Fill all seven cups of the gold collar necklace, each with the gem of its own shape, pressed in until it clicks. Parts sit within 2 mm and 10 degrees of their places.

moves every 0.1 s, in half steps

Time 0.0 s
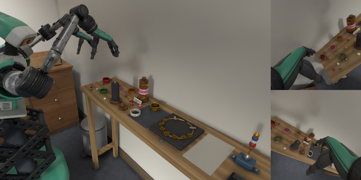C526 R462555461500600500583500556096t515488623i521606624m504606625r487607622l472604602e412562391 L420570537500600500417500445096t515512623i521394624m504394625r487393622l472396602e340547580

hold
R499494499 L499494499
R497480497e506494506 L497480497e511506500
R494462497501500499500e507482507 L496462499501500499500e514504497
R496450499e509472511 L496450499e514494491
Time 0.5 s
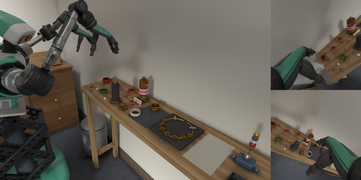C526 R462549461500600501583499555096t515488623i521606624m504606625r487607622l472604602e413560392 L420564537501600500417501445096t515512623i521394624m504394625r487393622l472396602e341547580

R496450499e509468514 L496450499e513490490
R499452499e506464511 L499452499e508482489
R500454500e502460507 L501454499e503474489
R500454500e502458507 L500456500e501472487
R500456500e500458506 L500458500e500472489
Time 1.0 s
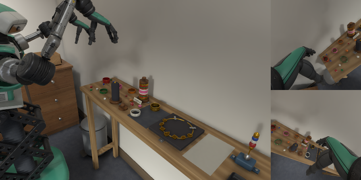C526 R461536461501600501583499555096t515488623i521606624m504606625r487607622l472604602e414550395 L419551536501600500417501445096t515512623i521394624m504394625r487393622l472396602e343542577

R501454501e500460508 L500456500e501472490
R501458501e502464510 L501458501e503476489
R501468501e502472507 L501466501e504482490
R503472503e502474507 L501470501e503482491
R501470501e503474508 L501470501e504486490
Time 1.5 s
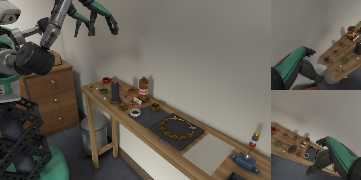C526 R462528461501600501583499555096t515488623i521606624m504606625r487607622l472604602e415542397 L420542537501600500417501445096t515512623i521394624m504394625r487393622l472396602e343535574

R501472501499500501500e504478513 L501474501e507492487
R501480501e506484511 L501480501499500501500e508498489
Re506496508 Le508508491
R501500501 L501500501
hold
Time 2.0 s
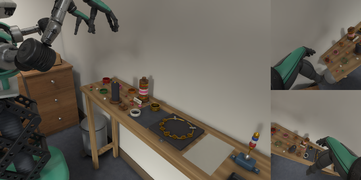C526 R462524461500600500583500555096t515488623i521606624m504606625r487607622l472604602e416539399 L420539537501600499417500445096t515512623i521394624m504394625r487393622l472396602e345536572

L500498500
hold
B500499501
B500496508
B499490519
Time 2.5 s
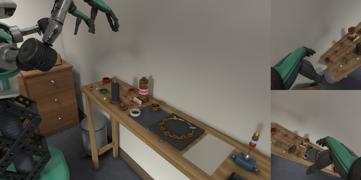C526 R463524463500600500582500557096t515488623i521606624m504606625r487607622l472604602e416539400 L420539538501600499417500444096t515512623i521394624m504394625r487393622l472396602e345536572

B498483533
B498476546
B499471557
B499466566
B498462573
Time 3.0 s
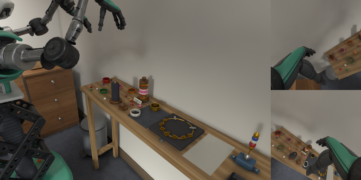C526 R470524479500600500570500571096t515488623i521606624m504606625r487607622l472604602e434539408 L414539545501600499430500429096t515512623i521394624m504394625r487393622l472396602e334536565

B498460579
B499459581
B499459580
B499461576
B498464571
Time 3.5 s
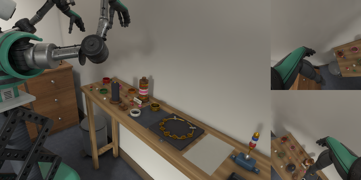C526 R475524503500600500550500587096t515488623i521606624m504606625r487607622l472604602e460539427 L403539552501600500450500413096t515512623i521394624m504394625r487393622l472396602e320536550

B498467564
B498472555
B499478543
B499485530
B499491517
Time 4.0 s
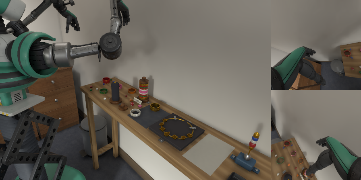C526 R475524521500600500533500594096t515488623i521606624m504606625r487607622l472604602e474539443 L395539556501600500467500406096t515512623i521394624m504394625r487393622l472396602e314536539

hold
hold
hold
hold
hold
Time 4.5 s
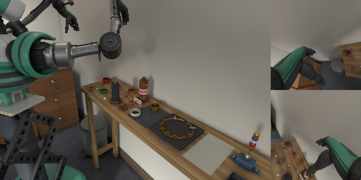C526 R474524521500600500532500595096t515488623i521606624m504606625r487607622l472604602e474539444 L394539556501600500467500405096t515512623i521394624m504394625r487393622l472396602e314536538

hold
Rm500499500
Ri498500500m500485500r500492501l500499501
Ri496500500m500453485r500462496l502480507
Ri495500500m501446465r502438471l505448498
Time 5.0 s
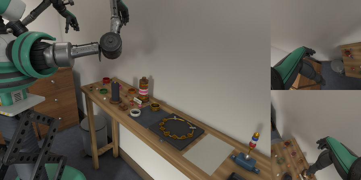C526 R474524521500600500532500595085t515488623i518605624m504570617r487579621l473590608e475539444 L395539556501600500467500406096t515512623i521394624m504394625r487393622l472396602e314536538

Rm502460454r502448450l507439471
Ri498500500m502484466r503476452l505461452
Rl502488465
Rm501499495l500500484
hold
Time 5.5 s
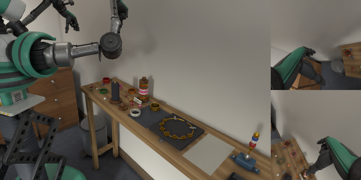C526 R474524521500600500532500595072t515488623i515605624m506544575r490540567l478538562e475539444 L395539556501600500467500406096t515512623i521394624m504394625r487393622l472396602e314536538

R492514503t500505501i500495501m500500499l500501497
R479542507500502500500t500511502i500489502
R468570510500508500500t500512501i500488501
R459588513500514500500t500511499i500487495
R452596515500518500500t500510493i500489489
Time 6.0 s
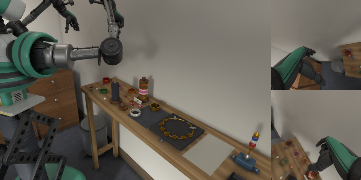C526 R467539524500600500539500592047t515503624i515587623m506544574r490540567l478539560e476544439 L395539556501600500467500406096t515512623i521394624m504394625r487393622l472396602e314536538

R449600518500518500500t500511486i501488483
R449600518500520500500t501511484i501490487
R451600516500520500500t501510489i501490494
R451600516500520500500t500507495i500497499
R452600518500518500500t500503498i500496500e499518510
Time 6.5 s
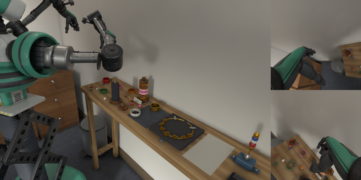C526 R454565528500600500554500584025t516519607i517573608m506544574r490540567l478539560e476550437 L395539556501600500467500405096t515512623i521394624m504394625r487393622l472396602e314536538

R452600518500518500500t500504499
R451598516500520500500
R451600516500520500500t500500499i500498500r500500499
R451600516500520500500t500506498i501492497m500500498r500500498l501500498
R451600516500518500500t500502500i500501500m500499500r499500500l501500500
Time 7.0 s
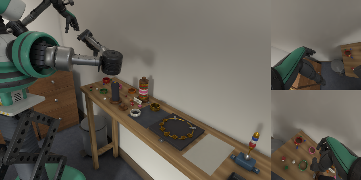C526 R443589532500600500566500575019t516522606i517568607m506544574r490540566l479539559e474558444 L395539556501600500467500406096t515512623i521394624m504394625r487393622l472396602e314536538

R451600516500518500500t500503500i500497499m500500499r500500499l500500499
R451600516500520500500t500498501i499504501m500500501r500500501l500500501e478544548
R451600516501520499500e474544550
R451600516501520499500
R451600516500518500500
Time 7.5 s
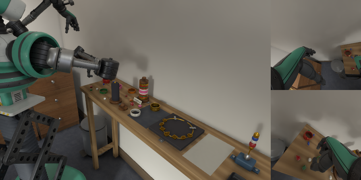C526 R428617536500600500579500561019t516523606i517571607m506544574r490540566l479539560e468570457 L395539556501600500467500405096t515512623i521394624m504394625r487393622l472396602e314536538

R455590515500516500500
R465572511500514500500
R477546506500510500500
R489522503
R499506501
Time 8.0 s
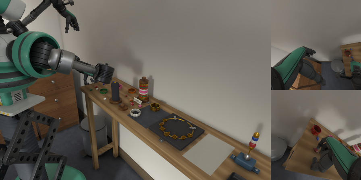C526 R422631539500600499584500554019t516523606i517571607m506544574r490540566l479539560e461579464 L395539556501600500467500406096t515512623i521394624m504394625r487393622l472396602e314536538

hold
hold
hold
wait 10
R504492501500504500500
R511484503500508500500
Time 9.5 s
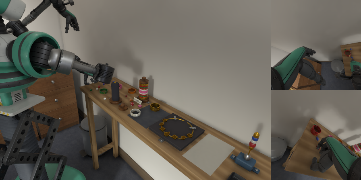C526 R423631539500600500585500553019t516523606i517571607m506544574r490540566l479539560e461579464 L395539556501600500467500406096t515512623i521394624m504394625r487393622l472396602e314536538

R524484504501520499500e503490506
R538490504501532499500
R540498505500538500500
R537506505500538500500
R528510505500532500500
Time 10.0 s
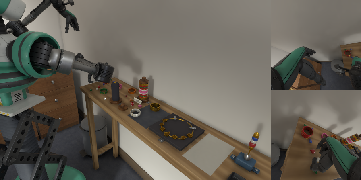C526 R431629540500600500596500529019t516523606i517571607m506544574r490540566l479539560e460579466 L395539556501600500467500405096t515512623i521394624m504394625r487393622l472396602e314536538

R521510504500524500500
R513508501500514500500
R506506500
hold
hold
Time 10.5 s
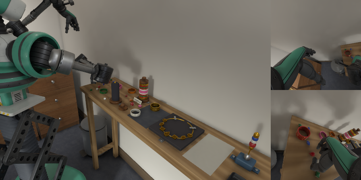C526 R434631541500600500598500518019t516523606i517571607m506544574r490540566l479539560e459580467 L395539556501600500467500406096t515512623i521394624m504394625r487393622l472396602e314536538

hold
R500502500
R500506500
R501510501500498500500
R500510503
R501512501500498500500
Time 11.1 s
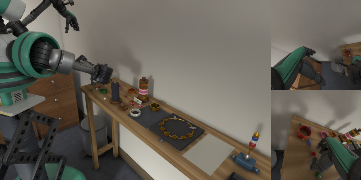C526 R434633541500600500598500519019t516523606i517571607m506544574r490540566l479539560e458581467 L395539556501600500467500406096t515512623i521394624m504394625r487393622l472396602e314536538

R500512500
R500512500
R500510500
R500510500
R500512500
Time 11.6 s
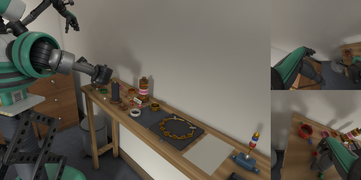C526 R434636541500600500598500519019t516523606i517571607m506544574r490540566l479539560e458582466 L395539556501600500467500406096t515512623i521394624m504394625r487393622l472396602e314536538

R500512500
R500512500
R500510500
R500512500
R500512500
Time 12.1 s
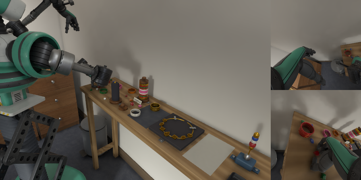C526 R434638541500600500598500519019t516523606i517570607m506544574r490540566l479539560e457583466 L395538556501600500467500406096t515512623i521394624m504394625r487393622l472396602e314536538

R499498499t501500500
Rt501500501
Ri500500502
Ri500500501
hold
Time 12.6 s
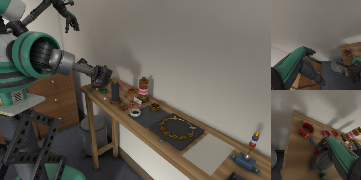C526 R434638541500600500598500519019t517523607i517570608m506544574r490540566l479539560e457583466 L395539556501600500467500405096t515512623i521394624m504394625r487393622l472396602e314536538

hold
R503500497t500505500i500495500
R507500496
R506502494i501495500
R504506496t501502500i501495500
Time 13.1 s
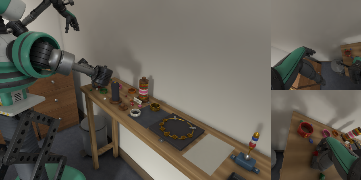C526 R435638541500600500598500519012t517527607i518565608m506544574r490540566l479539560e458582465 L395539556501600500467500406096t515512623i521394624m504394625r487393622l472396602e314536538

Ri501495500
Rt500502500i500495500
Rt500504500i500495500
Rt500504500i500496500
Rt500500499i500499500
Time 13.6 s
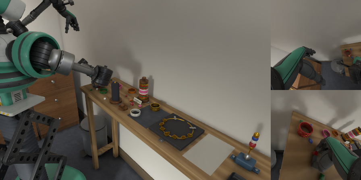C526 R435638540500600500598500519007t517530607i518560608m506544574r490540566l479539560e458582465 L395539556501600500467500406096t515512623i521394624m504394625r487393622l472396602e314536538

Rt500502499i500498499m500500498r500501498l500500498
Rt500503499i500497499m500500497r500500497
Rt500504499m500500497r500500497l501500497
Rm500500497r500500497
Ri501496499m500500497r500500497l501501498
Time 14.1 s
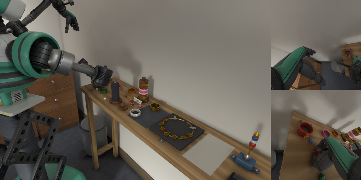C526 R435638540500600500598500519006t518531606i518560607m507544570r490540562l479539557e458582465 L394538556501600500467500405096t515512623i521394624m504394625r487393622l472396602e314536538

R500502500m500500497r500500497l500500498
R500494500500502500500
R506482500500504500500m500500497r500501497l500500498
R528464499500512500500
R554452496500520500500
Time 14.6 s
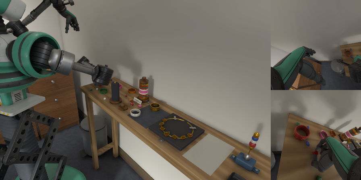C526 R439634540500600500599500514005t518532606i518561608m507544566r490541558l479540554e459581465 L395539556501600500467500406096t515512623i521394624m504394625r487393622l472396602e314536538

R573442482500524500500t500501499m500501498r499501499l500501499
R580434466500522500500e538464464
R583432452500522500500e540460453
R580434443499524501500e537462447
R577440435499524501500e534464441
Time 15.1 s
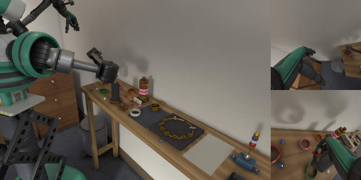C526 R459617530500600500600500493006t518532606i518561608m507545564r490541558l478541553e468573455 L395538556501600500467500406096t515512623i521394624m504394625r487393622l472396602e314536538

R577446429500524500500e533464432
R575454425500522500500e528462427
R572460420499522499500e523460425
R572468414499524499500e518458420
R571472410500524500500
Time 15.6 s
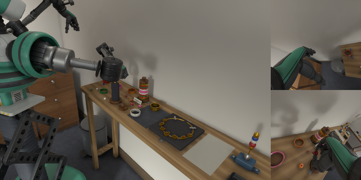C526 R477607512500600501597500475006t518532606i518561608m507545564r490542558l478541553e475563436 L395538556501600500467500406096t515512623i521394624m504394625r487393622l472396602e314536538

R568480407499524501500
R565488407497522500500
R565494404499522499500
R563500403500524500500
R560506400500524500500
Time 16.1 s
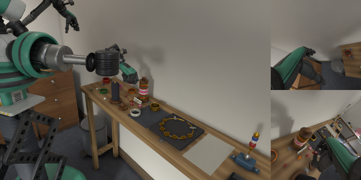C526 R496605485500600501588500453006t518532606i518561608m507545564r490542558l478541553e474548414 L395539556501600500467500406096t515512623i521394624m504394625r487393622l472396602e314536538

R559510401500524500500
R558516400500522500500
R558520400500522500500e472458448
R555524400499524499500i500495497r500501499l500500499e475468459
R553526401499524499500
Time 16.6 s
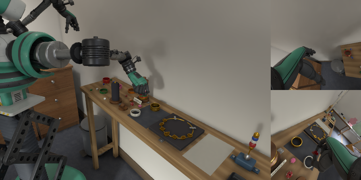C526 R510610459500600500577500436006t518532606i518560608m507545564r490542557l478541552e467535399 L395539556501600500467500406096t515512623i521394624m504394625r487393622l472396602e314536538

R553530401500522500500
R553532401500522500500
R552532403500524500500
R551534402499524499500
R552534403499524499500
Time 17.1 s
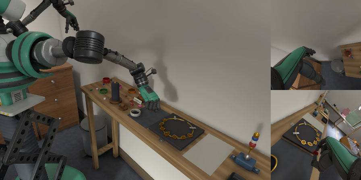C526 R524619434500600500562500421006t518531606i518560608m507545564r490542557l478541552e463530394 L395539556501600500467500406096t515512623i521394624m504394625r487393622l472396602e314536538

R552534403500522500500
R553532404500522500500
R552530406500522500500
R547522420499520499500
R537512441499516499500
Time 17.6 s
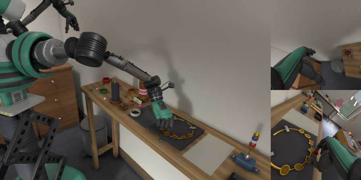C526 R536626412500600500547500412006t518531606i518560608m507545564r490542557l478541552e464532395 L395539556501600500467500406096t515512623i521394624m504394625r487393622l472396602e314536538

R521506470
R507504490
hold
hold
hold
hold
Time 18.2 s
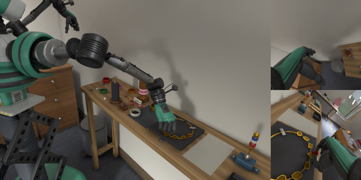C526 R539627408500600500544500410006t518531606i518560608m507545564r490542557l478541552e465533396 L395539556501600500467500405096t515512623i521394624m504394625r487393622l472396602e314536538

R499516501500498500500
R499530504500494500500
R499530504
R499518501
R500510500
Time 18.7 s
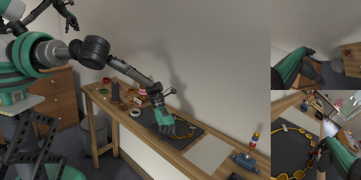C526 R539633409500600500546500411006t518531606i518560608m507545564r490542557l478541552e466535397 L395539556501600500467500406096t515512623i521394624m504394625r487393622l472396602e314536538

hold
hold
hold
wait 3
Rt500501500i501497499
R500500500t499500500i500499500
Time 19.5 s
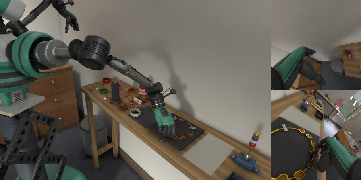C526 R539633409500600500546500411006t518531606i518560607m507545564r490542557l478541552e466535397 L394539556501600500467500406096t515512623i521394624m504394625r487393622l472396602e314536538

R500498500t500499500i500501500
R500496500t500498500i500502500
R500492500t500497500i499502499
R500488500t500497501i500503500
R499486501t500498500i500503500m500500502r500499501l500500501
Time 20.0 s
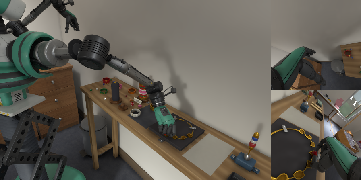C526 R539631409500600500546500411012t518528607i518564607m507545564r490542557l478541552e466534397 L395539556501600500467500405096t515512623i521394624m504394625r487393622l472396602e314536538

R500488500i500503500m500499505r500498503
R499492499m500499507r500498507l501499505
Rm500500506
Rm500500505l500500503
Rr500500502l500500502
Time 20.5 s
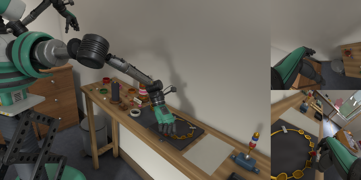C526 R539630409500600500546500411013t518527607i518566607m507544572r490540564l478540557e466533396 L395539556501600500467500406096t515512623i521394624m504394625r487393622l472396602e314536538

R500500500t500503500i500498501r500500502l501499503
R503502500t500505500i500496501
R506502500i500495500
Ri501495500
R503500500t500502500i501495500
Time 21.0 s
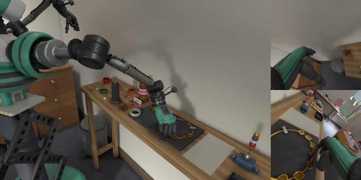C526 R540630409500600500546500411005t518532607i518561608m507544574r490540566l479539560e466534397 L395539556501600500467500406096t515512623i521394624m504394625r487393622l472396602e314536538

Ri501495500
R500502500t499502500i500495500
R500510500t499503500i500495500
R500520500t500503500i500495500
R499528501t500503501
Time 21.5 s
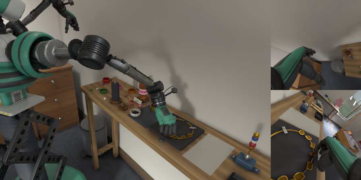C526 R540631409501600500546499411000t517536605i519553607m507544574r490540566l479539560e466535397 L394538556501600500467500406096t515512623i521394624m504394625r487393622l472396602e314536538

R497534503i500497500
R497534503t500502501
R497530503
R497516503t500501503
R497500506
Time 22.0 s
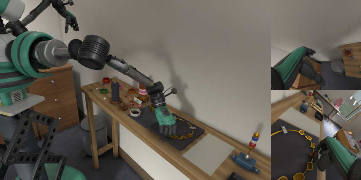C526 R540631408501600500546500411000t517540604i519552606m507544574r490540566l479539560e467535397 L394539556501600500467500406096t515512623i521394624m504394625r487393622l472396602e314536538

R497490506t500501503
R497486503t500502502
R497488500t500501499
R497492500t501503498i501496498m500500498r500501498l500501498
Rt501504497i501495497m500500497r500500497l501500497
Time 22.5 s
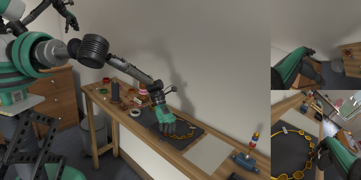C526 R539629409500600500546500411000t517541606i519552608m507544573r490540565l479539558e466534396 L394538556501600500467500405096t515512623i521394624m504394625r487393622l472396602e314536538

Rt501504498m500500497r500500497l501500497
Rm500500497r500500497l500500498
Rm500500497r500500497l500500498
R493492513t501502499i501498498r500500498
R484478537500496500500t500496500i499505499m500500502r500500501l501500501e494498492
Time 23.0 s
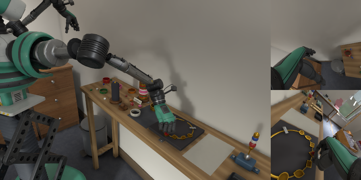C526 R539629410500600500546500411000t517541606i519552608m507544568r490540561l479539555e466533396 L395539556501600500467500406096t515512623i521394624m504394625r487393622l472396602e314536538

R470464563501488499500t500489501i498512500m499500505r500500502l500500504
R459456583503478497500t500488501i498514500m499500505
R454452591503470494500t500490502m500500502r500500502l500500502
R452450596504468496500t500496500m500500501r500500502l500500501
R449450596504468496500m500500501r500500502
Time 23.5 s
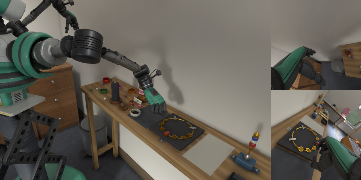C526 R528617433503600503565500424013t517528607i517567607m506544574r490540564l479539559e462529393 L395538556501600500467500405096t515512623i521394624m504394625r487393622l472396602e314536538

R449450596506468494500r500500502
R448452594507468496500
R448454594506468497500
R445460594506466497500
R442466597506466497500
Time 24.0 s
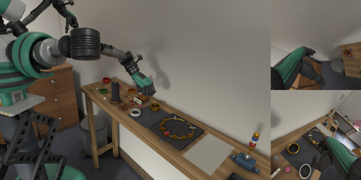C526 R514605458506599509584500446013t517528607i517567607m506544574r490540566l478539559e461527392 L395539556501600500467500405096t515512623i521394624m504394625r487393622l472396602e314536538

R442470597507468498500
R441476599507468498500
R439482597508468497500
R435490599508468497500
R434500597507472498500
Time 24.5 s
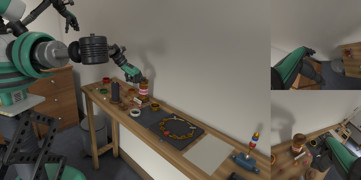C526 R498600483505599516596500472013t517528607i517567607m506544574r490540566l478539559e466533398 L395539556501600500467500406096t515512623i521394624m504394625r487393622l472396602e314536538

R434508597504476499500
R432514596503484500500
R432522596
R432530593
R432536590e512590609
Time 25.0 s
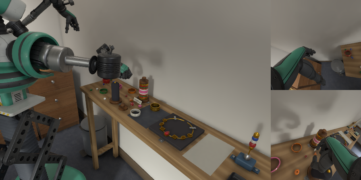C526 R482604505503598518598500481013t517528607i517567607m506544574r490540566l478539559e475553418 L395539556501600500467500405096t515512623i521394624m504394625r487393622l472396602e314536538

R431540589
R429542588
R429548585
R431552583
R431554580
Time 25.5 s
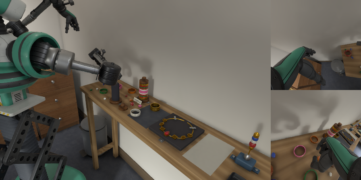C526 R463617530504598518598500481013t517528607i517567607m506544574r490540566l478539559e471572446 L395539556501600500467500405096t515512623i521394624m504394625r487393622l472396602e314536538

R431556578
R429554576e448538586
R428554578e442532583
R433544572e443524573
R444534558
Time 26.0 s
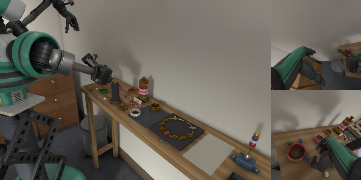C526 R447630547504598518598500481013t517528607i517567607m506544574r490540566l478539559e457582467 L395539556501600500467500406096t515512623i521394624m504394625r487393622l472396602e314536538

R464518537
R482510516
R497504503
hold
hold
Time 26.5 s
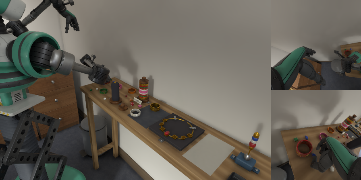C526 R442633552504598519598500481013t517528607i517567607m506544574r490540566l478539559e452583472 L395539556501600500467500406096t515512623i521394624m504394625r487393622l472396602e314536538

hold
R500512500t500503500i500498500
R499522499t500505500i500495500
R499526499
R500522500i500495500
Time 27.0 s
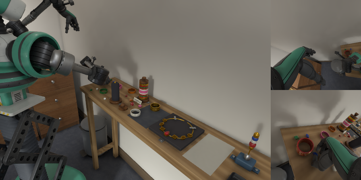C526 R442637552504598519598500481006t517532607i518563608m506543574r490540566l478539559e452585472 L395539556501600500467500406096t515512623i521394624m504394625r487393622l472396602e314536538

R500516500i500495500
R500510500t500501500i500495500
R500506500t500502500i500495500
Rt500503500i500495500
Rt500500499i500499499
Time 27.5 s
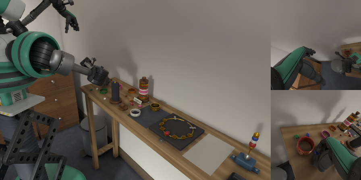C526 R442638553504598519598500481002t517534606i518558608m506543574r490540566l478539559e451585472 L394538556501600500467500406096t515512623i521394624m504394625r487393622l472396602e314536538

Rt501502498i501497498m500500497r500500498l500500498
Rr500500497l501500497
Rt500503499m500500497r500500497
Rt500502500m500500497r500500497l501501497
hold
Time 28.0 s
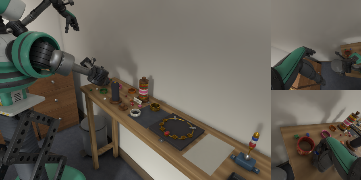C526 R442638552504598519598500481001t518534605i519558607m506544570r490540562l479540555e451586472 L394538556501600500467500406096t515512623i521394624m504394625r487393622l472396602e314536538

R500502500i500497499m500500497r500500497l500500498
R500492500m500500497r500500497l500500498
R504482496
R524472478500506500500m500500497r500501499l500501499
R544466457500510500500t500501500i500498500m500501499r500502500e538482467
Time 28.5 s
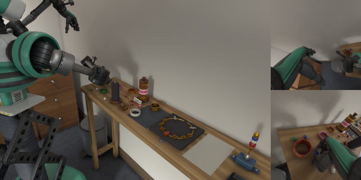C526 R445635550504598519598500478002t518534606i518558607m506544565r490540559l479540553e453585470 L394539556501600500467500406096t515512623i521394624m504394625r487393622l472396602e314536538

R563456441500512500500m500500501l500500501
R570446434500512500500i500498499
R569442431500512500500t500501499m500500502r499500501
R568442429499512501500t500503499i501496498
R569442428499512501500
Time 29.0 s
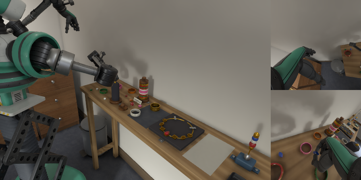C526 R462621533505598518595501468002t517534606i519557608m506544568r490541560l478540554e466578455 L395539556501600500467500406096t515512623i521394624m504394625r487393622l472396602e314536538

R568444427499512499500i501496498m500500499r500501499e540454430
R569446425499512499500t500504498i500496498m500500498l500501499
R569450422500512500500r500501498
R569456420500512500500i501496498m500500498l501501499
R569462417499512501500t501502500i501497499m500500499l501500499
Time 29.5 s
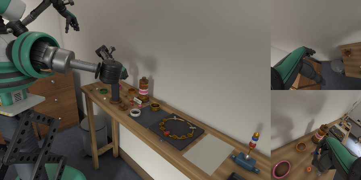C526 R480608513508598518591500459001t517534606i519557608m506544565r490542558l478541553e474565435 L395539556501600500467500406096t515512623i521394624m504394625r487393622l472396602e314536538

R569466417499512501500m500500501r500499501l501499500
R569472414499512499500i500497499m500500502l500499501
R569482411499512499500m500500502r500499502
R569492408500512500500l500500501
R568500407500512500500
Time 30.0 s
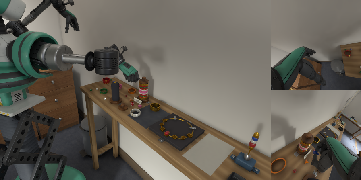C526 R497604492509598517587500450002t518534607i518557608m506544567r490541560l478540554e474547413 L395539556501600500467500406096t515512623i521394624m504394625r487393622l472396602e314536538

R566508408500512500500
R563516408500512500500e471444444
R562524407499512499500
R559530407499512499500
R558536408500512500500
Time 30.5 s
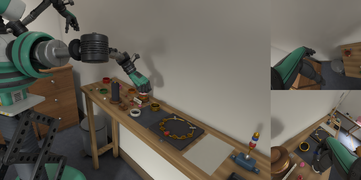C526 R515610466511598515580500440002t518534607i518557608m506544567r490541560l478540554e467532399 L395539556501600500467500406096t515512623i521394624m504394625r487393622l472396602e314536538

R556542410500512500500
R554546410500512500500t500503498
R551548410499512499500t500504498i501496498r500501499
R549548409499512499500i501495498m500500499l501500499
R548548410500512500500r500501498
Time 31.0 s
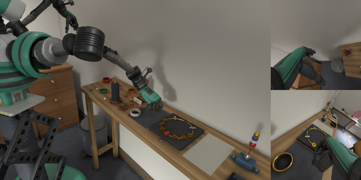C526 R527621445513598514574500433001t517534606i519557608m506544567r490542559l478540554e463527395 L395539556501600500467500406096t515512623i521394624m504394625r487393622l472396602e314536538

R547546411500512500500m500501498l500501499
R540534424500512500500l500501499
R529522441499508499500
R515510467499504499500
R505506489t500503499i500497498
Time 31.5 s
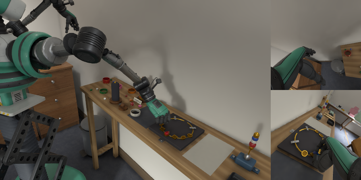C526 R536629428514598513568500427002t517534606i519557608m506545565r490542558l478541553e463528395 L395539556501600500467500406096t515512623i521394624m504394625r487393622l472396602e314536538

Rm500499501r500500501l501499501
Rm500499502
Rm500499502r500499502l500499502
Rm500500502
R497500500
R497508500500504500500
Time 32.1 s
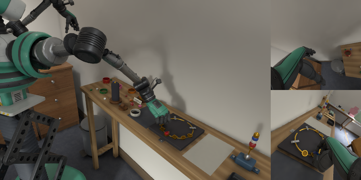C526 R536629428514598513568500427002t517534606i518557608m506544567r490541560l478540555e464528395 L395539556501600500467500406096t515512623i521394624m504394625r487393622l472396602e314536538

R499516501500506500500
R500518503500506500500
R500514500
R499508499
R499504499
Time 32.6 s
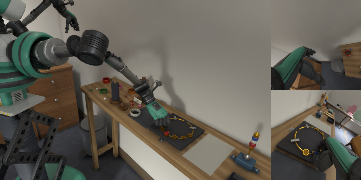C526 R536633428514598512566500425001t517534606i518557608m506544568r490541560l478540555e465531397 L395539556501600500467500406096t515512623i521394624m504394625r487393622l472396602e314536538

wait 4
Rt501503499i501496498
Rm500500499r500500499l501500499
Rt501504499r500501499
Ri501495498m500500498r500501498l500501498
Rt500503499i500496498l500501499
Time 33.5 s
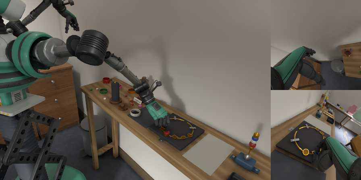C526 R536633428514598512566500425001t518534606i519557608m506544566r490542559l478541553e465531397 L395539556501600500467500406096t515512623i521394624m504394625r487393622l472396602e314536538

Rt500501500i500499500m500500501r500499500l500500501
R500500500t500499500i500501500r500499501
R500498500t500498500i500502500m500500501
Rt500497500i500502500
R500492500i500502500
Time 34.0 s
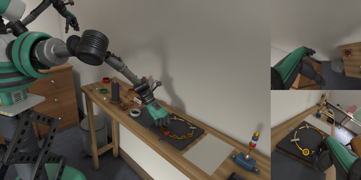C526 R536633428514598512566500425004t517532606i518559608m506544567r490541559l478540554e465530397 L395539556501600500467500406096t515512623i521394624m504394625r487393622l472396602e314536538

R500486500t500497500i500503500r500500501
R500484500t500499500i499504500m500500502r500500502l500500501
R500488500m500500505r500499503l500500502
Rm500500505r500498503
Rm500500504r500499503l500500502
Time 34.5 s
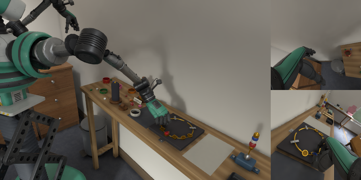C526 R536630428514598512566500425009t517530606i518564608m507544572r490540563l478540556e464529396 L395539556501600500467500406096t515512623i521394624m504394625r487393622l472396602e314536538

hold
Rm500500502r500500502l500500502
R500498500499500501500t500503500i500497499r500501502l501499502
R501498499494500509500t500505500i501494499l501499502
R501498496488500516500
R500498497483500520500i501495500
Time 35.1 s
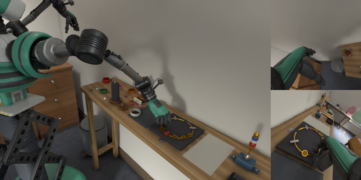C526 R536630428509599508566500425002t517534606i518559608m507544574r490540566l479539559e465530397 L395539556501600500467500406096t515512623i521394624m504394625r487393622l472396602e314536538

R500500500483500520500i500496500
R500512500489500512500t500501500i500495500
R500524500496500504500t500502500i500495500
R500528500t500503500i501496500
R497532500t501501500i501498499
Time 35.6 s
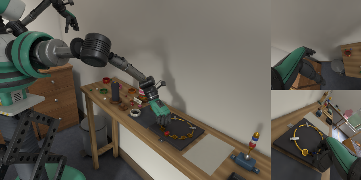C526 R536631427501600500566500425000t517535605i519555608m507544574r490540566l479539560e468534400 L394538556501600500467500406096t515512623i521394624m504394625r487393622l472396602e314536538

R500532500t501503500i501496498m500500497r500500497l500500498
R500528500
R500514500m500500497r500500497l501500497
R500498500m500500497r500500497
R500488500m500500497l501500498
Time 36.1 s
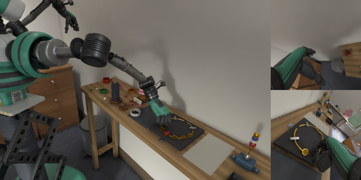C526 R536632427501600500566500425000t517536604i519556608m507544571r490540563l479539557e467533400 L394539556501600500467500405096t515512623i521394624m504394625r487393622l472396602e314536538

R499484499m500500497r500500497l500500498
R497484500t500502499i500497499m500500497l500500498
Rt500502499m500500497r499501497l500500498
Rt500503501i500500501m500500507r499500506l500500505
hold
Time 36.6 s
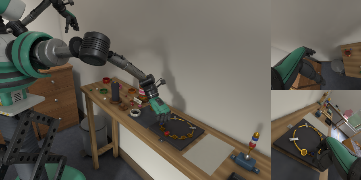C526 R536629427500600500566500425000t518539605i519551607m507543568r490540560l479539555e467532399 L394538556501600500467500405096t515512623i521394624m504394625r487393622l472396602e314536538

Rt500504501i500500501r500500506
R496492504t500497500i499506500
R483468517500496500500t500490501i498511500
R467444535499490501500t500485501i498515500
R449430550497476503500
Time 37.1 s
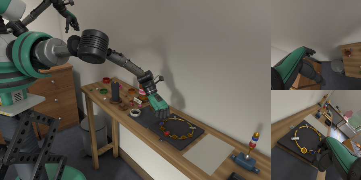C526 R533623431500600500568500427007t518531607i518563608m507544574r490540566l479539559e465529397 L395539556501600500467500406096t515512623i521394624m504394625r487393622l472396602e314536538

R437428562497464503500
R432432571497460503500t500498499
R429438573497460503500
R426446576496458504500
R424452579494458503500t499500500
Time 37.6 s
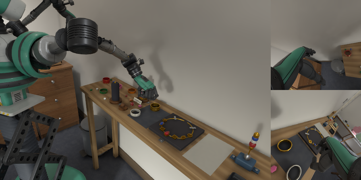C526 R515607448498600497589500454016t518525606i517568608m507544574r490540566l479539559e459521393 L395539556501600500467500405096t515512623i521394624m504394625r487393622l472396602e314536538

R422458583494458503500
R421464585496460501500
R419474583497460503500
R418482585497460503500
R417490586496458501500
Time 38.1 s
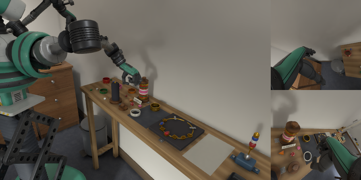C526 R494598470499600492599500489016t517525607i517568608m507544574r490540566l479539559e461522395 L395539556501600500467500406096t515512623i521394624m504394625r487393622l472396602e314536538

R417498586496458501500
R417506586496460501500
R417512586496460501500
R417522586494460500500
R419530583496460499500
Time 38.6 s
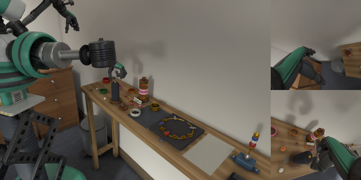C526 R473600492503599488597500525016t517525607i517569608m507544574r490540566l479539559e473541410 L395539556501600500467500405096t515512623i521394624m504394625r487393622l472396602e314536538

R421538582496460499500
R422542581497458500500e501614582
R421550579496458499500e492598581
R422554578497458497500
R425562575497460497500
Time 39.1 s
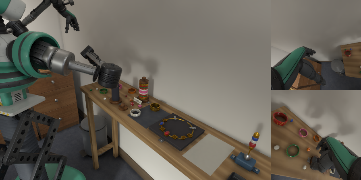C526 R453611512510598486581500558016t517525607i517569608m507544574r490540566l479539559e473570431 L395538556501600500467500405096t515512623i521394624m504394625r487393622l472396602e314536538

R429568571499460499500
R432574568499458499500
R439572560499460496500
R451564548500466497500
R465550533501474499500
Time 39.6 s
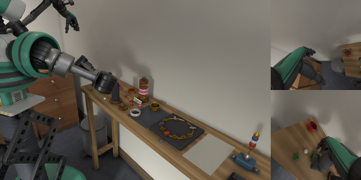C526 R438627528517598488559500581016t517525607i517569608m507544574r490540566l479539559e465584445 L395539556501600500467500405096t515512623i521394624m504394625r487393622l472396602e314536538

R483530517500486500500
R496514504
hold
hold
hold
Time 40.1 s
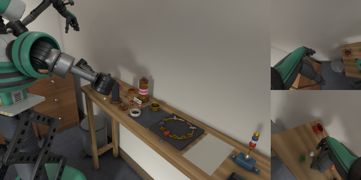C526 R435633531518598489551500586016t517525607i517569608m507544574r490540566l479539559e464586446 L395539556501600500467500406096t515512623i521394624m504394625r487393622l472396602e314536538

R499512499501498501500t500501500i500499500
R497522497501494501500t501505500i501495500
R500526497
R500520500i501495500
R500516500t500502500i500495500
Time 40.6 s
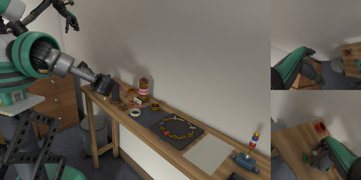C526 R435637531518598490549500587010t518529607i518564608m507544574r490540566l479539559e464586444 L395539556501600500467500406096t515512623i521394624m504394625r487393622l472396602e314536538

R500512500i500495500
Rt500502500i500495500
Rt500499499i500500501
R499508496t500501499i500499500m500500499r500500499l500500499
Rt500503498i500497498m500500497r500500497l500500497
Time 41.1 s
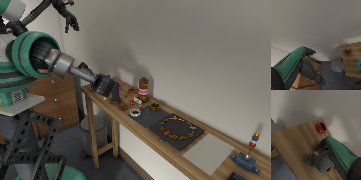C526 R435638531518598491549499587007t517530606i518560607m507544574r490540566l479539559e464587444 L395539556501600500467500406096t515512623i521394624m504394625r487393622l472396602e314536538

Ri500497499
Rm500500497r500500497l501500497
Ri500496500m500500497r500500497
Rm500500497r500500497l501501498
R499504496m500500497r500500497l500500498
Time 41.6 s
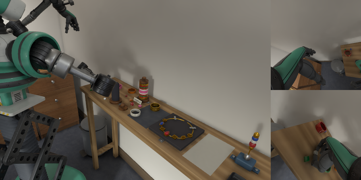C526 R435638531518598491549499587005t517532605i518560607m507544569r490540561l479540555e464587444 L395539556501600500467500405096t515512623i521394624m504394625r487393622l472396602e314536538

R499494496m500500497l500500498
R503480494497502500500
R517454486499506499500t500501500m500501498r500501499l500501499e515476495
R529434473500510500500t501500500i500498498m500500499e525462483
R545420460500512500500m500500501r500501500l500500501e532448464
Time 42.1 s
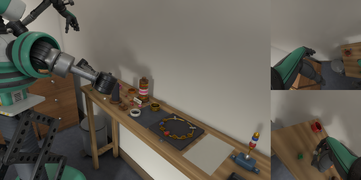C526 R438630528518598490552500585005t518532606i518560608m507544565r490541559l479541553e467582442 L395539556501600500467500405096t515512623i521394624m504394625r487393622l472396602e314536538

R554414450500512500500r500501501
R563414444500512500500t499501499m500500502
R567422439500512500500i500496499
R571428438500512500500t499502499m499500500
R575436434497512500500i501496499m500500499r499500499l500501499
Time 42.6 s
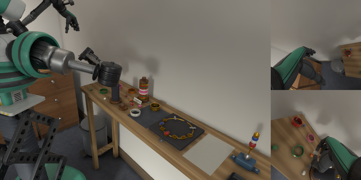C526 R454610514516598488561499579005t518532606i518560607m507544567r490542560l478540554e474563425 L395539556501600500467500406096t515512623i521394624m504394625r487393622l472396602e314536538

R579446429497512500500t500503499i501495498m500500498
R582454426500510500500t500501500i501496499
R583466422500510500500i500497499m500500501l501500500e459368405
R586478422500512500500r500500501l501499501e448390413
R588492421500512500500
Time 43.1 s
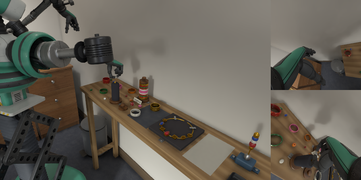C526 R472600497515598486568500573005t518532607i518560608m507544566r490541559l478541553e468531402 L395539556501600500467500405096t515512623i521394624m504394625r487393622l472396602e314536538

R591500421500512500500t500501499m500500501
R591512421500512500500
R589520422499512499500
R585530424499512499500t500502499i501496498
R584536425500512500500m500500499r500500499
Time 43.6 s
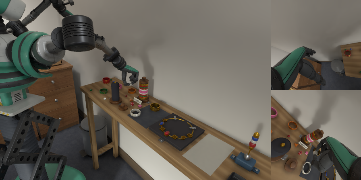C526 R497603475513598485576500565005t518532607i518560608m507544568r490541560l479540554e456518391 L395539556501600500467500406096t515512623i521394624m504394625r487393622l472396602e314536538

R584540425500512500500t500503498i501495497m500500498r500501499l500501499
R581544425499512499500r500501498
R579548426499512499500m500500498l500501499
R579550429500510500500
R579552429500510500500
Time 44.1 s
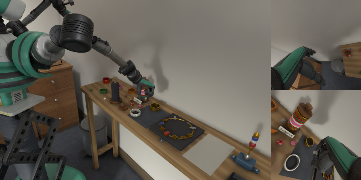C526 R518615456511598483582500557004t518532606i518559608m507544565r490542558l478541553e456519391 L395539556501600500467500406096t515512623i521394624m504394625r487393622l472396602e314536538

R578552431500512497500
R578550431500512497500
R578546431500512500500
R567534439500510500500
R550520454499508499500
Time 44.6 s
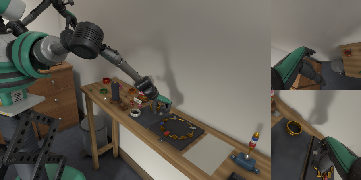C526 R538627438509598482588501548004t518532606i518559608m507544565r490542558l478541553e462525395 L395539556501600500467500406096t515512623i521394624m504394625r487393622l472396602e314536538

R528510474
Rt500501499i501496498
R500502500i501497499m500500501
R499500501501500499500m500500502r500500501l501499501
Rr500499502
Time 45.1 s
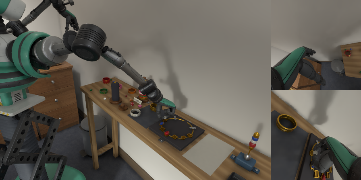C526 R542629435510598482588500547005t518532607i519560608m507544565r490542558l478541553e463526396 L395539556501600500467500405096t515512623i521394624m504394625r487393622l472396602e314536538

Rm500500502
R501500501
R500506503500498500500
R499514504500494500500
R500516503
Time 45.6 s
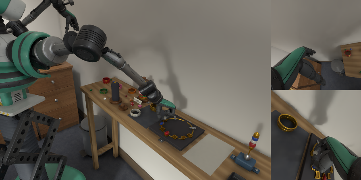C526 R542631435510598482588500548005t518532606i519560608m507544568r490541560l479540554e464527396 L395539556501600500467500406096t515512623i521394624m504394625r487393622l472396602e314536538

R500514503
R500510500
hold
hold
hold
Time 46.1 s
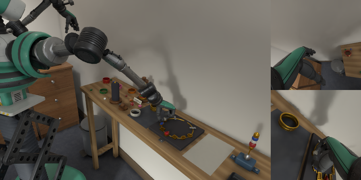C526 R542632436511598483587499549005t518532606i519560607m507544568r490541560l479540554e464529396 L394539556501600500467500406096t515512623i521394624m504394625r487393622l472396602e314536538

Ri500496498
Rm500500499
Rt500502499r500501499
Ri501495498m500500498r500501498l500501499
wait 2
R499500499t500501500i500498499
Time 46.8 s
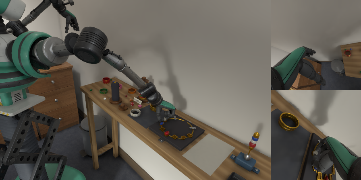C526 R542632436510598483587499549004t518532606i518559607m507544566r490542558l478541553e464528396 L395539556501600500467500406096t515512623i521394624m504394625r487393622l472396602e314536538

Rt499500500i500499500m500500501r500500501l500499501
R500498500t500499500i500501500
R500496500t500498500i500502500
R500492500t500497500i500502500
R500486500t500497500i500503500
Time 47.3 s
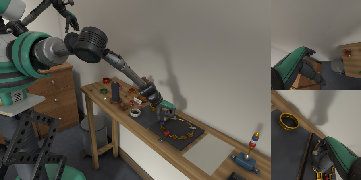C526 R542632435510598482587500549008t518530607i518562608m507544566r490542559l478540554e464528396 L395539556501600500467500406096t515512623i521394624m504394625r487393622l472396602e314536538

R500486500i499503500m500500501r500499501
R500488500m500500504r500500502l500500502
Ri500502500m500500506r500500502l500500503
Ri500501500m500500505r500500502
Rm500500503r500500502
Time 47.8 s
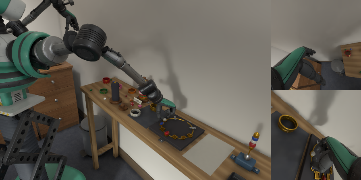C526 R542629436510598482587500549012t518528607i518565608m507544571r490542561l478540556e463526396 L395539556501600500467500406096t515512623i521394624m504394625r487393622l472396602e314536538

Rm500500502r500500502l500500502
R499500499501500501500t500503500i500497500r500499504l501499503
R499502499509500508500t500505500i501495500e501498504
R499502499517500511500r500499502
R501502499521500512500i501495500
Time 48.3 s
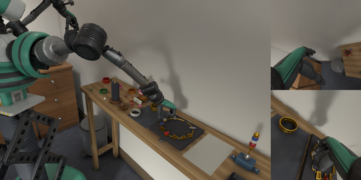C526 R541630436505599490587501549005t518532607i518561608m507544574r490540566l479539560e464526397 L395539556501600500467500406096t515512623i521394624m504394625r487393622l472396602e314536538

R503500497520500511500t499502500i500495500
R501500501519500510500t500502500i500495500
R499500504511498505500t500502500i500495500
R499502501t500503500i501495500
R499512499t500503500i501495500
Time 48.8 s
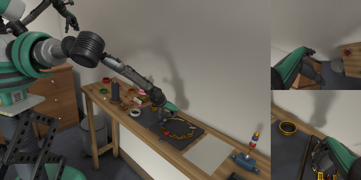C526 R542630436500600500587500549000t518536607i519553608m507544574r490540566l479539560e462531392 L395538556501600500467500406096t515512623i521394624m504394625r487393622l472396602e314536538

R499522501t500503500
R499528501t500500499i499500500
R500534500t500502499i500499499m500500498r500500498l500500498
R500534500t501502499i500499500m500500497r500500497
R500526500m500500497r500500497l501500497
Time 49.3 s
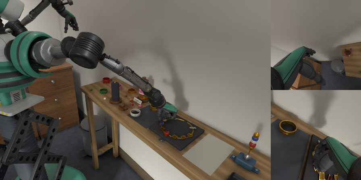C526 R541632436501600501587498549000t517537603i520550604m507544572r490540564l478539558e463532393 L393538556501600500467500406096t515512623i521394624m504394625r487393622l472396602e314536538

R501510501m500500497r500500497
R501496501m500500497r500500497l501501498
R500488500m500500497r500500497l500500498
R500484500t501503500i500499501m500500497r500500497l500500498
R499486501t500503500m500500497r500501498l500500498
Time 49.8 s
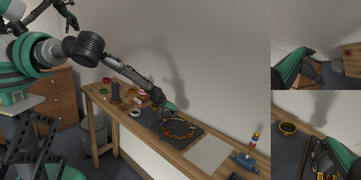C526 R542630436500600500587500549000t518538605i520550607m507544567r490540559l479540554e462531392 L395539556501600500467500405096t515512623i521394624m504394625r487393622l472396602e314536538

Ri500498499m500500497r500501498l500501498
Rt500504499i500498499m500501498
Rr499501499l500501499
hold
R496486504500498500500t500502499i500499499
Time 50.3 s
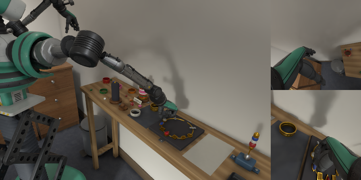C526 R542629436500600500587500549000t517539606i519550607m507545564r490542558l478541552e462530392 L395539556501600500467500406096t515512623i521394624m504394625r487393622l472396602e314536538

R483460514500496500500t500497500i499506500m500498503r500500502l500500502
R465438530499488499500t500491500i498514501m499499504r500499507l501498506
R444434549497476497500t500490499i498516501m499500506l500499504
R432440565497466497500t500491501
R424452573497460500500m500501504r500500502l500500502
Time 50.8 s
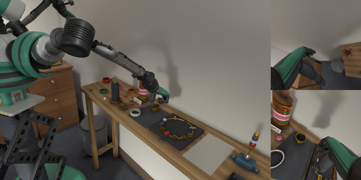C526 R530615447502600498576499565013t517528606i517567608m506544571r490541564l478540557e456521388 L394539556501600500467500405096t515512623i521394624m504394625r487393622l472396602e314536538

R424460579497460500500i500502500m500499504r500500502
R422466583499460499500m500499503l501499502
R422472586497460497500
R422476586497462497500
R425480589499462499500
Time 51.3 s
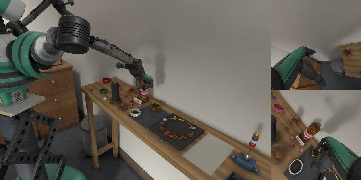C526 R510607468505600496550501587014t517527606i517568608m506543574r490541566l479539560e454519387 L395539556501600500467500405096t515512623i521394624m504394625r487393622l472396602e314536538

R427484590500462497500
R427488593500460497500
R430492593500462497500
R432494596500462497500
R434498597500462497500
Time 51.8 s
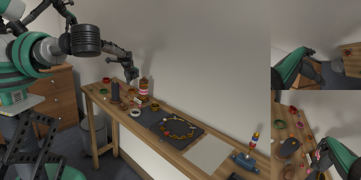C526 R492605493509600498517500599014t517527606i517568608m506543574r490541566l479539560e461525393 L395539556501600500467500406096t515512623i521394624m504394625r487393622l472396602e314536538

R435502599500460497500
R438504599500462497500
R442506600501462496500
R442510600501462496500
R445514600501462496500
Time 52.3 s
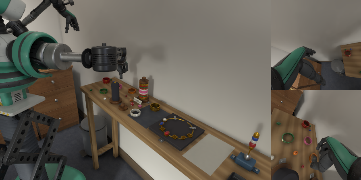C526 R476606518513599502482501598014t517527606i517568608m506543574r490541566l479539560e473543409 L395539556501600500467500405096t515512623i521394624m504394625r487393622l472396602e314536538

R448516603503462497500
R450518604503462497500
R451524603503462497500
R454528603501462496500
R457532603503462497500
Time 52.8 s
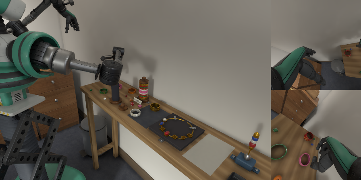C526 R465612542514599507453500588014t517527606i517568608m506543574r490541566l479539560e474567436 L395539556501600500467500405096t515512623i521394624m504394625r487393622l472396602e314536538

R459534603503460497500
R461540601503460497500
R464548598504462496500
R469558595506462497500
R473562580506464497500
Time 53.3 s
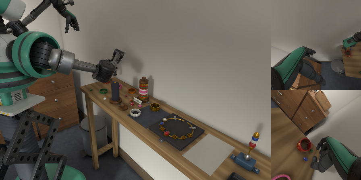C526 R456623569512598514426500567014t517527606i517568608m506543574r490541566l479539560e461577466 L395539556501600500467500405096t515512623i521394624m504394625r487393622l472396602e314536538

R481558557504470499500
R492546531503480497500
R499526513
R501508501
hold
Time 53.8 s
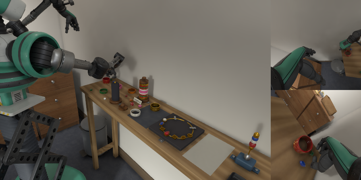C526 R453633577512598517416500555014t517527606i517568608m506543574r490541566l479539560e451577478 L395539556501600500467500406096t515512623i521394624m504394625r487393622l472396602e314536538

R501500499
hold
hold
R499510501501498501500t500505500i500495500
R499520501
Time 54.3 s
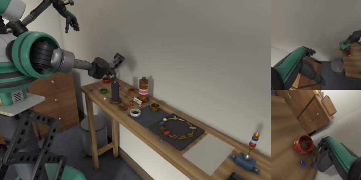C526 R453634577511598518416500554010t517529606i517565608m506543574r490541566l479539560e451577478 L395539556501600500467500406096t515512623i521394624m504394625r487393622l472396602e314536538

R499524501i500495500
R501520501i500495500
R500516500t500501500i501495500
R500510500t500502500i501495500
Rt500503500i500495500
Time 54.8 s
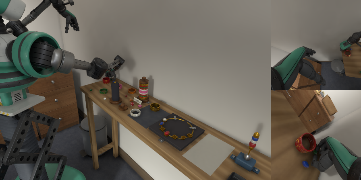C526 R453638578511598518416499554004t517532607i518559608m506543574r490541566l479539560e449578480 L394538556501600500467500405096t515512623i521394624m504394625r487393622l472396602e314536538

R501508499t500500499i500499499
Rt501502498i501497498m500500498r500500498l500501498
Rm500500497r500500497l501500497
Rt501503499m500500497r500500497l501500497
R501506496m500500497r500500497l501500498
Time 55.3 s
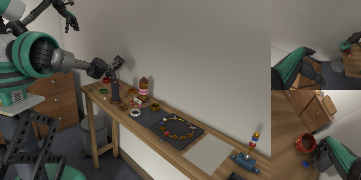C526 R453638578511598518416499554003t518533606i519559607m506543571r490540563l479539556e449578480 L395539556501600500467500406096t515512623i521394624m504394625r487393622l472396602e314536538

Rt500502499m500500497r500500497l500500498
Rm500500497r500500497l500500498
Ri500497500
R501502496t500501500i500499500m500500501r500500501l501500500
R503498497t500499500i500501500m500500502l500500502
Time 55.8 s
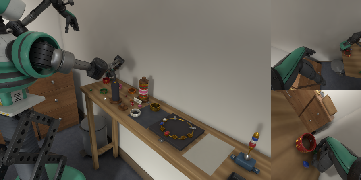C526 R453638578511598518416499554003t518533606i518560607m506543569r490540561l479539555e449578480 L395539556501600500467500406096t515512623i521394624m504394625r487393622l472396602e314536538

R501496499t500498500
Rt500497501i500502500l500500501
R499490499t500497501i500502500
R500484500t499495500i499506500m500500501r500500501
R500478500m500500503r500500502l500500502
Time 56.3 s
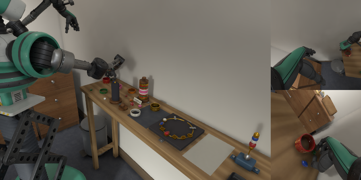C526 R453636577511598518416500554009t518529607i518563607m506543570r490540562l478539556e450578479 L395539556501600500467500406096t515512623i521394624m504394625r487393622l472396602e314536538

R500476500i499504500m500500503r500500502
R500480500t500499500m500500503r500500502
Rr500500502l501500502
R500496500
Rr500500501
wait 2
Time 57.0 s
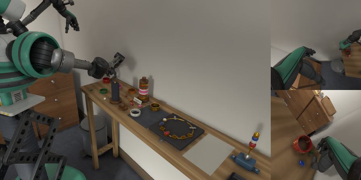C526 R453632578511598518416500554014t517526606i517567607m506543574r490540566l479539559e451577479 L395539556501600500467500406096t515512623i521394624m504394625r487393622l472396602e314536538

R496498499500506500500t500501500e511498488
R490498499500514500500t500504499i500497499m500500498r500500498l500500499
R493498499500512500500t500501500i500499500m500501500r500500501l500500501
R499502499t500503499i500498499m500500499r500500499l500500499
R500502500t500500501i500500501m500500502r500500501l500500501
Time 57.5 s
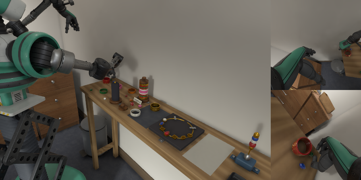C526 R452632577512598517420500560011t517529606i518566607m506544573r490540566l479539559e453577476 L395538556501600500467500405096t515512623i521394624m504394625r487393622l472396602e314536538

Rt500501500i500499500m500500501r500500499l500500499
Rt500499501i500500501r500500501l500500501
Rt500499500
R500500500
R499512499
R500522497
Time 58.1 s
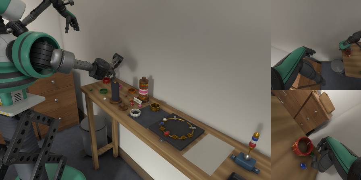C526 R452634577512598517420500559011t517528606i518566608m506543574r490540566l478539560e453578476 L395539556501600500467500406096t515512623i521394624m504394625r487393622l472396602e314536538

R500526497499500499500
R499520499
R497514500
R500510500
R501508499
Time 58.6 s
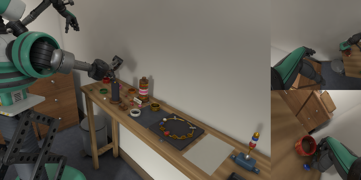C526 R452638577512598517420500560011t517528606i518565607m506543574r490540566l478539560e451579477 L394538556501600500467500406096t515512623i521394624m504394625r487393622l472396602e314536538

hold
hold
Rt500503500i500498501
R501504499t500505500i500496501
hold
Ri500496501
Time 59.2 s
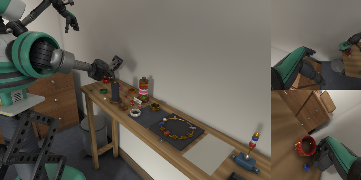C526 R452638577512598517420500560005t517533606i518562607m506543574r490540566l478539560e451579477 L394539556501600500467500405096t515512623i521394624m504394625r487393622l472396602e314536538

Rt500502500i500496501
Ri500496501
Rt500498500i500500501
Rt500500499i500498499m500500499r500500498l501500499
Rt501502498m500500497r500500497l501500497
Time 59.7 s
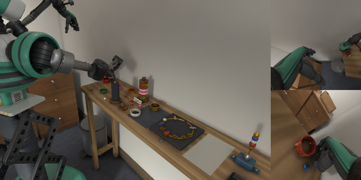C526 R452638577512598517420500560004t517533606i518560607m506543573r490540565l479539559e451579477 L394539556501600500467500406096t515512623i521394624m504394625r487393622l472396602e314536538

Rt501503499i501496499m500500497r500500497
Rm500500497r500500497l501500497
Rm500500497r500500497
R503504497i500498499r500500498
R503502497t500501500i500499500m500500501r500500501l500500501
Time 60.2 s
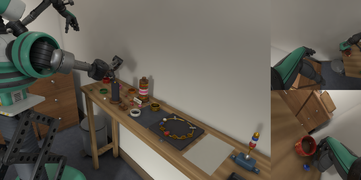C526 R452638577512598517420500560003t518534606i518560607m506543569r490540561l479539556e451579477 L394539556501600500467500406096t515512623i521394624m504394625r487393622l472396602e314536538

R503498497t500499500i500501500
R503496497t500498500i500501500m500500502
R501496499t500497500i500502500
R500490500t500497500i500503500
R500484500t500497500i500504500m500500501r500500501l500500501
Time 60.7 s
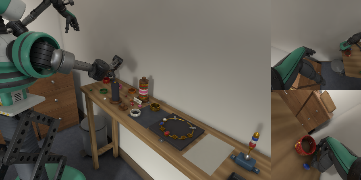C526 R452636577513598516420500560008t518530606i518563607m506543571r490540563l479539557e452579477 L395539556501600500467500406096t515512623i521394624m504394625r487393622l472396602e314536538

R500476500i499503500m500500502r500500502l500500502
R500476500m500500502
R500482500m500500502r500500502
R500490500l500500501
hold
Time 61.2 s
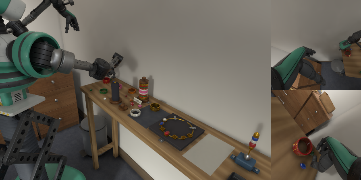C526 R452632577513598516420500559011t518529606i517565607m506543574r490540566l479539559e453578476 L395539556501600500467500406096t515512623i521394624m504394625r487393622l472396602e314536538

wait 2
R497498500500498500500t499497500i499502500
hold
R499498501500498500500i500502500m500500501
R499500501
R499502501
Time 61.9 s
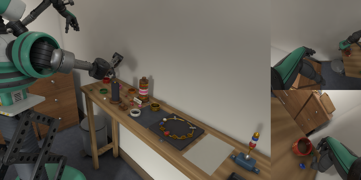C526 R452632577512598517419500559015t517526606i517568607m506543574r490540566l479539559e452577477 L395539556501600500467500406096t515512623i521394624m504394625r487393622l472396602e314536538

R500502500
hold
hold
R500510497t500505500i500496500
R500522494501498501500
R499526496i500495500
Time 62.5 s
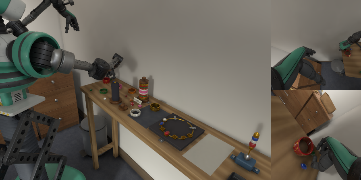C526 R452635577512598517419500558010t517529606i517565607m506543574r490540566l479539559e452578477 L395539556501600500467500406096t515512623i521394624m504394625r487393622l472396602e314536538

R499522499i501495500
R500516500t501501500i501495500
R500510500t501502500i501495500
R501506499t500503500i500496500
Rt500504500i500496501
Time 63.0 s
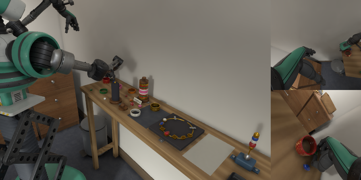C526 R452638577511598518418499558004t518532606i518559607m506543574r490540566l479539559e451579477 L394538556501600500467500405096t515512623i521394624m504394625r487393622l472396602e314536538

Rt500500499i500499500m500500499
Rt500502498i500497498m500500497r500500498l500501498
Rr500500497l501500497
Rt501504499m500500497l501500497
Rm500500497r500500497l501500498
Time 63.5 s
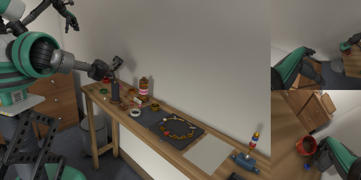C526 R452638577511598518418499558003t518533606i518559607m506543571r491540563l479539556e451580477 L395539556501600500467500406096t515512623i521394624m504394625r487393622l472396602e314536538

Rt500502499m500500497r500500497l500500498
R501504499m500500497l500500498
R501494499499502499500m500500497r500500497l500500498
R503478494499506499500
R508456480500514500500i501496499m500501498r499501498l500501499
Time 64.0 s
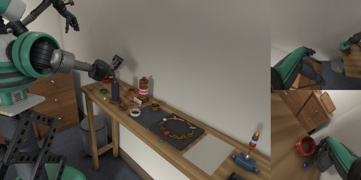C526 R452635576512598517420500560003t518533606i518559607m507543566r491540559l479540554e452579476 L395539556501600500467500406096t515512623i521394624m504394625r487393622l472396602e314536538

R516440460500524500500t499500500i501497500m500501499r499502500
R527436434500528500500m500500501e566484411
R532438417500528500500r500501501l500500501
R536448405500528500500t501501499
R539454402500528500500t501503499i500496498
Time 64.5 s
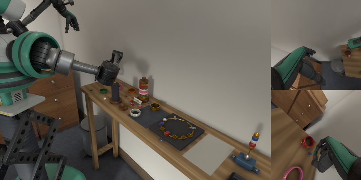C526 R460620557517598514437500578003t518533606i519559608m506544567r490542559l478540554e467575453 L395539556501600500467500406096t515512623i521394624m504394625r487393622l472396602e314536538

R543462397499528501500m500500499l501500500
R545468396499528501500t500504499i500495498r500500499l501501499
R545472396499528501500t500504498m500501498r500501498
R546476397500528500500
R549478397500528500500l500500499
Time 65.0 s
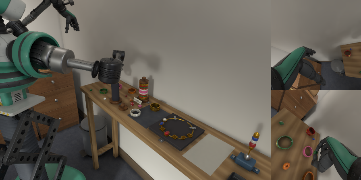C526 R470613533519598510456499590003t518533607i518558608m507545565r490542558l479541553e475560424 L395539556501600500467500406096t515512623i521394624m504394625r487393622l472396602e314536538

R550482396499526501500
R550486396499526501500
R552490397500528500500e469396428
R552492397500528500500e461410434
R555492397499528501500
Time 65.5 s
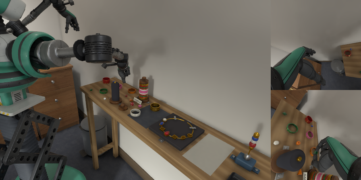C526 R485610504520598505482499598004t518533606i518558608m507545565r490542558l478541552e469533403 L395539556501600500467500406096t515512623i521394624m504394625r487393622l472396602e314536538

R555498397497528500500
R556500399499528499500
R556502399500528500500t500502499i501496498
R556504399499528501500i501497498m500500501r500499501l500500501
R558506400499528501500m500499502r500499502l500499502
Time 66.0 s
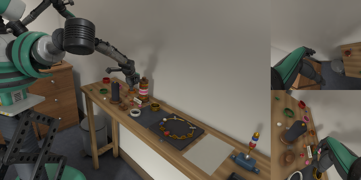C526 R499610477521598499507499600004t518533607i519558608m506545565r490542558l478541553e457521390 L395539556501600500467500406096t515512623i521394624m504394625r487393622l472396602e314536538

R559508401499526499500
R559510401499526499500m500500502
R560512400499528501500
R562514401499528501500
R562516404499528499500
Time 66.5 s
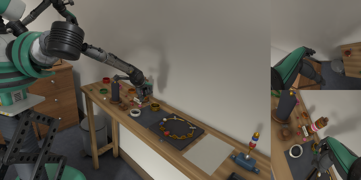C526 R513613454519598495529499596003t518533607i519559608m506544568r490541560l478540554e450523381 L395539556501600500467500406096t515512623i521394624m504394625r487393622l472396602e314536538

R563518406499528499500
R563520406500528500500
R563522406500528500500
R565524407499528499500
R566526408499528499500
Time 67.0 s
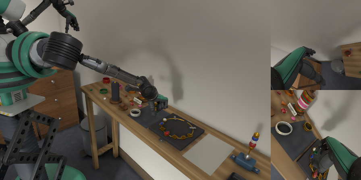C526 R532619427518598489554500584003t518533607i519559608m506544568r490541560l478540554e448529377 L395539556501600500467500406096t515512623i521394624m504394625r487393622l472396602e314536538

R565528410500528500500
R565530413500528500500
R564530414499528499500i500496498e521530512
R554528430499524499500t500503499m500500499
R540522447499518499500i501495498r500500499l501501499
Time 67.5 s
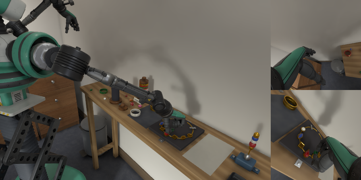C526 R547627406514598486572500570003t518533607i518558608m507544567r490541560l478540554e452539378 L395539556501600500467500406096t515512623i521394624m504394625r487393622l472396602e314536538

R524514473499510499500m500500498r500501498
R507508490i501496498
R500502500t500502499i500497498r499500500
Rm500500501l500499501
Rr500499501
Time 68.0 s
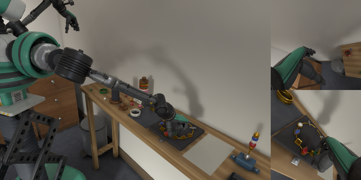C526 R549629404514598485574500568004t518533607i518558608m507544566r490542559l479541553e454541379 L395539556501600500467500405096t515512623i521394624m504394625r487393622l472396602e314536538

Rm500500502r500500501
R500502500
R501508501500502500500
R503514503500504500500
R503516503
R501514499500502500500
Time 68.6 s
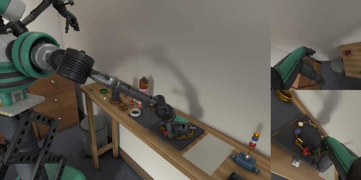C526 R549631404514598484575500566004t518533607i518558608m507544568r490542560l478540554e455542380 L395539556501600500467500406096t515512623i521394624m504394625r487393622l472396602e314536538

R499510499
hold
hold
R500502500
hold
Rt500503499i501496498
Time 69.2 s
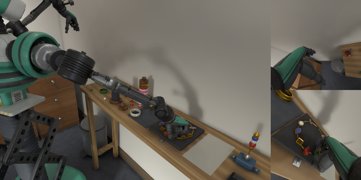C526 R549632404514598484575500566003t518533607i518558607m507544568r490542560l478540554e455542380 L394539556501600500467500406096t515512623i521394624m504394625r487393622l472396602e314536538

Rm500500499r500500499
Ri501495498m500500498l500501499
Rr500501498
Rm500500498l500501499
Ri501496499m500500499
Rt500501500i500499500m500500501r500499500
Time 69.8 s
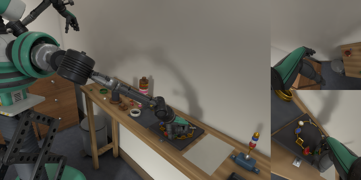C526 R549632404514598484575500566003t518533607i519558608m507544565r490542558l478541553e455542380 L395539556501600500467500406096t515512623i521394624m504394625r487393622l472396602e314536538

R500500500t500499500i500501500m500500501r500499501l500499501
R500498500t500498500i500502500
R500496500t500498500i500502500
R500492500t500497501i500502500
R500486500t500497500i499504500m500500501r500500501
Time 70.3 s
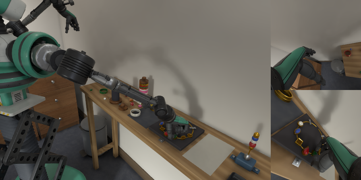C526 R549631404514598484575500566008t518530607i519561608m507544566r490541559l478540554e455542380 L395539556501600500467500405096t515512623i521394624m504394625r487393622l472396602e314536538

R500486500t500499500m500499504r500499503l501500502
R499488499t500500499m500500506r500498503
Rm500500506r500498503
Rr500500502l500500502
Rr500500502
Rm500500501r500500502l500500502
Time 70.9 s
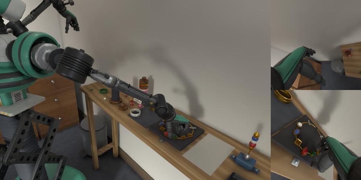C526 R549629404514598484575500566010t518529606i518564608m507544573r490540564l478540557e455541380 L395539556501600500467500406096t515512623i521394624m504394625r487393622l472396602e314536538

R501500501501500501500t500503500i500497500r500501503l501499503
R503500500509500508500t500505500i501495500r500501502
R503502500517500514500i501495500
R501504499522500518500t500503500i501495500
R500502500522500518500i500495500
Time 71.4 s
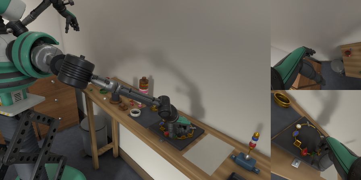C526 R549630405507599492575500566003t518533606i519559608m507544574r490540566l479539560e455547380 L395539556501600500467500406096t515512623i521394624m504394625r487393622l472396602e314536538

R500500500513500513500t500502500i500495500
R500500500t500502500i501495500
R500510500t500503500i501495500
R500518500t500503500
R499526499t500503500
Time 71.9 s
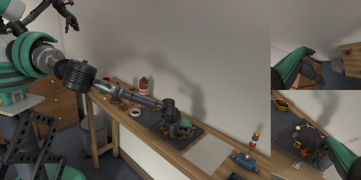C526 R550631405500600500575499566000t518538605i520551607m507544574r490540566l479539560e457550382 L394538556501600500467500405096t515512623i521394624m504394625r487393622l472396602e314536538

R497532497
R497532497t500502502
R497528497499498501500e497518497
R499516496
R499500496
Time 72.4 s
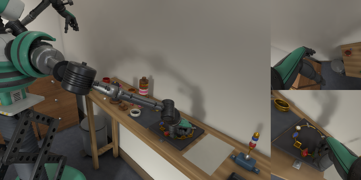C526 R549631405501600501575499566000t517540604i520552606m507544574r490540566l479539560e457552382 L394539556501600500467500406096t515512623i521394624m504394625r487393622l472396602e313536538

R499492496t500502502
R500486497t500499500i499500500
R499488499t500503498i500496498m500500499r500500499l500500499
R497492500t501504498i501495497m500500497r500500497l500500497
Rt501504498
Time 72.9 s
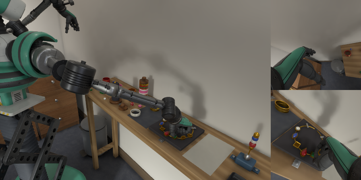C526 R549629405500600500575500566000t517540606i519552608m507544573r490540566l479539559e456551380 L395539556501600500467500406096t515512623i521394624m504394625r487393622l472396602e314536538

Rm500500497r500500497l501500497
Rm500500497r500500497l501501498
Rm500500497r500500497l501501498
Rt500502499i500497498m500500497r500500497l500500498
R500500500r500501498l500500498
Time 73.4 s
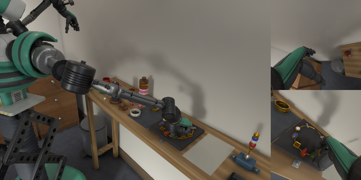C526 R549629405500600500575500566000t517540606i519551608m507544568r490540560l479540555e456550380 L395539556501600500467500406096t515512623i521394624m504394625r487393622l472396602e314536538

Rl500500499
Rr499501500
Rt501502499i501498499m500500501l500500501
Rr500500501
R487494507t500500499i500500499r500500501
R465484525500496500500t500495501i499507500m500500503r500500502l500500502
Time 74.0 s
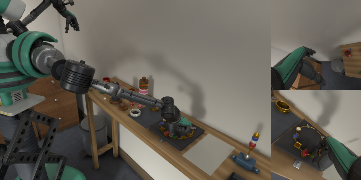C526 R549629405500600500575500566000t517540606i520552608m507544568r490541560l478540554e455550380 L395539556501600500467500405096t515512623i521394624m504394625r487393622l472396602e314536538

R440472542500488500500t500488500i498514500m499500506r500499505l501498503
R420466557500476500500t500486502i498515500l501498503
R411464567500468500500m500500503l501499503
R408462570500466500500t500496500r500500502e459462474
R409462571501466501500m500500501e466464481
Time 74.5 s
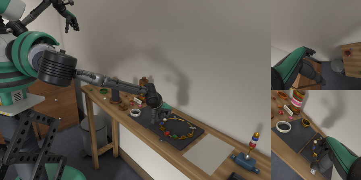C526 R527620421501600500558500582015t517526607i517568608m506544574r490540566l479538559e445540372 L395539556501600500467500405096t515512623i521394624m504394625r487393622l472396602e314536538

R411462572500466503500l500501501
R411462572500464503500
R412462574501464501500
R412462574501464501500
R412464577501466501500
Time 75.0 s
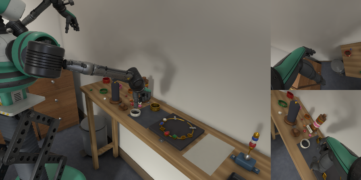C526 R504610440501600500530500595015t517526607i517568608m506544574r490540566l479539560e438533369 L395539556501600500467500405096t515512623i521394624m504394625r487393622l472396602e314536538

R414468578501466501500
R415472579501466501500
R415476582501466501500
R415480582499466501500
R417484584500470500500
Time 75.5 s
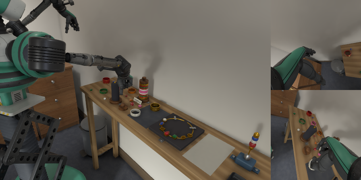C526 R482604461500600499501501600015t517526607i517568608m506544574r490540566l479539560e439530370 L395539556501600500467500405096t515512623i521394624m504394625r487393622l472396602e314536538

R415488585501476501500
R417494586501484501500
R418500588
R420508589
R420514589
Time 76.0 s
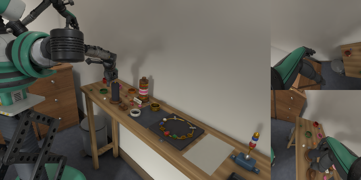C526 R463603481500600499491501600016t517526607i517568608m506544574r490540566l479539560e451526380 L395538556501600500467500405096t515512623i521394624m504394625r487393622l472396602e314536538

R422520589
R425528589
R428536589
R429542588
R434548586501502499500
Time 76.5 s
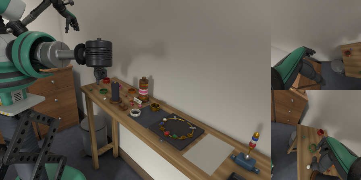C526 R441613505499600500490500600016t517526607i517568608m506544574r490540566l479539560e469537402 L395539556501600500467500405096t515512623i521394624m504394625r487393622l472396602e314536538

R436554586
R439562583
R442568577
R450568566
R463560550
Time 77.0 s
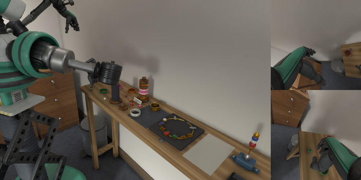C526 R426629525499600500491500600016t517526607i517568608m506544574r490540566l479539560e474565428 L395539556501600500467500405096t515512623i521394624m504394625r487393622l472396602e314536538

R478544532
R492524514
hold
R501502499
hold
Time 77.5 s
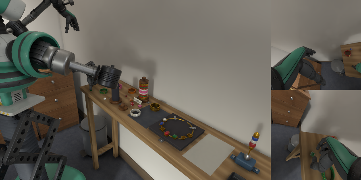C526 R424633528500600500491500600016t517526607i517568608m506544574r490540566l479539560e472571433 L395538556501600500467500406096t515512623i521394624m504394625r487393622l472396602e314536538

hold
hold
R499510499500498500500t500505500i500495500
R496522496500496500500
R496526496i500495500
R499522499i500495500
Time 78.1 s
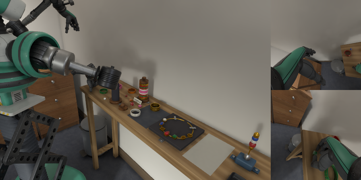C526 R424637527500600500489500599008t517530607i518563608m506544574r490540566l479539560e472572433 L395539556501600500467500406096t515512623i521394624m504394625r487393622l472396602e314536538

R500516500t500501500i501495500
R500510500t500502500i501495500
Rt500503500i500495501
R500510497t500504500
Rt500500499i500499499
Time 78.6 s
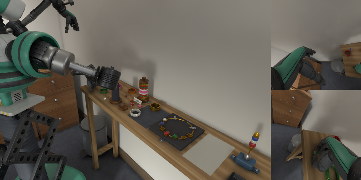C526 R424638528500600501489499599004t517532607i518558608m506544574r490540566l479539560e472573433 L394538556501600500467500406096t515512623i521394624m504394625r487393622l472396602e314536538

R501510496t501502498i501497498m500500497r500500497l500500498
hold
Rt500503499m500500497r500500497l501500497
Rm500500497r500500497
Rm500500497r500500497l501500498
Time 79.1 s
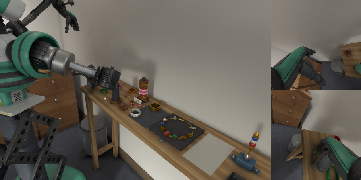C526 R424638528500600501489499599003t518533606i519559607m506544570r490540563l479539557e472573433 L395539556501600500467500406096t515512623i521394624m504394625r487393622l472396602e314536538

R500506497m500500497r500500497l500500498
R501496496
R504482493499504499500m500500497r500501498l500500498
R520462486500510500500
R536444477500514500500
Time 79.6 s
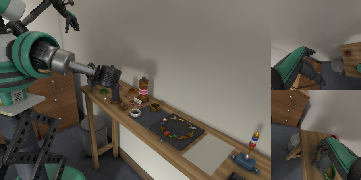C526 R426633526500600501494499600003t517534606i519559607m506544566r490540559l479539554e473571431 L395539556501600500467500406096t515512623i521394624m504394625r487393622l472396602e314536538

R555432464500516500500i500496498m500501498r499501499l500501499
R564426454500516500500
R571426449500516500500
R573430448500516500500r500501499l500501499
R574434444499518501500
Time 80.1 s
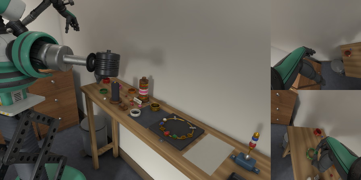C526 R444615514500600501509499600003t517534606i518559607m506545564r490542558l478541552e474550414 L395539556501600500467500406096t515512623i521394624m504394625r487393622l472396602e314536538

R577438441497518500500
R578444439499516499500e460420423
R578448436500516500500
R579454432499516501500
R581458431499518501500
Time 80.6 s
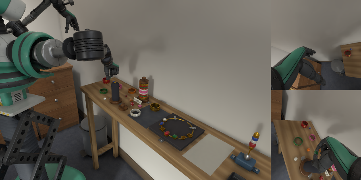C526 R462603499500600500522500598003t517534606i518559607m506545564r490542557l478541552e463529395 L395539556501600500467500405096t515512623i521394624m504394625r487393622l472396602e314536538

R582466429500518500500
R582472426500516500500
R582478424500516500500e451482456
R582484424499516501500e458494460
R581492422499516501500e464502465
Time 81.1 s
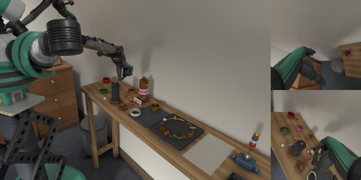C526 R485596478500600501538500592003t517534606i518559607m506545564r490542557l478541552e449520382 L395539556501600500467500406096t515512623i521394624m504394625r487393622l472396602e314535538

R581500419497516500500e470506471
R579506418499518499500
R576514418499518499500
R575522417500518500500
R574526418500516500500
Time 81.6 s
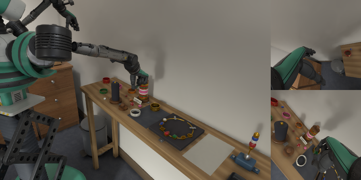C526 R506599457500600501552500585003t517534606i518559607m506545564r490542557l478541552e443523375 L395539556501600500467500406096t515512623i521394624m504394625r487393622l472396602e314536538

R571534418500516500500
R568540418499516499500
R565546421499518499500
R564550422499518499500
R561554423500518500500
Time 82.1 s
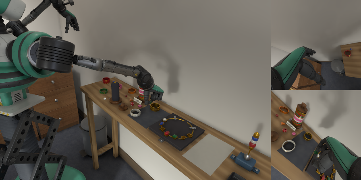C526 R523611437500600500564500576003t517534606i518559607m506545564r490542557l478541552e444531373 L395539556501600500467500406096t515512623i521394624m504394625r487393622l472396602e314536538

R559558424500516500500
R554564427499516499500
R550568431499516499500
R540560444499516499500
R529548461499512499500
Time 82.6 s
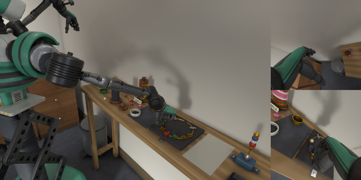C526 R536627420500600500574500567003t517534606i518559607m506545564r490542557l478541552e449542374 L395539556501600500467500406096t515512623i521394624m504394625r487393622l472396602e314536538

R514528480
R503512494500502500500
hold
Rt500501500i501495498
hold
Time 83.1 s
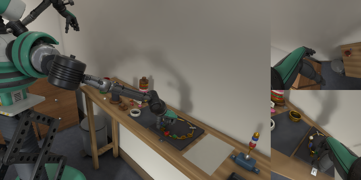C526 R537629418500600500576500566003t517533606i518559607m506545564r490542557l478541552e450544375 L395539556501600500467500405096t515512623i521394624m504394625r487393622l472396602e314536538

hold
R500508500499500499500
R499514501
R499516501
R500514500
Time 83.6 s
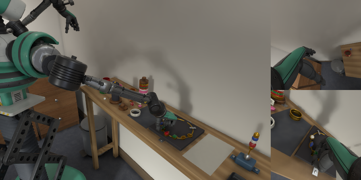C526 R537632418500600500576500566004t518533607i518558608m506545564r490542557l478541552e450545375 L395539556501600500467500406096t515512623i521394624m504394625r487393622l472396602e314536538

R500510500
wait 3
R500504500
hold
hold
R500502500t500501500i501498499
R500500500t500500501i500499500
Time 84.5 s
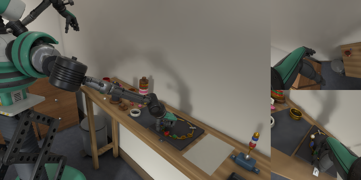C526 R537633418500600500576500565004t518533606i519558607m506545564r490542557l478541552e450546375 L394539556501600500467500406096t515512623i521394624m504394625r487393622l472396602e314536538

R500498500t500499500i500501500
R500498500t500498500i499502500
R500492500t500497500i500502500
R500486500t500497500i500503500
R500486500i500504500m500500502r500500501l500499501
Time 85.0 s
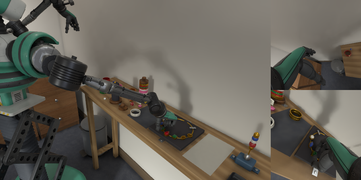C526 R537631418500600500576500566008t517530607i518561608m506545564r490542557l478541552e450545375 L395539556501600500467500405096t515512623i521394624m504394625r487393622l472396602e314536538

R499490501i499503500m500499505r500500502l501499504
R499494501m500500506r500497504l500499503
Rm500500506r500499505l500500503
Rt500501500m500499505r500499504l500500503
Rm500500502r500501503l501500502
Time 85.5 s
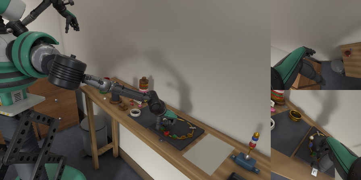C526 R537630419500600500576500566010t518529607i518564608m506544572r490540563l478540557e450544375 L395539556501600500467500406096t515512623i521394624m504394625r487393622l472396602e314536538

Rt500503500i500497500m500500502r500500503l501499503
Rt500505500i501495500
R501500499i501495500
Ri501495500
Rt500502500i500495500
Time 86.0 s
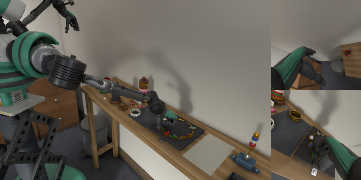C526 R537630418500600500576500566002t518534607i519559608m506544574r490540566l479539560e450544375 L395539556501600500467500406096t515512623i521394624m504394625r487393622l472396602e314536538

Ri500495500
R499502501t500502500i500495500
R499510501t500503500i501495500
R500520500t500503500
R500528500t500503500
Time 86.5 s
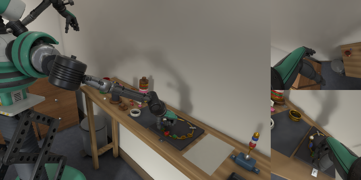C526 R537631419501600500576500565000t518538606i519553608m506544574r490540566l479539560e450545375 L394538556501600500467500406096t515512623i521394624m504394625r487393622l472396602e314536538

R497534497t500503501
R497534497499498501500
R497530497
R499516496
R499502496
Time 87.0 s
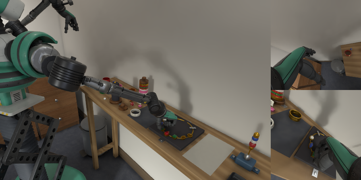C526 R537631419501600500575499566000t517541605i520552606m506544574r490540566l479539560e450546376 L394539556501600500467500406096t515512623i521394624m504394625r487393622l472396602e314536538

R497492497t500502501
R497486497t501499500
R499488499t501503498i501496498m500500498r500500498l500500498
Rt501504498i501495497m500500497r500500497
R500498500m500500497r500500497l501500497
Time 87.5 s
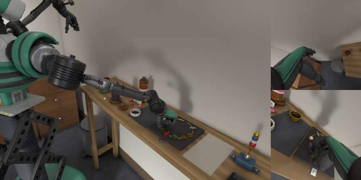C526 R537629419500600500575500566000t518540606i520551608m506544572r490540564l478539558e450544375 L394538556501600500467500406096t515512623i521394624m504394625r487393622l472396602e314536538

Rm500500497r500500497
R500494500i500497498m500500497
R494468506500498500500t500499500i499501499m500500499r500500499
R488438516499494499500t500491502i499510500m500500503r500500502l500500502
R475418537496482496500t500487499i498516500m500500505
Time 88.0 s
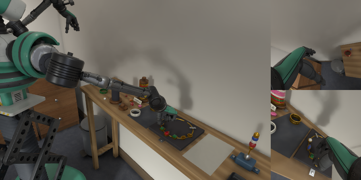C526 R536623420501600499574500567000t517538607i519554608m506544570r490540562l479539557e448541374 L395539556501600500467500406096t515512623i521394624m504394625r487393622l472396602e314536538

R466414556494472494500t500487501i498515500m500499504r500500502
R460420573494466494500m500500502r500500502l500500502
R459428583496466493500t499496500i499503500r500500502
R458438590497466494500
R458444593497466494500
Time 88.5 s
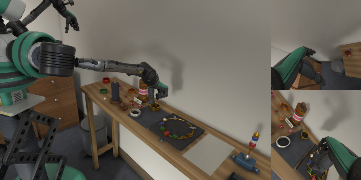C526 R526603438508600496553499585016t517525606i517569608m506544574r490540566l479539559e445534373 L395539556501600500467500405096t515512623i521394624m504394625r487393622l472396602e314536538

R456450597496464493500
R457454600496466493500
R452462601498466493500
R452466601498466493500
R448470600500466492500
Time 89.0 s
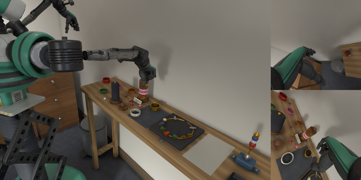C526 R515592464516599496524500597017t517525606i517569608m506544574r490540566l479539560e451532378 L395539556501600500467500406096t515512623i521394624m504394625r487393622l472396602e314536538

R444474599500466492500
R438480596500472494500
R434484595499480496500
R425492589500490497500
R418500582
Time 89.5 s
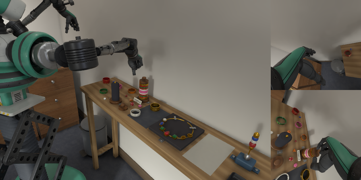C526 R499588488521598499503500600017t517525606i517569608m506544574r490540566l479539560e459533387 L395539556501600500467500405096t515512623i521394624m504394625r487393622l472396602e314536538

R412512571
R405522558
R402534541
R400546526
R405560509
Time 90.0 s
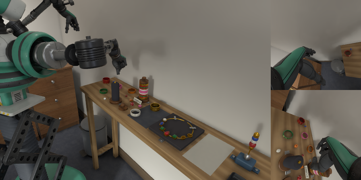C526 R477593501522598499503500600017t517525606i517569608m506544574r490540566l479539560e465534394 L395539556501600500467500406096t515512623i521394624m504394625r487393622l472396602e314536538

R412572493
R428586483
R440596478
R460604481
R476604485501500499500
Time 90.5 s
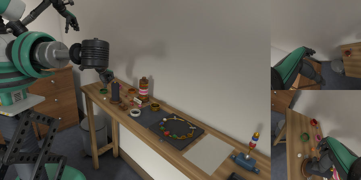C526 R456617498521598499503500600017t517525606i517569608m506544574r490540566l479539560e467537398 L395538556501600500467500406096t515512623i521394624m504394625r487393622l472396602e314536538

R487592490
R491570494
R496540496
R499516499
hold
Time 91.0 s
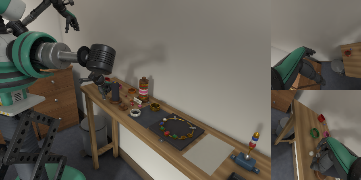C526 R454632496521598500503499600017t517525606i517569608m506544574r490540566l479539560e470542403 L395539556501600500467500406096t515512623i521394624m504394625r487393622l472396602e314536538

hold
hold
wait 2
R499510501499498501500t501505500i501495500
R497522500499496501500
R497526500i501495500
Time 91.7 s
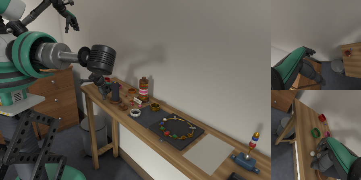C526 R454635497521598500501500600011t517528606i518565608m506544574r490540566l479539560e471544404 L395539556501600500467500405096t515512623i521394624m504394625r487393622l472396602e314536538

R499522501i500495500
R500516500t500501500i500495500
R500510500t500502500i500495500
Rt500503500i501495500
R500506497t500499500i500500501
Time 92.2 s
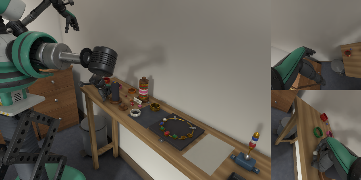C526 R454638497521598500501500600006t517531607i518560607m506544574r490540566l479539560e472545406 L394539556501600500467500405096t515512623i521394624m504394625r487393622l472396602e314536538

Rt500501499i500498499m500500499r500500499l500500499
Rt500503498i500497499m500500497r500500497l500500497
Rl501500497
Rt501503499m500500497r500500497
Rm500500497r500500497l501501498
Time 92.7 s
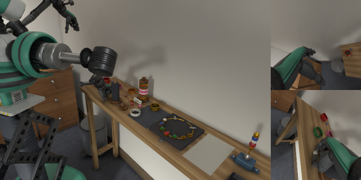C526 R454638497521598500501499600005t518532606i518560607m506544571r490540563l479539557e472545406 L395539556501600500467500406096t515512623i521394624m504394625r487393622l472396602e314536538

Rm500500497l500500498
R500504497t500502499m500500497r500500497l500500498
R500494497m500500497r500501498l500500498
R500478497
R503448500499500499500t500501499m500501498r499501499l500501499
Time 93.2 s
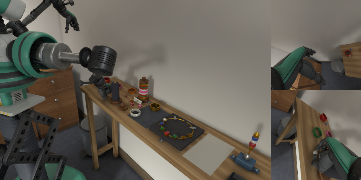C526 R454635497521598500501500600004t518533606i518560608m507544566r490541559l479540553e471544405 L395539556501600500467500406096t515512623i521394624m504394625r487393622l472396602e314536538

R506424503t499500500m500501500r499501499
R509402506m500500501r500501500l500501500e481464462
R516392507m500499502r500501501l500500501e477468461
R533390506t500501499
R550400503
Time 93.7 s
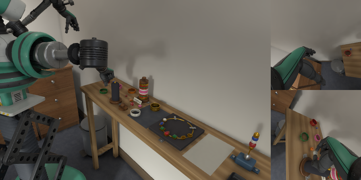C526 R458612498522598500501500600005t517532607i518560608m507544567r490542559l478540554e466536396 L394539556501600500467500405096t515512623i521394624m504394625r487393622l472396602e314536538

R569412495500506503500r500500501
R583428483500514503500l501500501
R594446469500524500500m500500501
R598464456500530500500
R599478446500534500500e474488472
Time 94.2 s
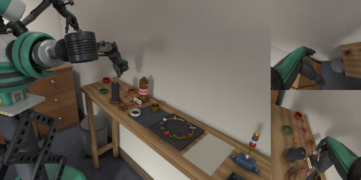C526 R482595491520598496519500598005t518532606i518560608m507543568r490542560l479540555e459528388 L395539556501600500467500406096t515512623i521394624m504394625r487393622l472396602e314536538

R597490440500534500500
R594498435500534500500
R592506428500534500500
R589512425500534500500
R585516424499534499500
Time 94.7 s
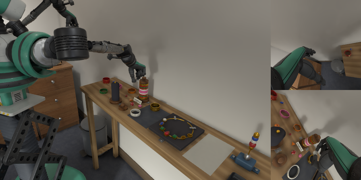C526 R506596474518598490547500588005t518532606i518560608m507543568r490542560l479540555e453525383 L395539556501600500467500406096t515512623i521394624m504394625r487393622l472396602e314536538

R582518421499534499500
R581522419499534499500
R578526419500534500500e497504494
R575530417500534500500e501508499
R574532418500534500500e504508501
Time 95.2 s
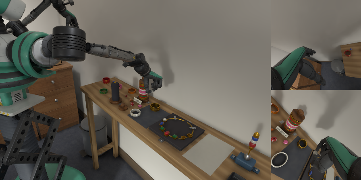C526 R526602452514598485572500570005t518532606i518560608m507543568r490542560l479540555e452525382 L395539556501600500467500406096t515512623i521394624m504394625r487393622l472396602e314536538

R572532417499534499500e509508506
R572534417499534499500t500502499i501496498m500501499r500500499l500500499
R571536415499534499500t500503499i501495498m500501498r500500498
R569540417499534499500l500501498
R569542417499534499500m500500498r500501498
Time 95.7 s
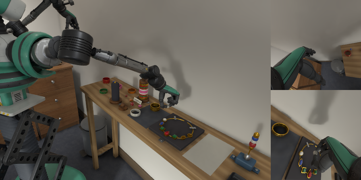C526 R545612431509598481589501545005t518532607i518559608m507544566r490542559l478541553e455528384 L395539556501600500467500406096t515512623i521394624m504394625r487393622l472396602e314536538

R569544420500534500500
R569546422501534499500
R568548424500534497500
R567550428499534499500
R557544441499530499500
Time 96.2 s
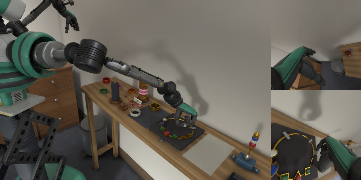C526 R562624411502598479599501516005t518532607i518559608m507544565r490543558l478541553e464537393 L395539556501600500467500406096t515512623i521394624m504394625r487393622l472396602e314536538

R545536460499522499500
R525522480499512499500
R508510494
hold
Rt500502499i500497499m500500501r500499500
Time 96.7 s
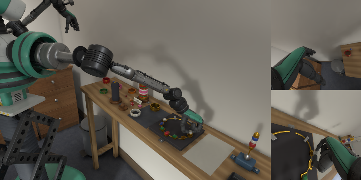C526 R567628406501598479600500509005t518532607i518559608m507544565r490543558l478541553e468542398 L395539556501600500467500405096t515512623i521394624m504394625r487393622l472396602e314536538

R500500500m500500502r500499501l500499501
Rr500499502
R501502501m500500502l501499502
R500508503503498500500
R499516501
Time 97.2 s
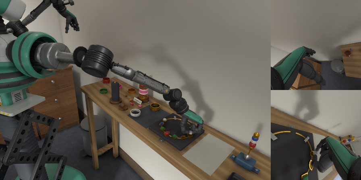C526 R567629407502598479600500509005t518532607i518560608m507544568r490541560l479540554e468543399 L395539556501600500467500406096t515512623i521394624m504394625r487393622l472396602e314536538

R500518500501498499500
R500516500
R500510500
R500504500
hold
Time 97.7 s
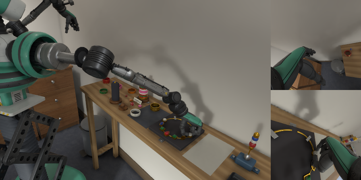C526 R567632407503598480599499510005t517532607i518559608m507544568r490541560l479540555e469544400 L394539556501600500467500406096t515512623i521394624m504394625r487393622l472396602e314536538

R500504500
hold
Rt501503498i501496498m500500499l500500499
Rr500500499l500501499
Rt500503498i501495498m500500498r500501498
Rm500500498l500501499
hold
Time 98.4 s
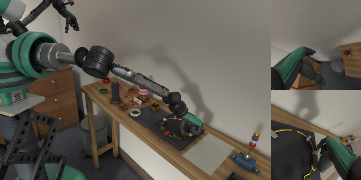C526 R567632407503598480599499510005t518532606i518559607m507544565r490542558l478541553e469544400 L394539556501600500467500406096t515512623i521394624m504394625r487393622l472396602e314536538

Rt500502499i500496499
Rt500501500i500499500
R500500500t500499500i500501500m500500501l500500501
Rt500498500
R500498500t500497500i500502500
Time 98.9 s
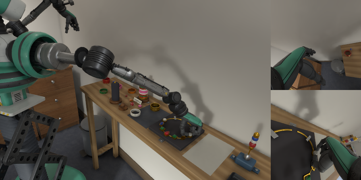C526 R567632407503598480599499510006t518531607i518561607m507544566r490542558l478541554e469544400 L395539556501600500467500406096t515512623i521394624m504394625r487393622l472396602e314536538

R500492500t500497500i500503500
R500486500t500497500i500504500
R500486500t500499500m500500503r500500502l501499502
R497488500m500499505r500500503l501498503
Rm500500506r500498506l500499503
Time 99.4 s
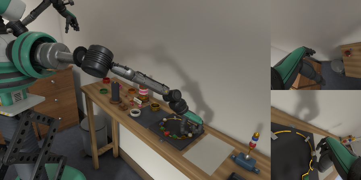C526 R567630407503598480599499510011t518528607i518565607m507544569r490542560l479540556e468543399 L395539556501600500467500405096t515512623i521394624m504394625r487393622l472396602e314536538

R500498500i499501500m500500505l500499503
hold
Rr500500502l500500502
R500500500501500501500t500503500i500497500
R500502500511500503500t500505500i501495501
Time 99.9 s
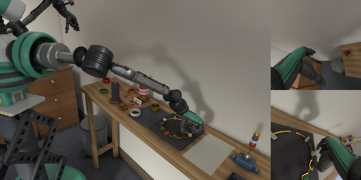C526 R567630407502598481599500510009t518530607i518564608m507544574r490540566l478539559e468543399 L395539556501600500467500406096t515512623i521394624m504394625r487393622l472396602e314536538

R503502500523500502500i501495500
R504502499528500502500t500503500i501495500
R501500499528498502500i501495500
R500500500518498501500t500502500i500495500
Rt500502500i500495500
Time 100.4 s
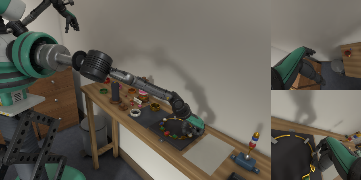C526 R567630407500600501599500511000t518534607i519556608m507544574r490541566l478539559e467547396 L395538556501600500467500406096t515512623i521394624m504394625r487393622l472396602e314536538

R499510501t500503500i500495500
R499520501t500503500i501496500
R499528501t500502501i500499500
R499534501t500502501
R499534501i500500501
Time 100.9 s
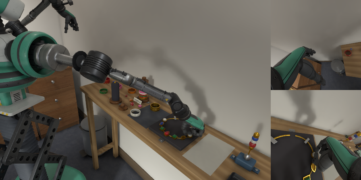C526 R568632407502600501599498510000t518540603i519554606m507544574r490541566l478539559e468548398 L393538556501600500467500405096t515512623i521394624m504394625r487393622l472396602e314536538

R499530501t500501502i500501501
R497516500
R496500501i499502502
R499490501t500500503i499502502
R499484501t500501502
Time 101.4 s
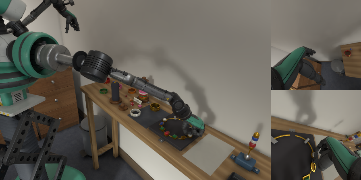C526 R568631407500600500599500511000t518541606i519556608m507544574r490541566l478539559e467547397 L395539556501600500467500406096t515512623i521394624m504394625r487393622l472396602e314536538

R497484500t500498501i500499500
Rt500501499i500496499m500500499r500500499l501500499
Rt501502498i501495498m500500497r500500497l501500497
Rm500500497
R499498501t500502499
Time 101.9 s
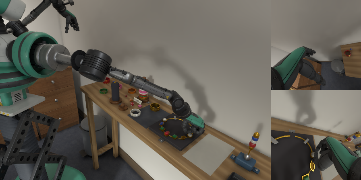C526 R567629407500600500599500511000t518541605i519553607m507544571r491540563l479540557e467546396 L395538556501600500467500406096t515512623i521394624m504394625r487393622l472396602e314536538

R487474510500498500500t500498500i500502500
R474448522500494500500t500491501i499508500m500500502r500500502l500500502
R453434540500482500500t499488501i498513501
R435438559500470500500t499489503
R425448572500464500500t500493501m499500502r499500502l500500501
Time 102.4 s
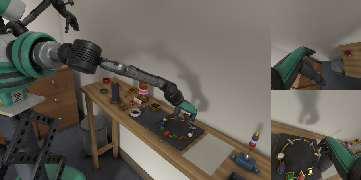C526 R556616417501600500597499525011t517529607i517566608m507544573r490540565l479539558e460536388 L395538556501600500467500405096t515512623i521394624m504394625r487393622l472396602e314536538

R422458578501462501500t500497500e458472460
R419466581501462501500m500500501r500500501e464482465
R419472583501462501500
R421476585500464503500
R421478585500464503500
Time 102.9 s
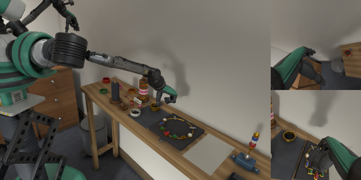C526 R538609436501600500585499552013t517527607i517566608m506544574r490540566l479539559e452529380 L395538556501600500467500406096t515512623i521394624m504394625r487393622l472396602e314536538

R422482589501462501500
R424486590501462501500
R425490592501462501500
R427492590500464503500
R428494592501464501500
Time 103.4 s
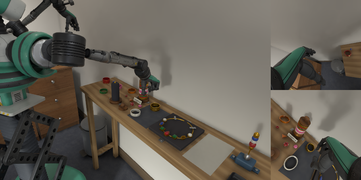C526 R517605461500600500562500579013t517527606i517566608m506544574r490540566l479539559e451529380 L395539556501600500467500406096t515512623i521394624m504394625r487393622l472396602e314536538

R430496593501464501500
R432496596501462501500
R434500597500464500500
R434502597500464500500
R435506599500464500500
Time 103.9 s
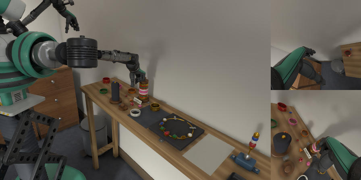C526 R499605485500600500533500595013t517527607i517566608m506544574r490540566l479539559e459533387 L395539556501600500467500405096t515512623i521394624m504394625r487393622l472396602e314536538

R438506599501464501500
R441508599501464501500
R442512600500464500500
R442514600500464500500
R444516601500464500500
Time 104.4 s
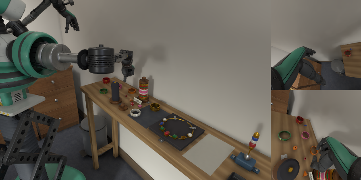C526 R484608511499600499501501600013t517527606i517566608m506544574r490540566l479539559e471543404 L395539556501600500467500405096t515512623i521394624m504394625r487393622l472396602e314536538

R447518601501464501500
R448522603501464501500
R451524603501464499500
R451528603501464499500e505550607
R454532603501464499500e495542612
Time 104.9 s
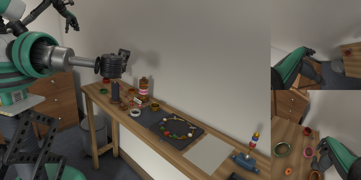C526 R471615537499600499468500595013t517527606i517566608m506544574r490540566l479539559e476557430 L395539556501600500467500406096t515512623i521394624m504394625r487393622l472396602e314536538

R455538601500464500500
R458542598501464501500
R461550595501464501500
R465556588501466499500
R471558567501470499500
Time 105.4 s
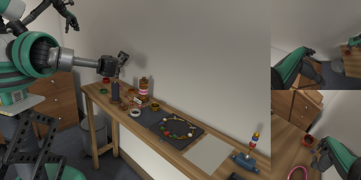C526 R462626560499600499443500582013t517527606i517566608m506544574r490540566l479539559e467568461 L395539556501600500467500405096t515512623i521394624m504394625r487393622l472396602e314536538

R482550544501476499500
R493532521
R500514506501496499500
hold
hold
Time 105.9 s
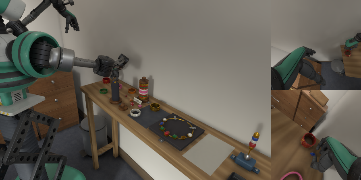C526 R460633566500600500434500575013t517527606i517566608m506544574r490540566l479539559e460571470 L395538556501600500467500406096t515512623i521394624m504394625r487393622l472396602e314535538

hold
hold
R500510500t500505500i501495500
R500522500501498499500
R499526499i500495500
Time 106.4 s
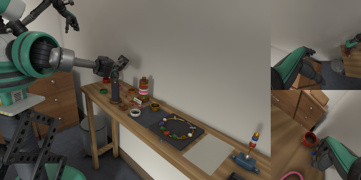C526 R460636566500600500433500574007t517531607i518562608m506544574r490540566l479539559e460572471 L395539556501600500467500406096t515512623i521394624m504394625r487393622l472396602e314536538

R499522499t500502500i500495500
R500514500i500495500
R500510500t500502500i501495500
Rt500503500i500495500
Rt500500499i500499499
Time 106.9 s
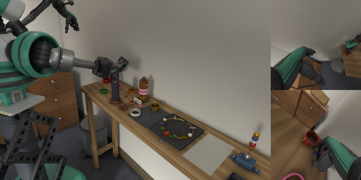C526 R459638566500600501433500574002t517533607i518557608m506544574r490540566l479539559e459573471 L394538556501600500467500405096t515512623i521394624m504394625r487393622l472396602e314535538

R503508497t501502498i501497498m500500497r500500497l500500498
hold
Rt501504498m500500497r500500497l501500497
Rt500503499i500496499m500500497r500500497
Rm500500497r500500497l501501498
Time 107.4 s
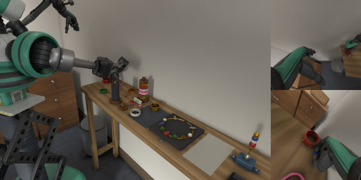C526 R460638566500600501433500574001t518534606i519557607m507544570r490540562l479540556e459573471 L394539556501600500467500406096t515512623i521394624m504394625r487393622l472396602e314536538

Rm500500497r500500497l500500498
hold
R503498497500502500500m500500497r500501498l500500498
R503488494500508500500
R510472487500522500500e533482463
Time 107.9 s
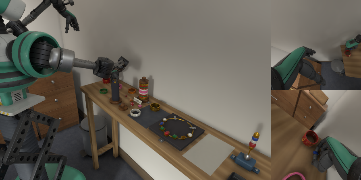C526 R460637566500600501436500577001t518534606i518557608m507544565r491541559l479540553e460573470 L395539556501600500467500406096t515512623i521394624m504394625r487393622l472396602e314536538

R517460474500534500500m500501499r499501499l500501499
R526448456500540500500
R532442444500540500500
R538440437500540500500
R540442433499540501500
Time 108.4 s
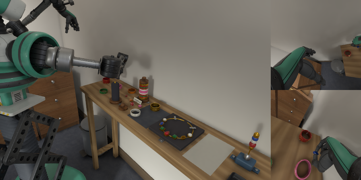C526 R468623553501600501466500594002t518534606i518557608m507545565r490542558l478541552e472565450 L395538556501600500467500406096t515512623i521394624m504394625r487393622l472396602e314536538

R540444430499540501500
R541446431499540501500
R543450430500540500500
R543452427500540500500
R544456426499540501500
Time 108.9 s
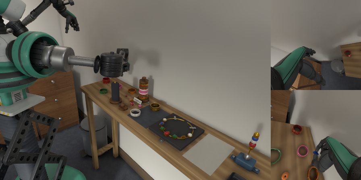C526 R479610535501600501502499600002t518534606i518557608m507545565r490542558l478541552e476555428 L395539556501600500467500406096t515512623i521394624m504394625r487393622l472396602e314536538

R545458424499540501500
R545462424499540501500
R544464423500540500500
R545468421500540500500
R547470420500540500500
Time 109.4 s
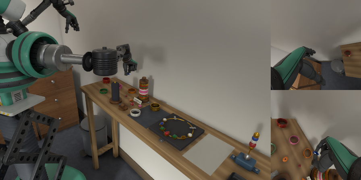C526 R490601515500600501537499593002t518534606i518557608m507545565r490542558l478541552e473546409 L395539556501600500467500406096t515512623i521394624m504394625r487393622l472396602e314536538

R547474420497540500500
R548476419497540500500e475482445
R549480420499540501500e472482445
R549482420500540500500e471482450
R548488419500540500500
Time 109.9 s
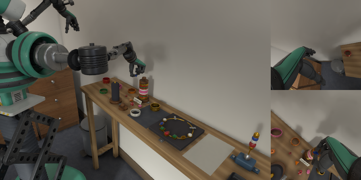C526 R502596496500600500565500576002t518534606i518557608m507545565r490542558l478541552e466540395 L395539556501600500467500406096t515512623i521394624m504394625r487393622l472396602e314536538

R548490419500540500500
R548494416499540501500
R548498416497540500500
R549502417499540499500
R549504417499540499500
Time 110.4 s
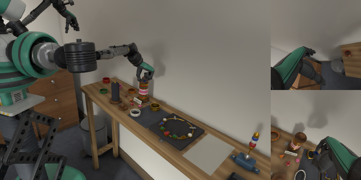C526 R516595473500600500589500545002t518534606i518557608m507545565r490542558l478541552e458535385 L395539556501600500467500406096t515512623i521394624m504394625r487393622l472396602e314536538

R549508417500540500500
R548512419500540500500e483500481
R548516419500540500500e488500489
R548518419500542500500e491498492
R548524419497542500500
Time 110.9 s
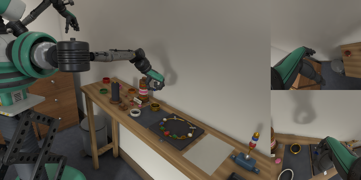C526 R527599454500600501599500514002t518534606i518557608m507545565r490542558l478541552e454534381 L395539556501600500467500406096t515512623i521394624m504394625r487393622l472396602e314536538

R548524421499540499500
R545530421499540499500
R545532421500540500500
R545536424500540500500
R544538426499540499500
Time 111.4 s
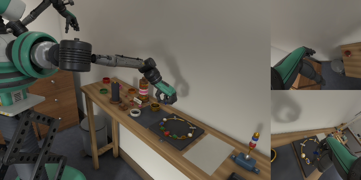C526 R541608431500600500597500475002t518534606i518557608m507545565r490542558l478541552e455534382 L395539556501600500467500406096t515512623i521394624m504394625r487393622l472396602e314536538

R543540427499540499500
R543542427499540499500
R543548430500540500500
R541550431500540500500
R538552434500540500500
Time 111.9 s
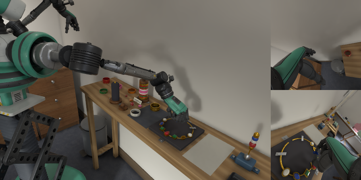C526 R552620413500600500582501442002t518534606i518557608m507545565r490542558l478541552e461538388 L395539556501600500467500406096t515512623i521394624m504394625r487393622l472396602e314536538

R536552437499540499500
R527546451499534499500t499502499i501495497r500501499
R521536467499526499500
R511520483500514500500
R503508494
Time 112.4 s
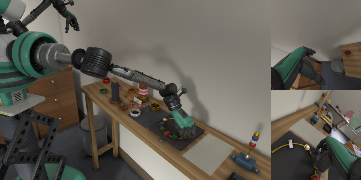C526 R558629403500600500566500425002t517534606i518557608m507545565r490543557l478541552e467544397 L395539556501600500467500406096t515512623i521394624m504394625r487393622l472396602e314536538

hold
R500500500499500499500
hold
hold
R500508500500504500500
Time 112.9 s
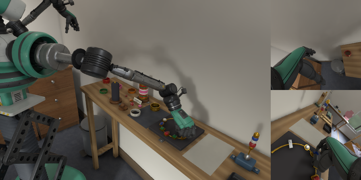C526 R558629403500600500566500425002t517534606i518557608m507545565r490543557l478541552e468544397 L395539556501600500467500406096t515512623i521394624m504394625r487393622l472396602e314536538

R500514500501506501500
R500516500
R500514500500502500500
R499510499
hold
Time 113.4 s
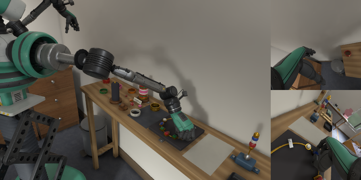C526 R558633403500600500564500423002t517534606i519557607m507545565r490543557l478541552e469545399 L395539556501600500467500406096t515512623i521394624m504394625r487393622l472396602e314536538

hold
R500502500
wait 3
Rt500501500i500498499
R500500500t500500501i500499500
R500498500t500499500i500501500
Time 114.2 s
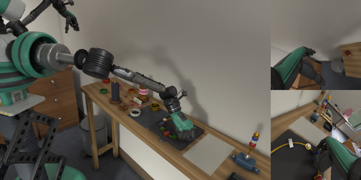C526 R557633403500600500564500423002t517534606i518557607m507545565r490543557l478541552e469545399 L394539556501600500467500406096t515512623i521394624m504394625r487393622l472396602e314536538

R500498500t500498500i500502500
R500492500t500497500i500502499
R500486500t500497501i500503500
R500486500t500498500i499504500m500500501r500499501l500500501
R500488500t500500499m500499505r500498504
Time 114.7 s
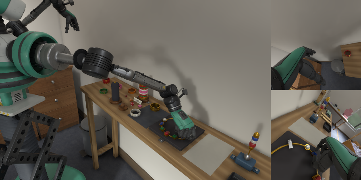C526 R558630403500600500564500423009t517530607i518562607m507545565r490542558l478541553e468545398 L395539556501600500467500406096t515512623i521394624m504394625r487393622l472396602e314536538

Rt500501499m500500506r500499504l501498505
Rm500500506
Rm500500505r500500502l500500503
Rr500500502l500500503
Rt500502500i500498500r500499504
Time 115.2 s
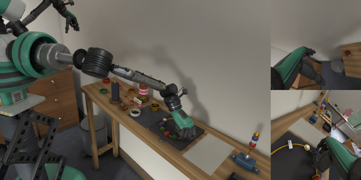C526 R558630403500600500564500423008t517531606i518563607m507544574r490541563l478539558e468544398 L395539556501600500467500406096t515512623i521394624m504394625r487393622l472396602e314536538

R499500499t500505500i500496500
R499502499i500496500
Ri500496500
R500502500i500495500
R500510500t500501500
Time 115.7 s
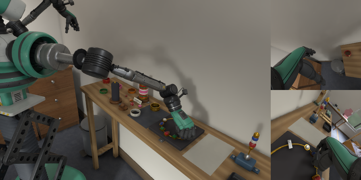C526 R558631403500600500564500423000t517536606i519557608m507544574r490540566l479539559e468544398 L395539556501600500467500406096t515512623i521394624m504394625r487393622l472396602e314536538

R500518500t500502500i500495500
R499524499i501495500
R500530500t500501502i500500501
R500528500i500500499
Rt500500504
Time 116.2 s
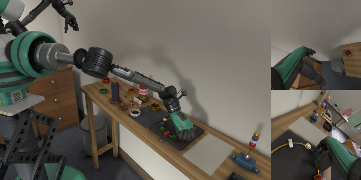C526 R557632404501600500564500423000t517541601i518558609m507544574r490540566l479539559e469545400 L393539556501600500467500405096t515512623i521394624m504394625r487393622l472396602e314536538

R501510499
R503494497i500499499
R503486497
R500482497t500501503
R497484500t500503501e497500492
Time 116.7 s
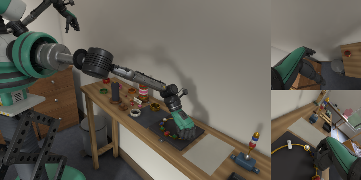C526 R558630403500600500564500423000t517540606i518557608m507544574r490540566l479539559e468544398 L395539556501600500467500406096t515512623i521394624m504394625r487393622l472396602e314536538

Rt501500500i500499500e497502494
Rt501502498i501496498m500500499r500500499l500500499
Rt501502498i501495498m500500497r500500497l501500497
R501496499r500500498l501500498
R494472500t499495502i499504501
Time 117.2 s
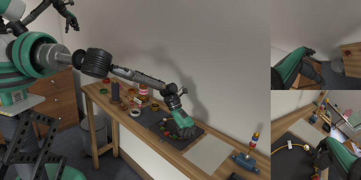C526 R557629403500600500564500423000t518542605i519554607m507544571r490540563l479539557e468544397 L395539556501600500467500406096t515512623i521394624m504394625r487393622l472396602e314536538

R484444502t497484504i497517503m499500502r500500502l500500502
R469426503t497476503i497523502
R455422506t498480502i497519501r500500502
R445426511t500488501m500500501l500500501e458472448
R441434512t501495499
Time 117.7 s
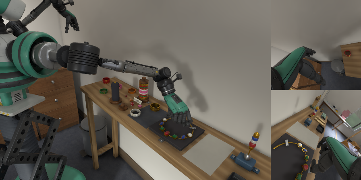C526 R547610405501600500564500423030t515516610i516578609m506544574r490540566l479539559e460537387 L395538556501600500467500406096t515512623i521394624m504394625r487393622l472396602e314536538

R446450509i500501500
R458466506t500499499
R476484505
hold
hold
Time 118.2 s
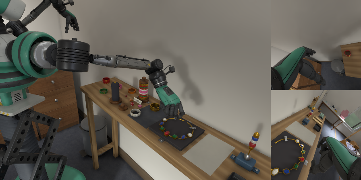C526 R540604406500600500564500423032t516515608i516579609m506544574r490540566l479539559e454534381 L395539556501600500467500406096t515512623i521394624m504394625r487393622l472396602e314536538

hold
hold
R500498500
hold
hold
hold
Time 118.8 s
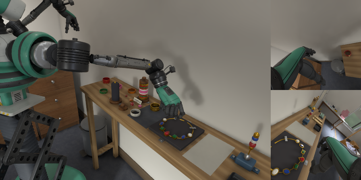C526 R540604406500600500564500423032t516515608i516579609m506544574r490540566l479539560e454534381 L395539556501600500467500406096t515512623i521394624m504394625r487393622l472396602e314536538

hold
hold
hold
hold
hold
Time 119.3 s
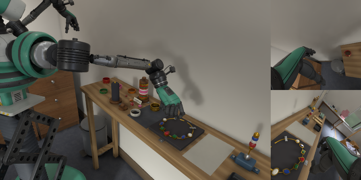C526 R540604406500600500564500423032t516515608i516579609m506544574r490540566l479539560e454534381 L395539556501600500467500406096t515512623i521394624m504394625r487393622l472396602e314536538

done
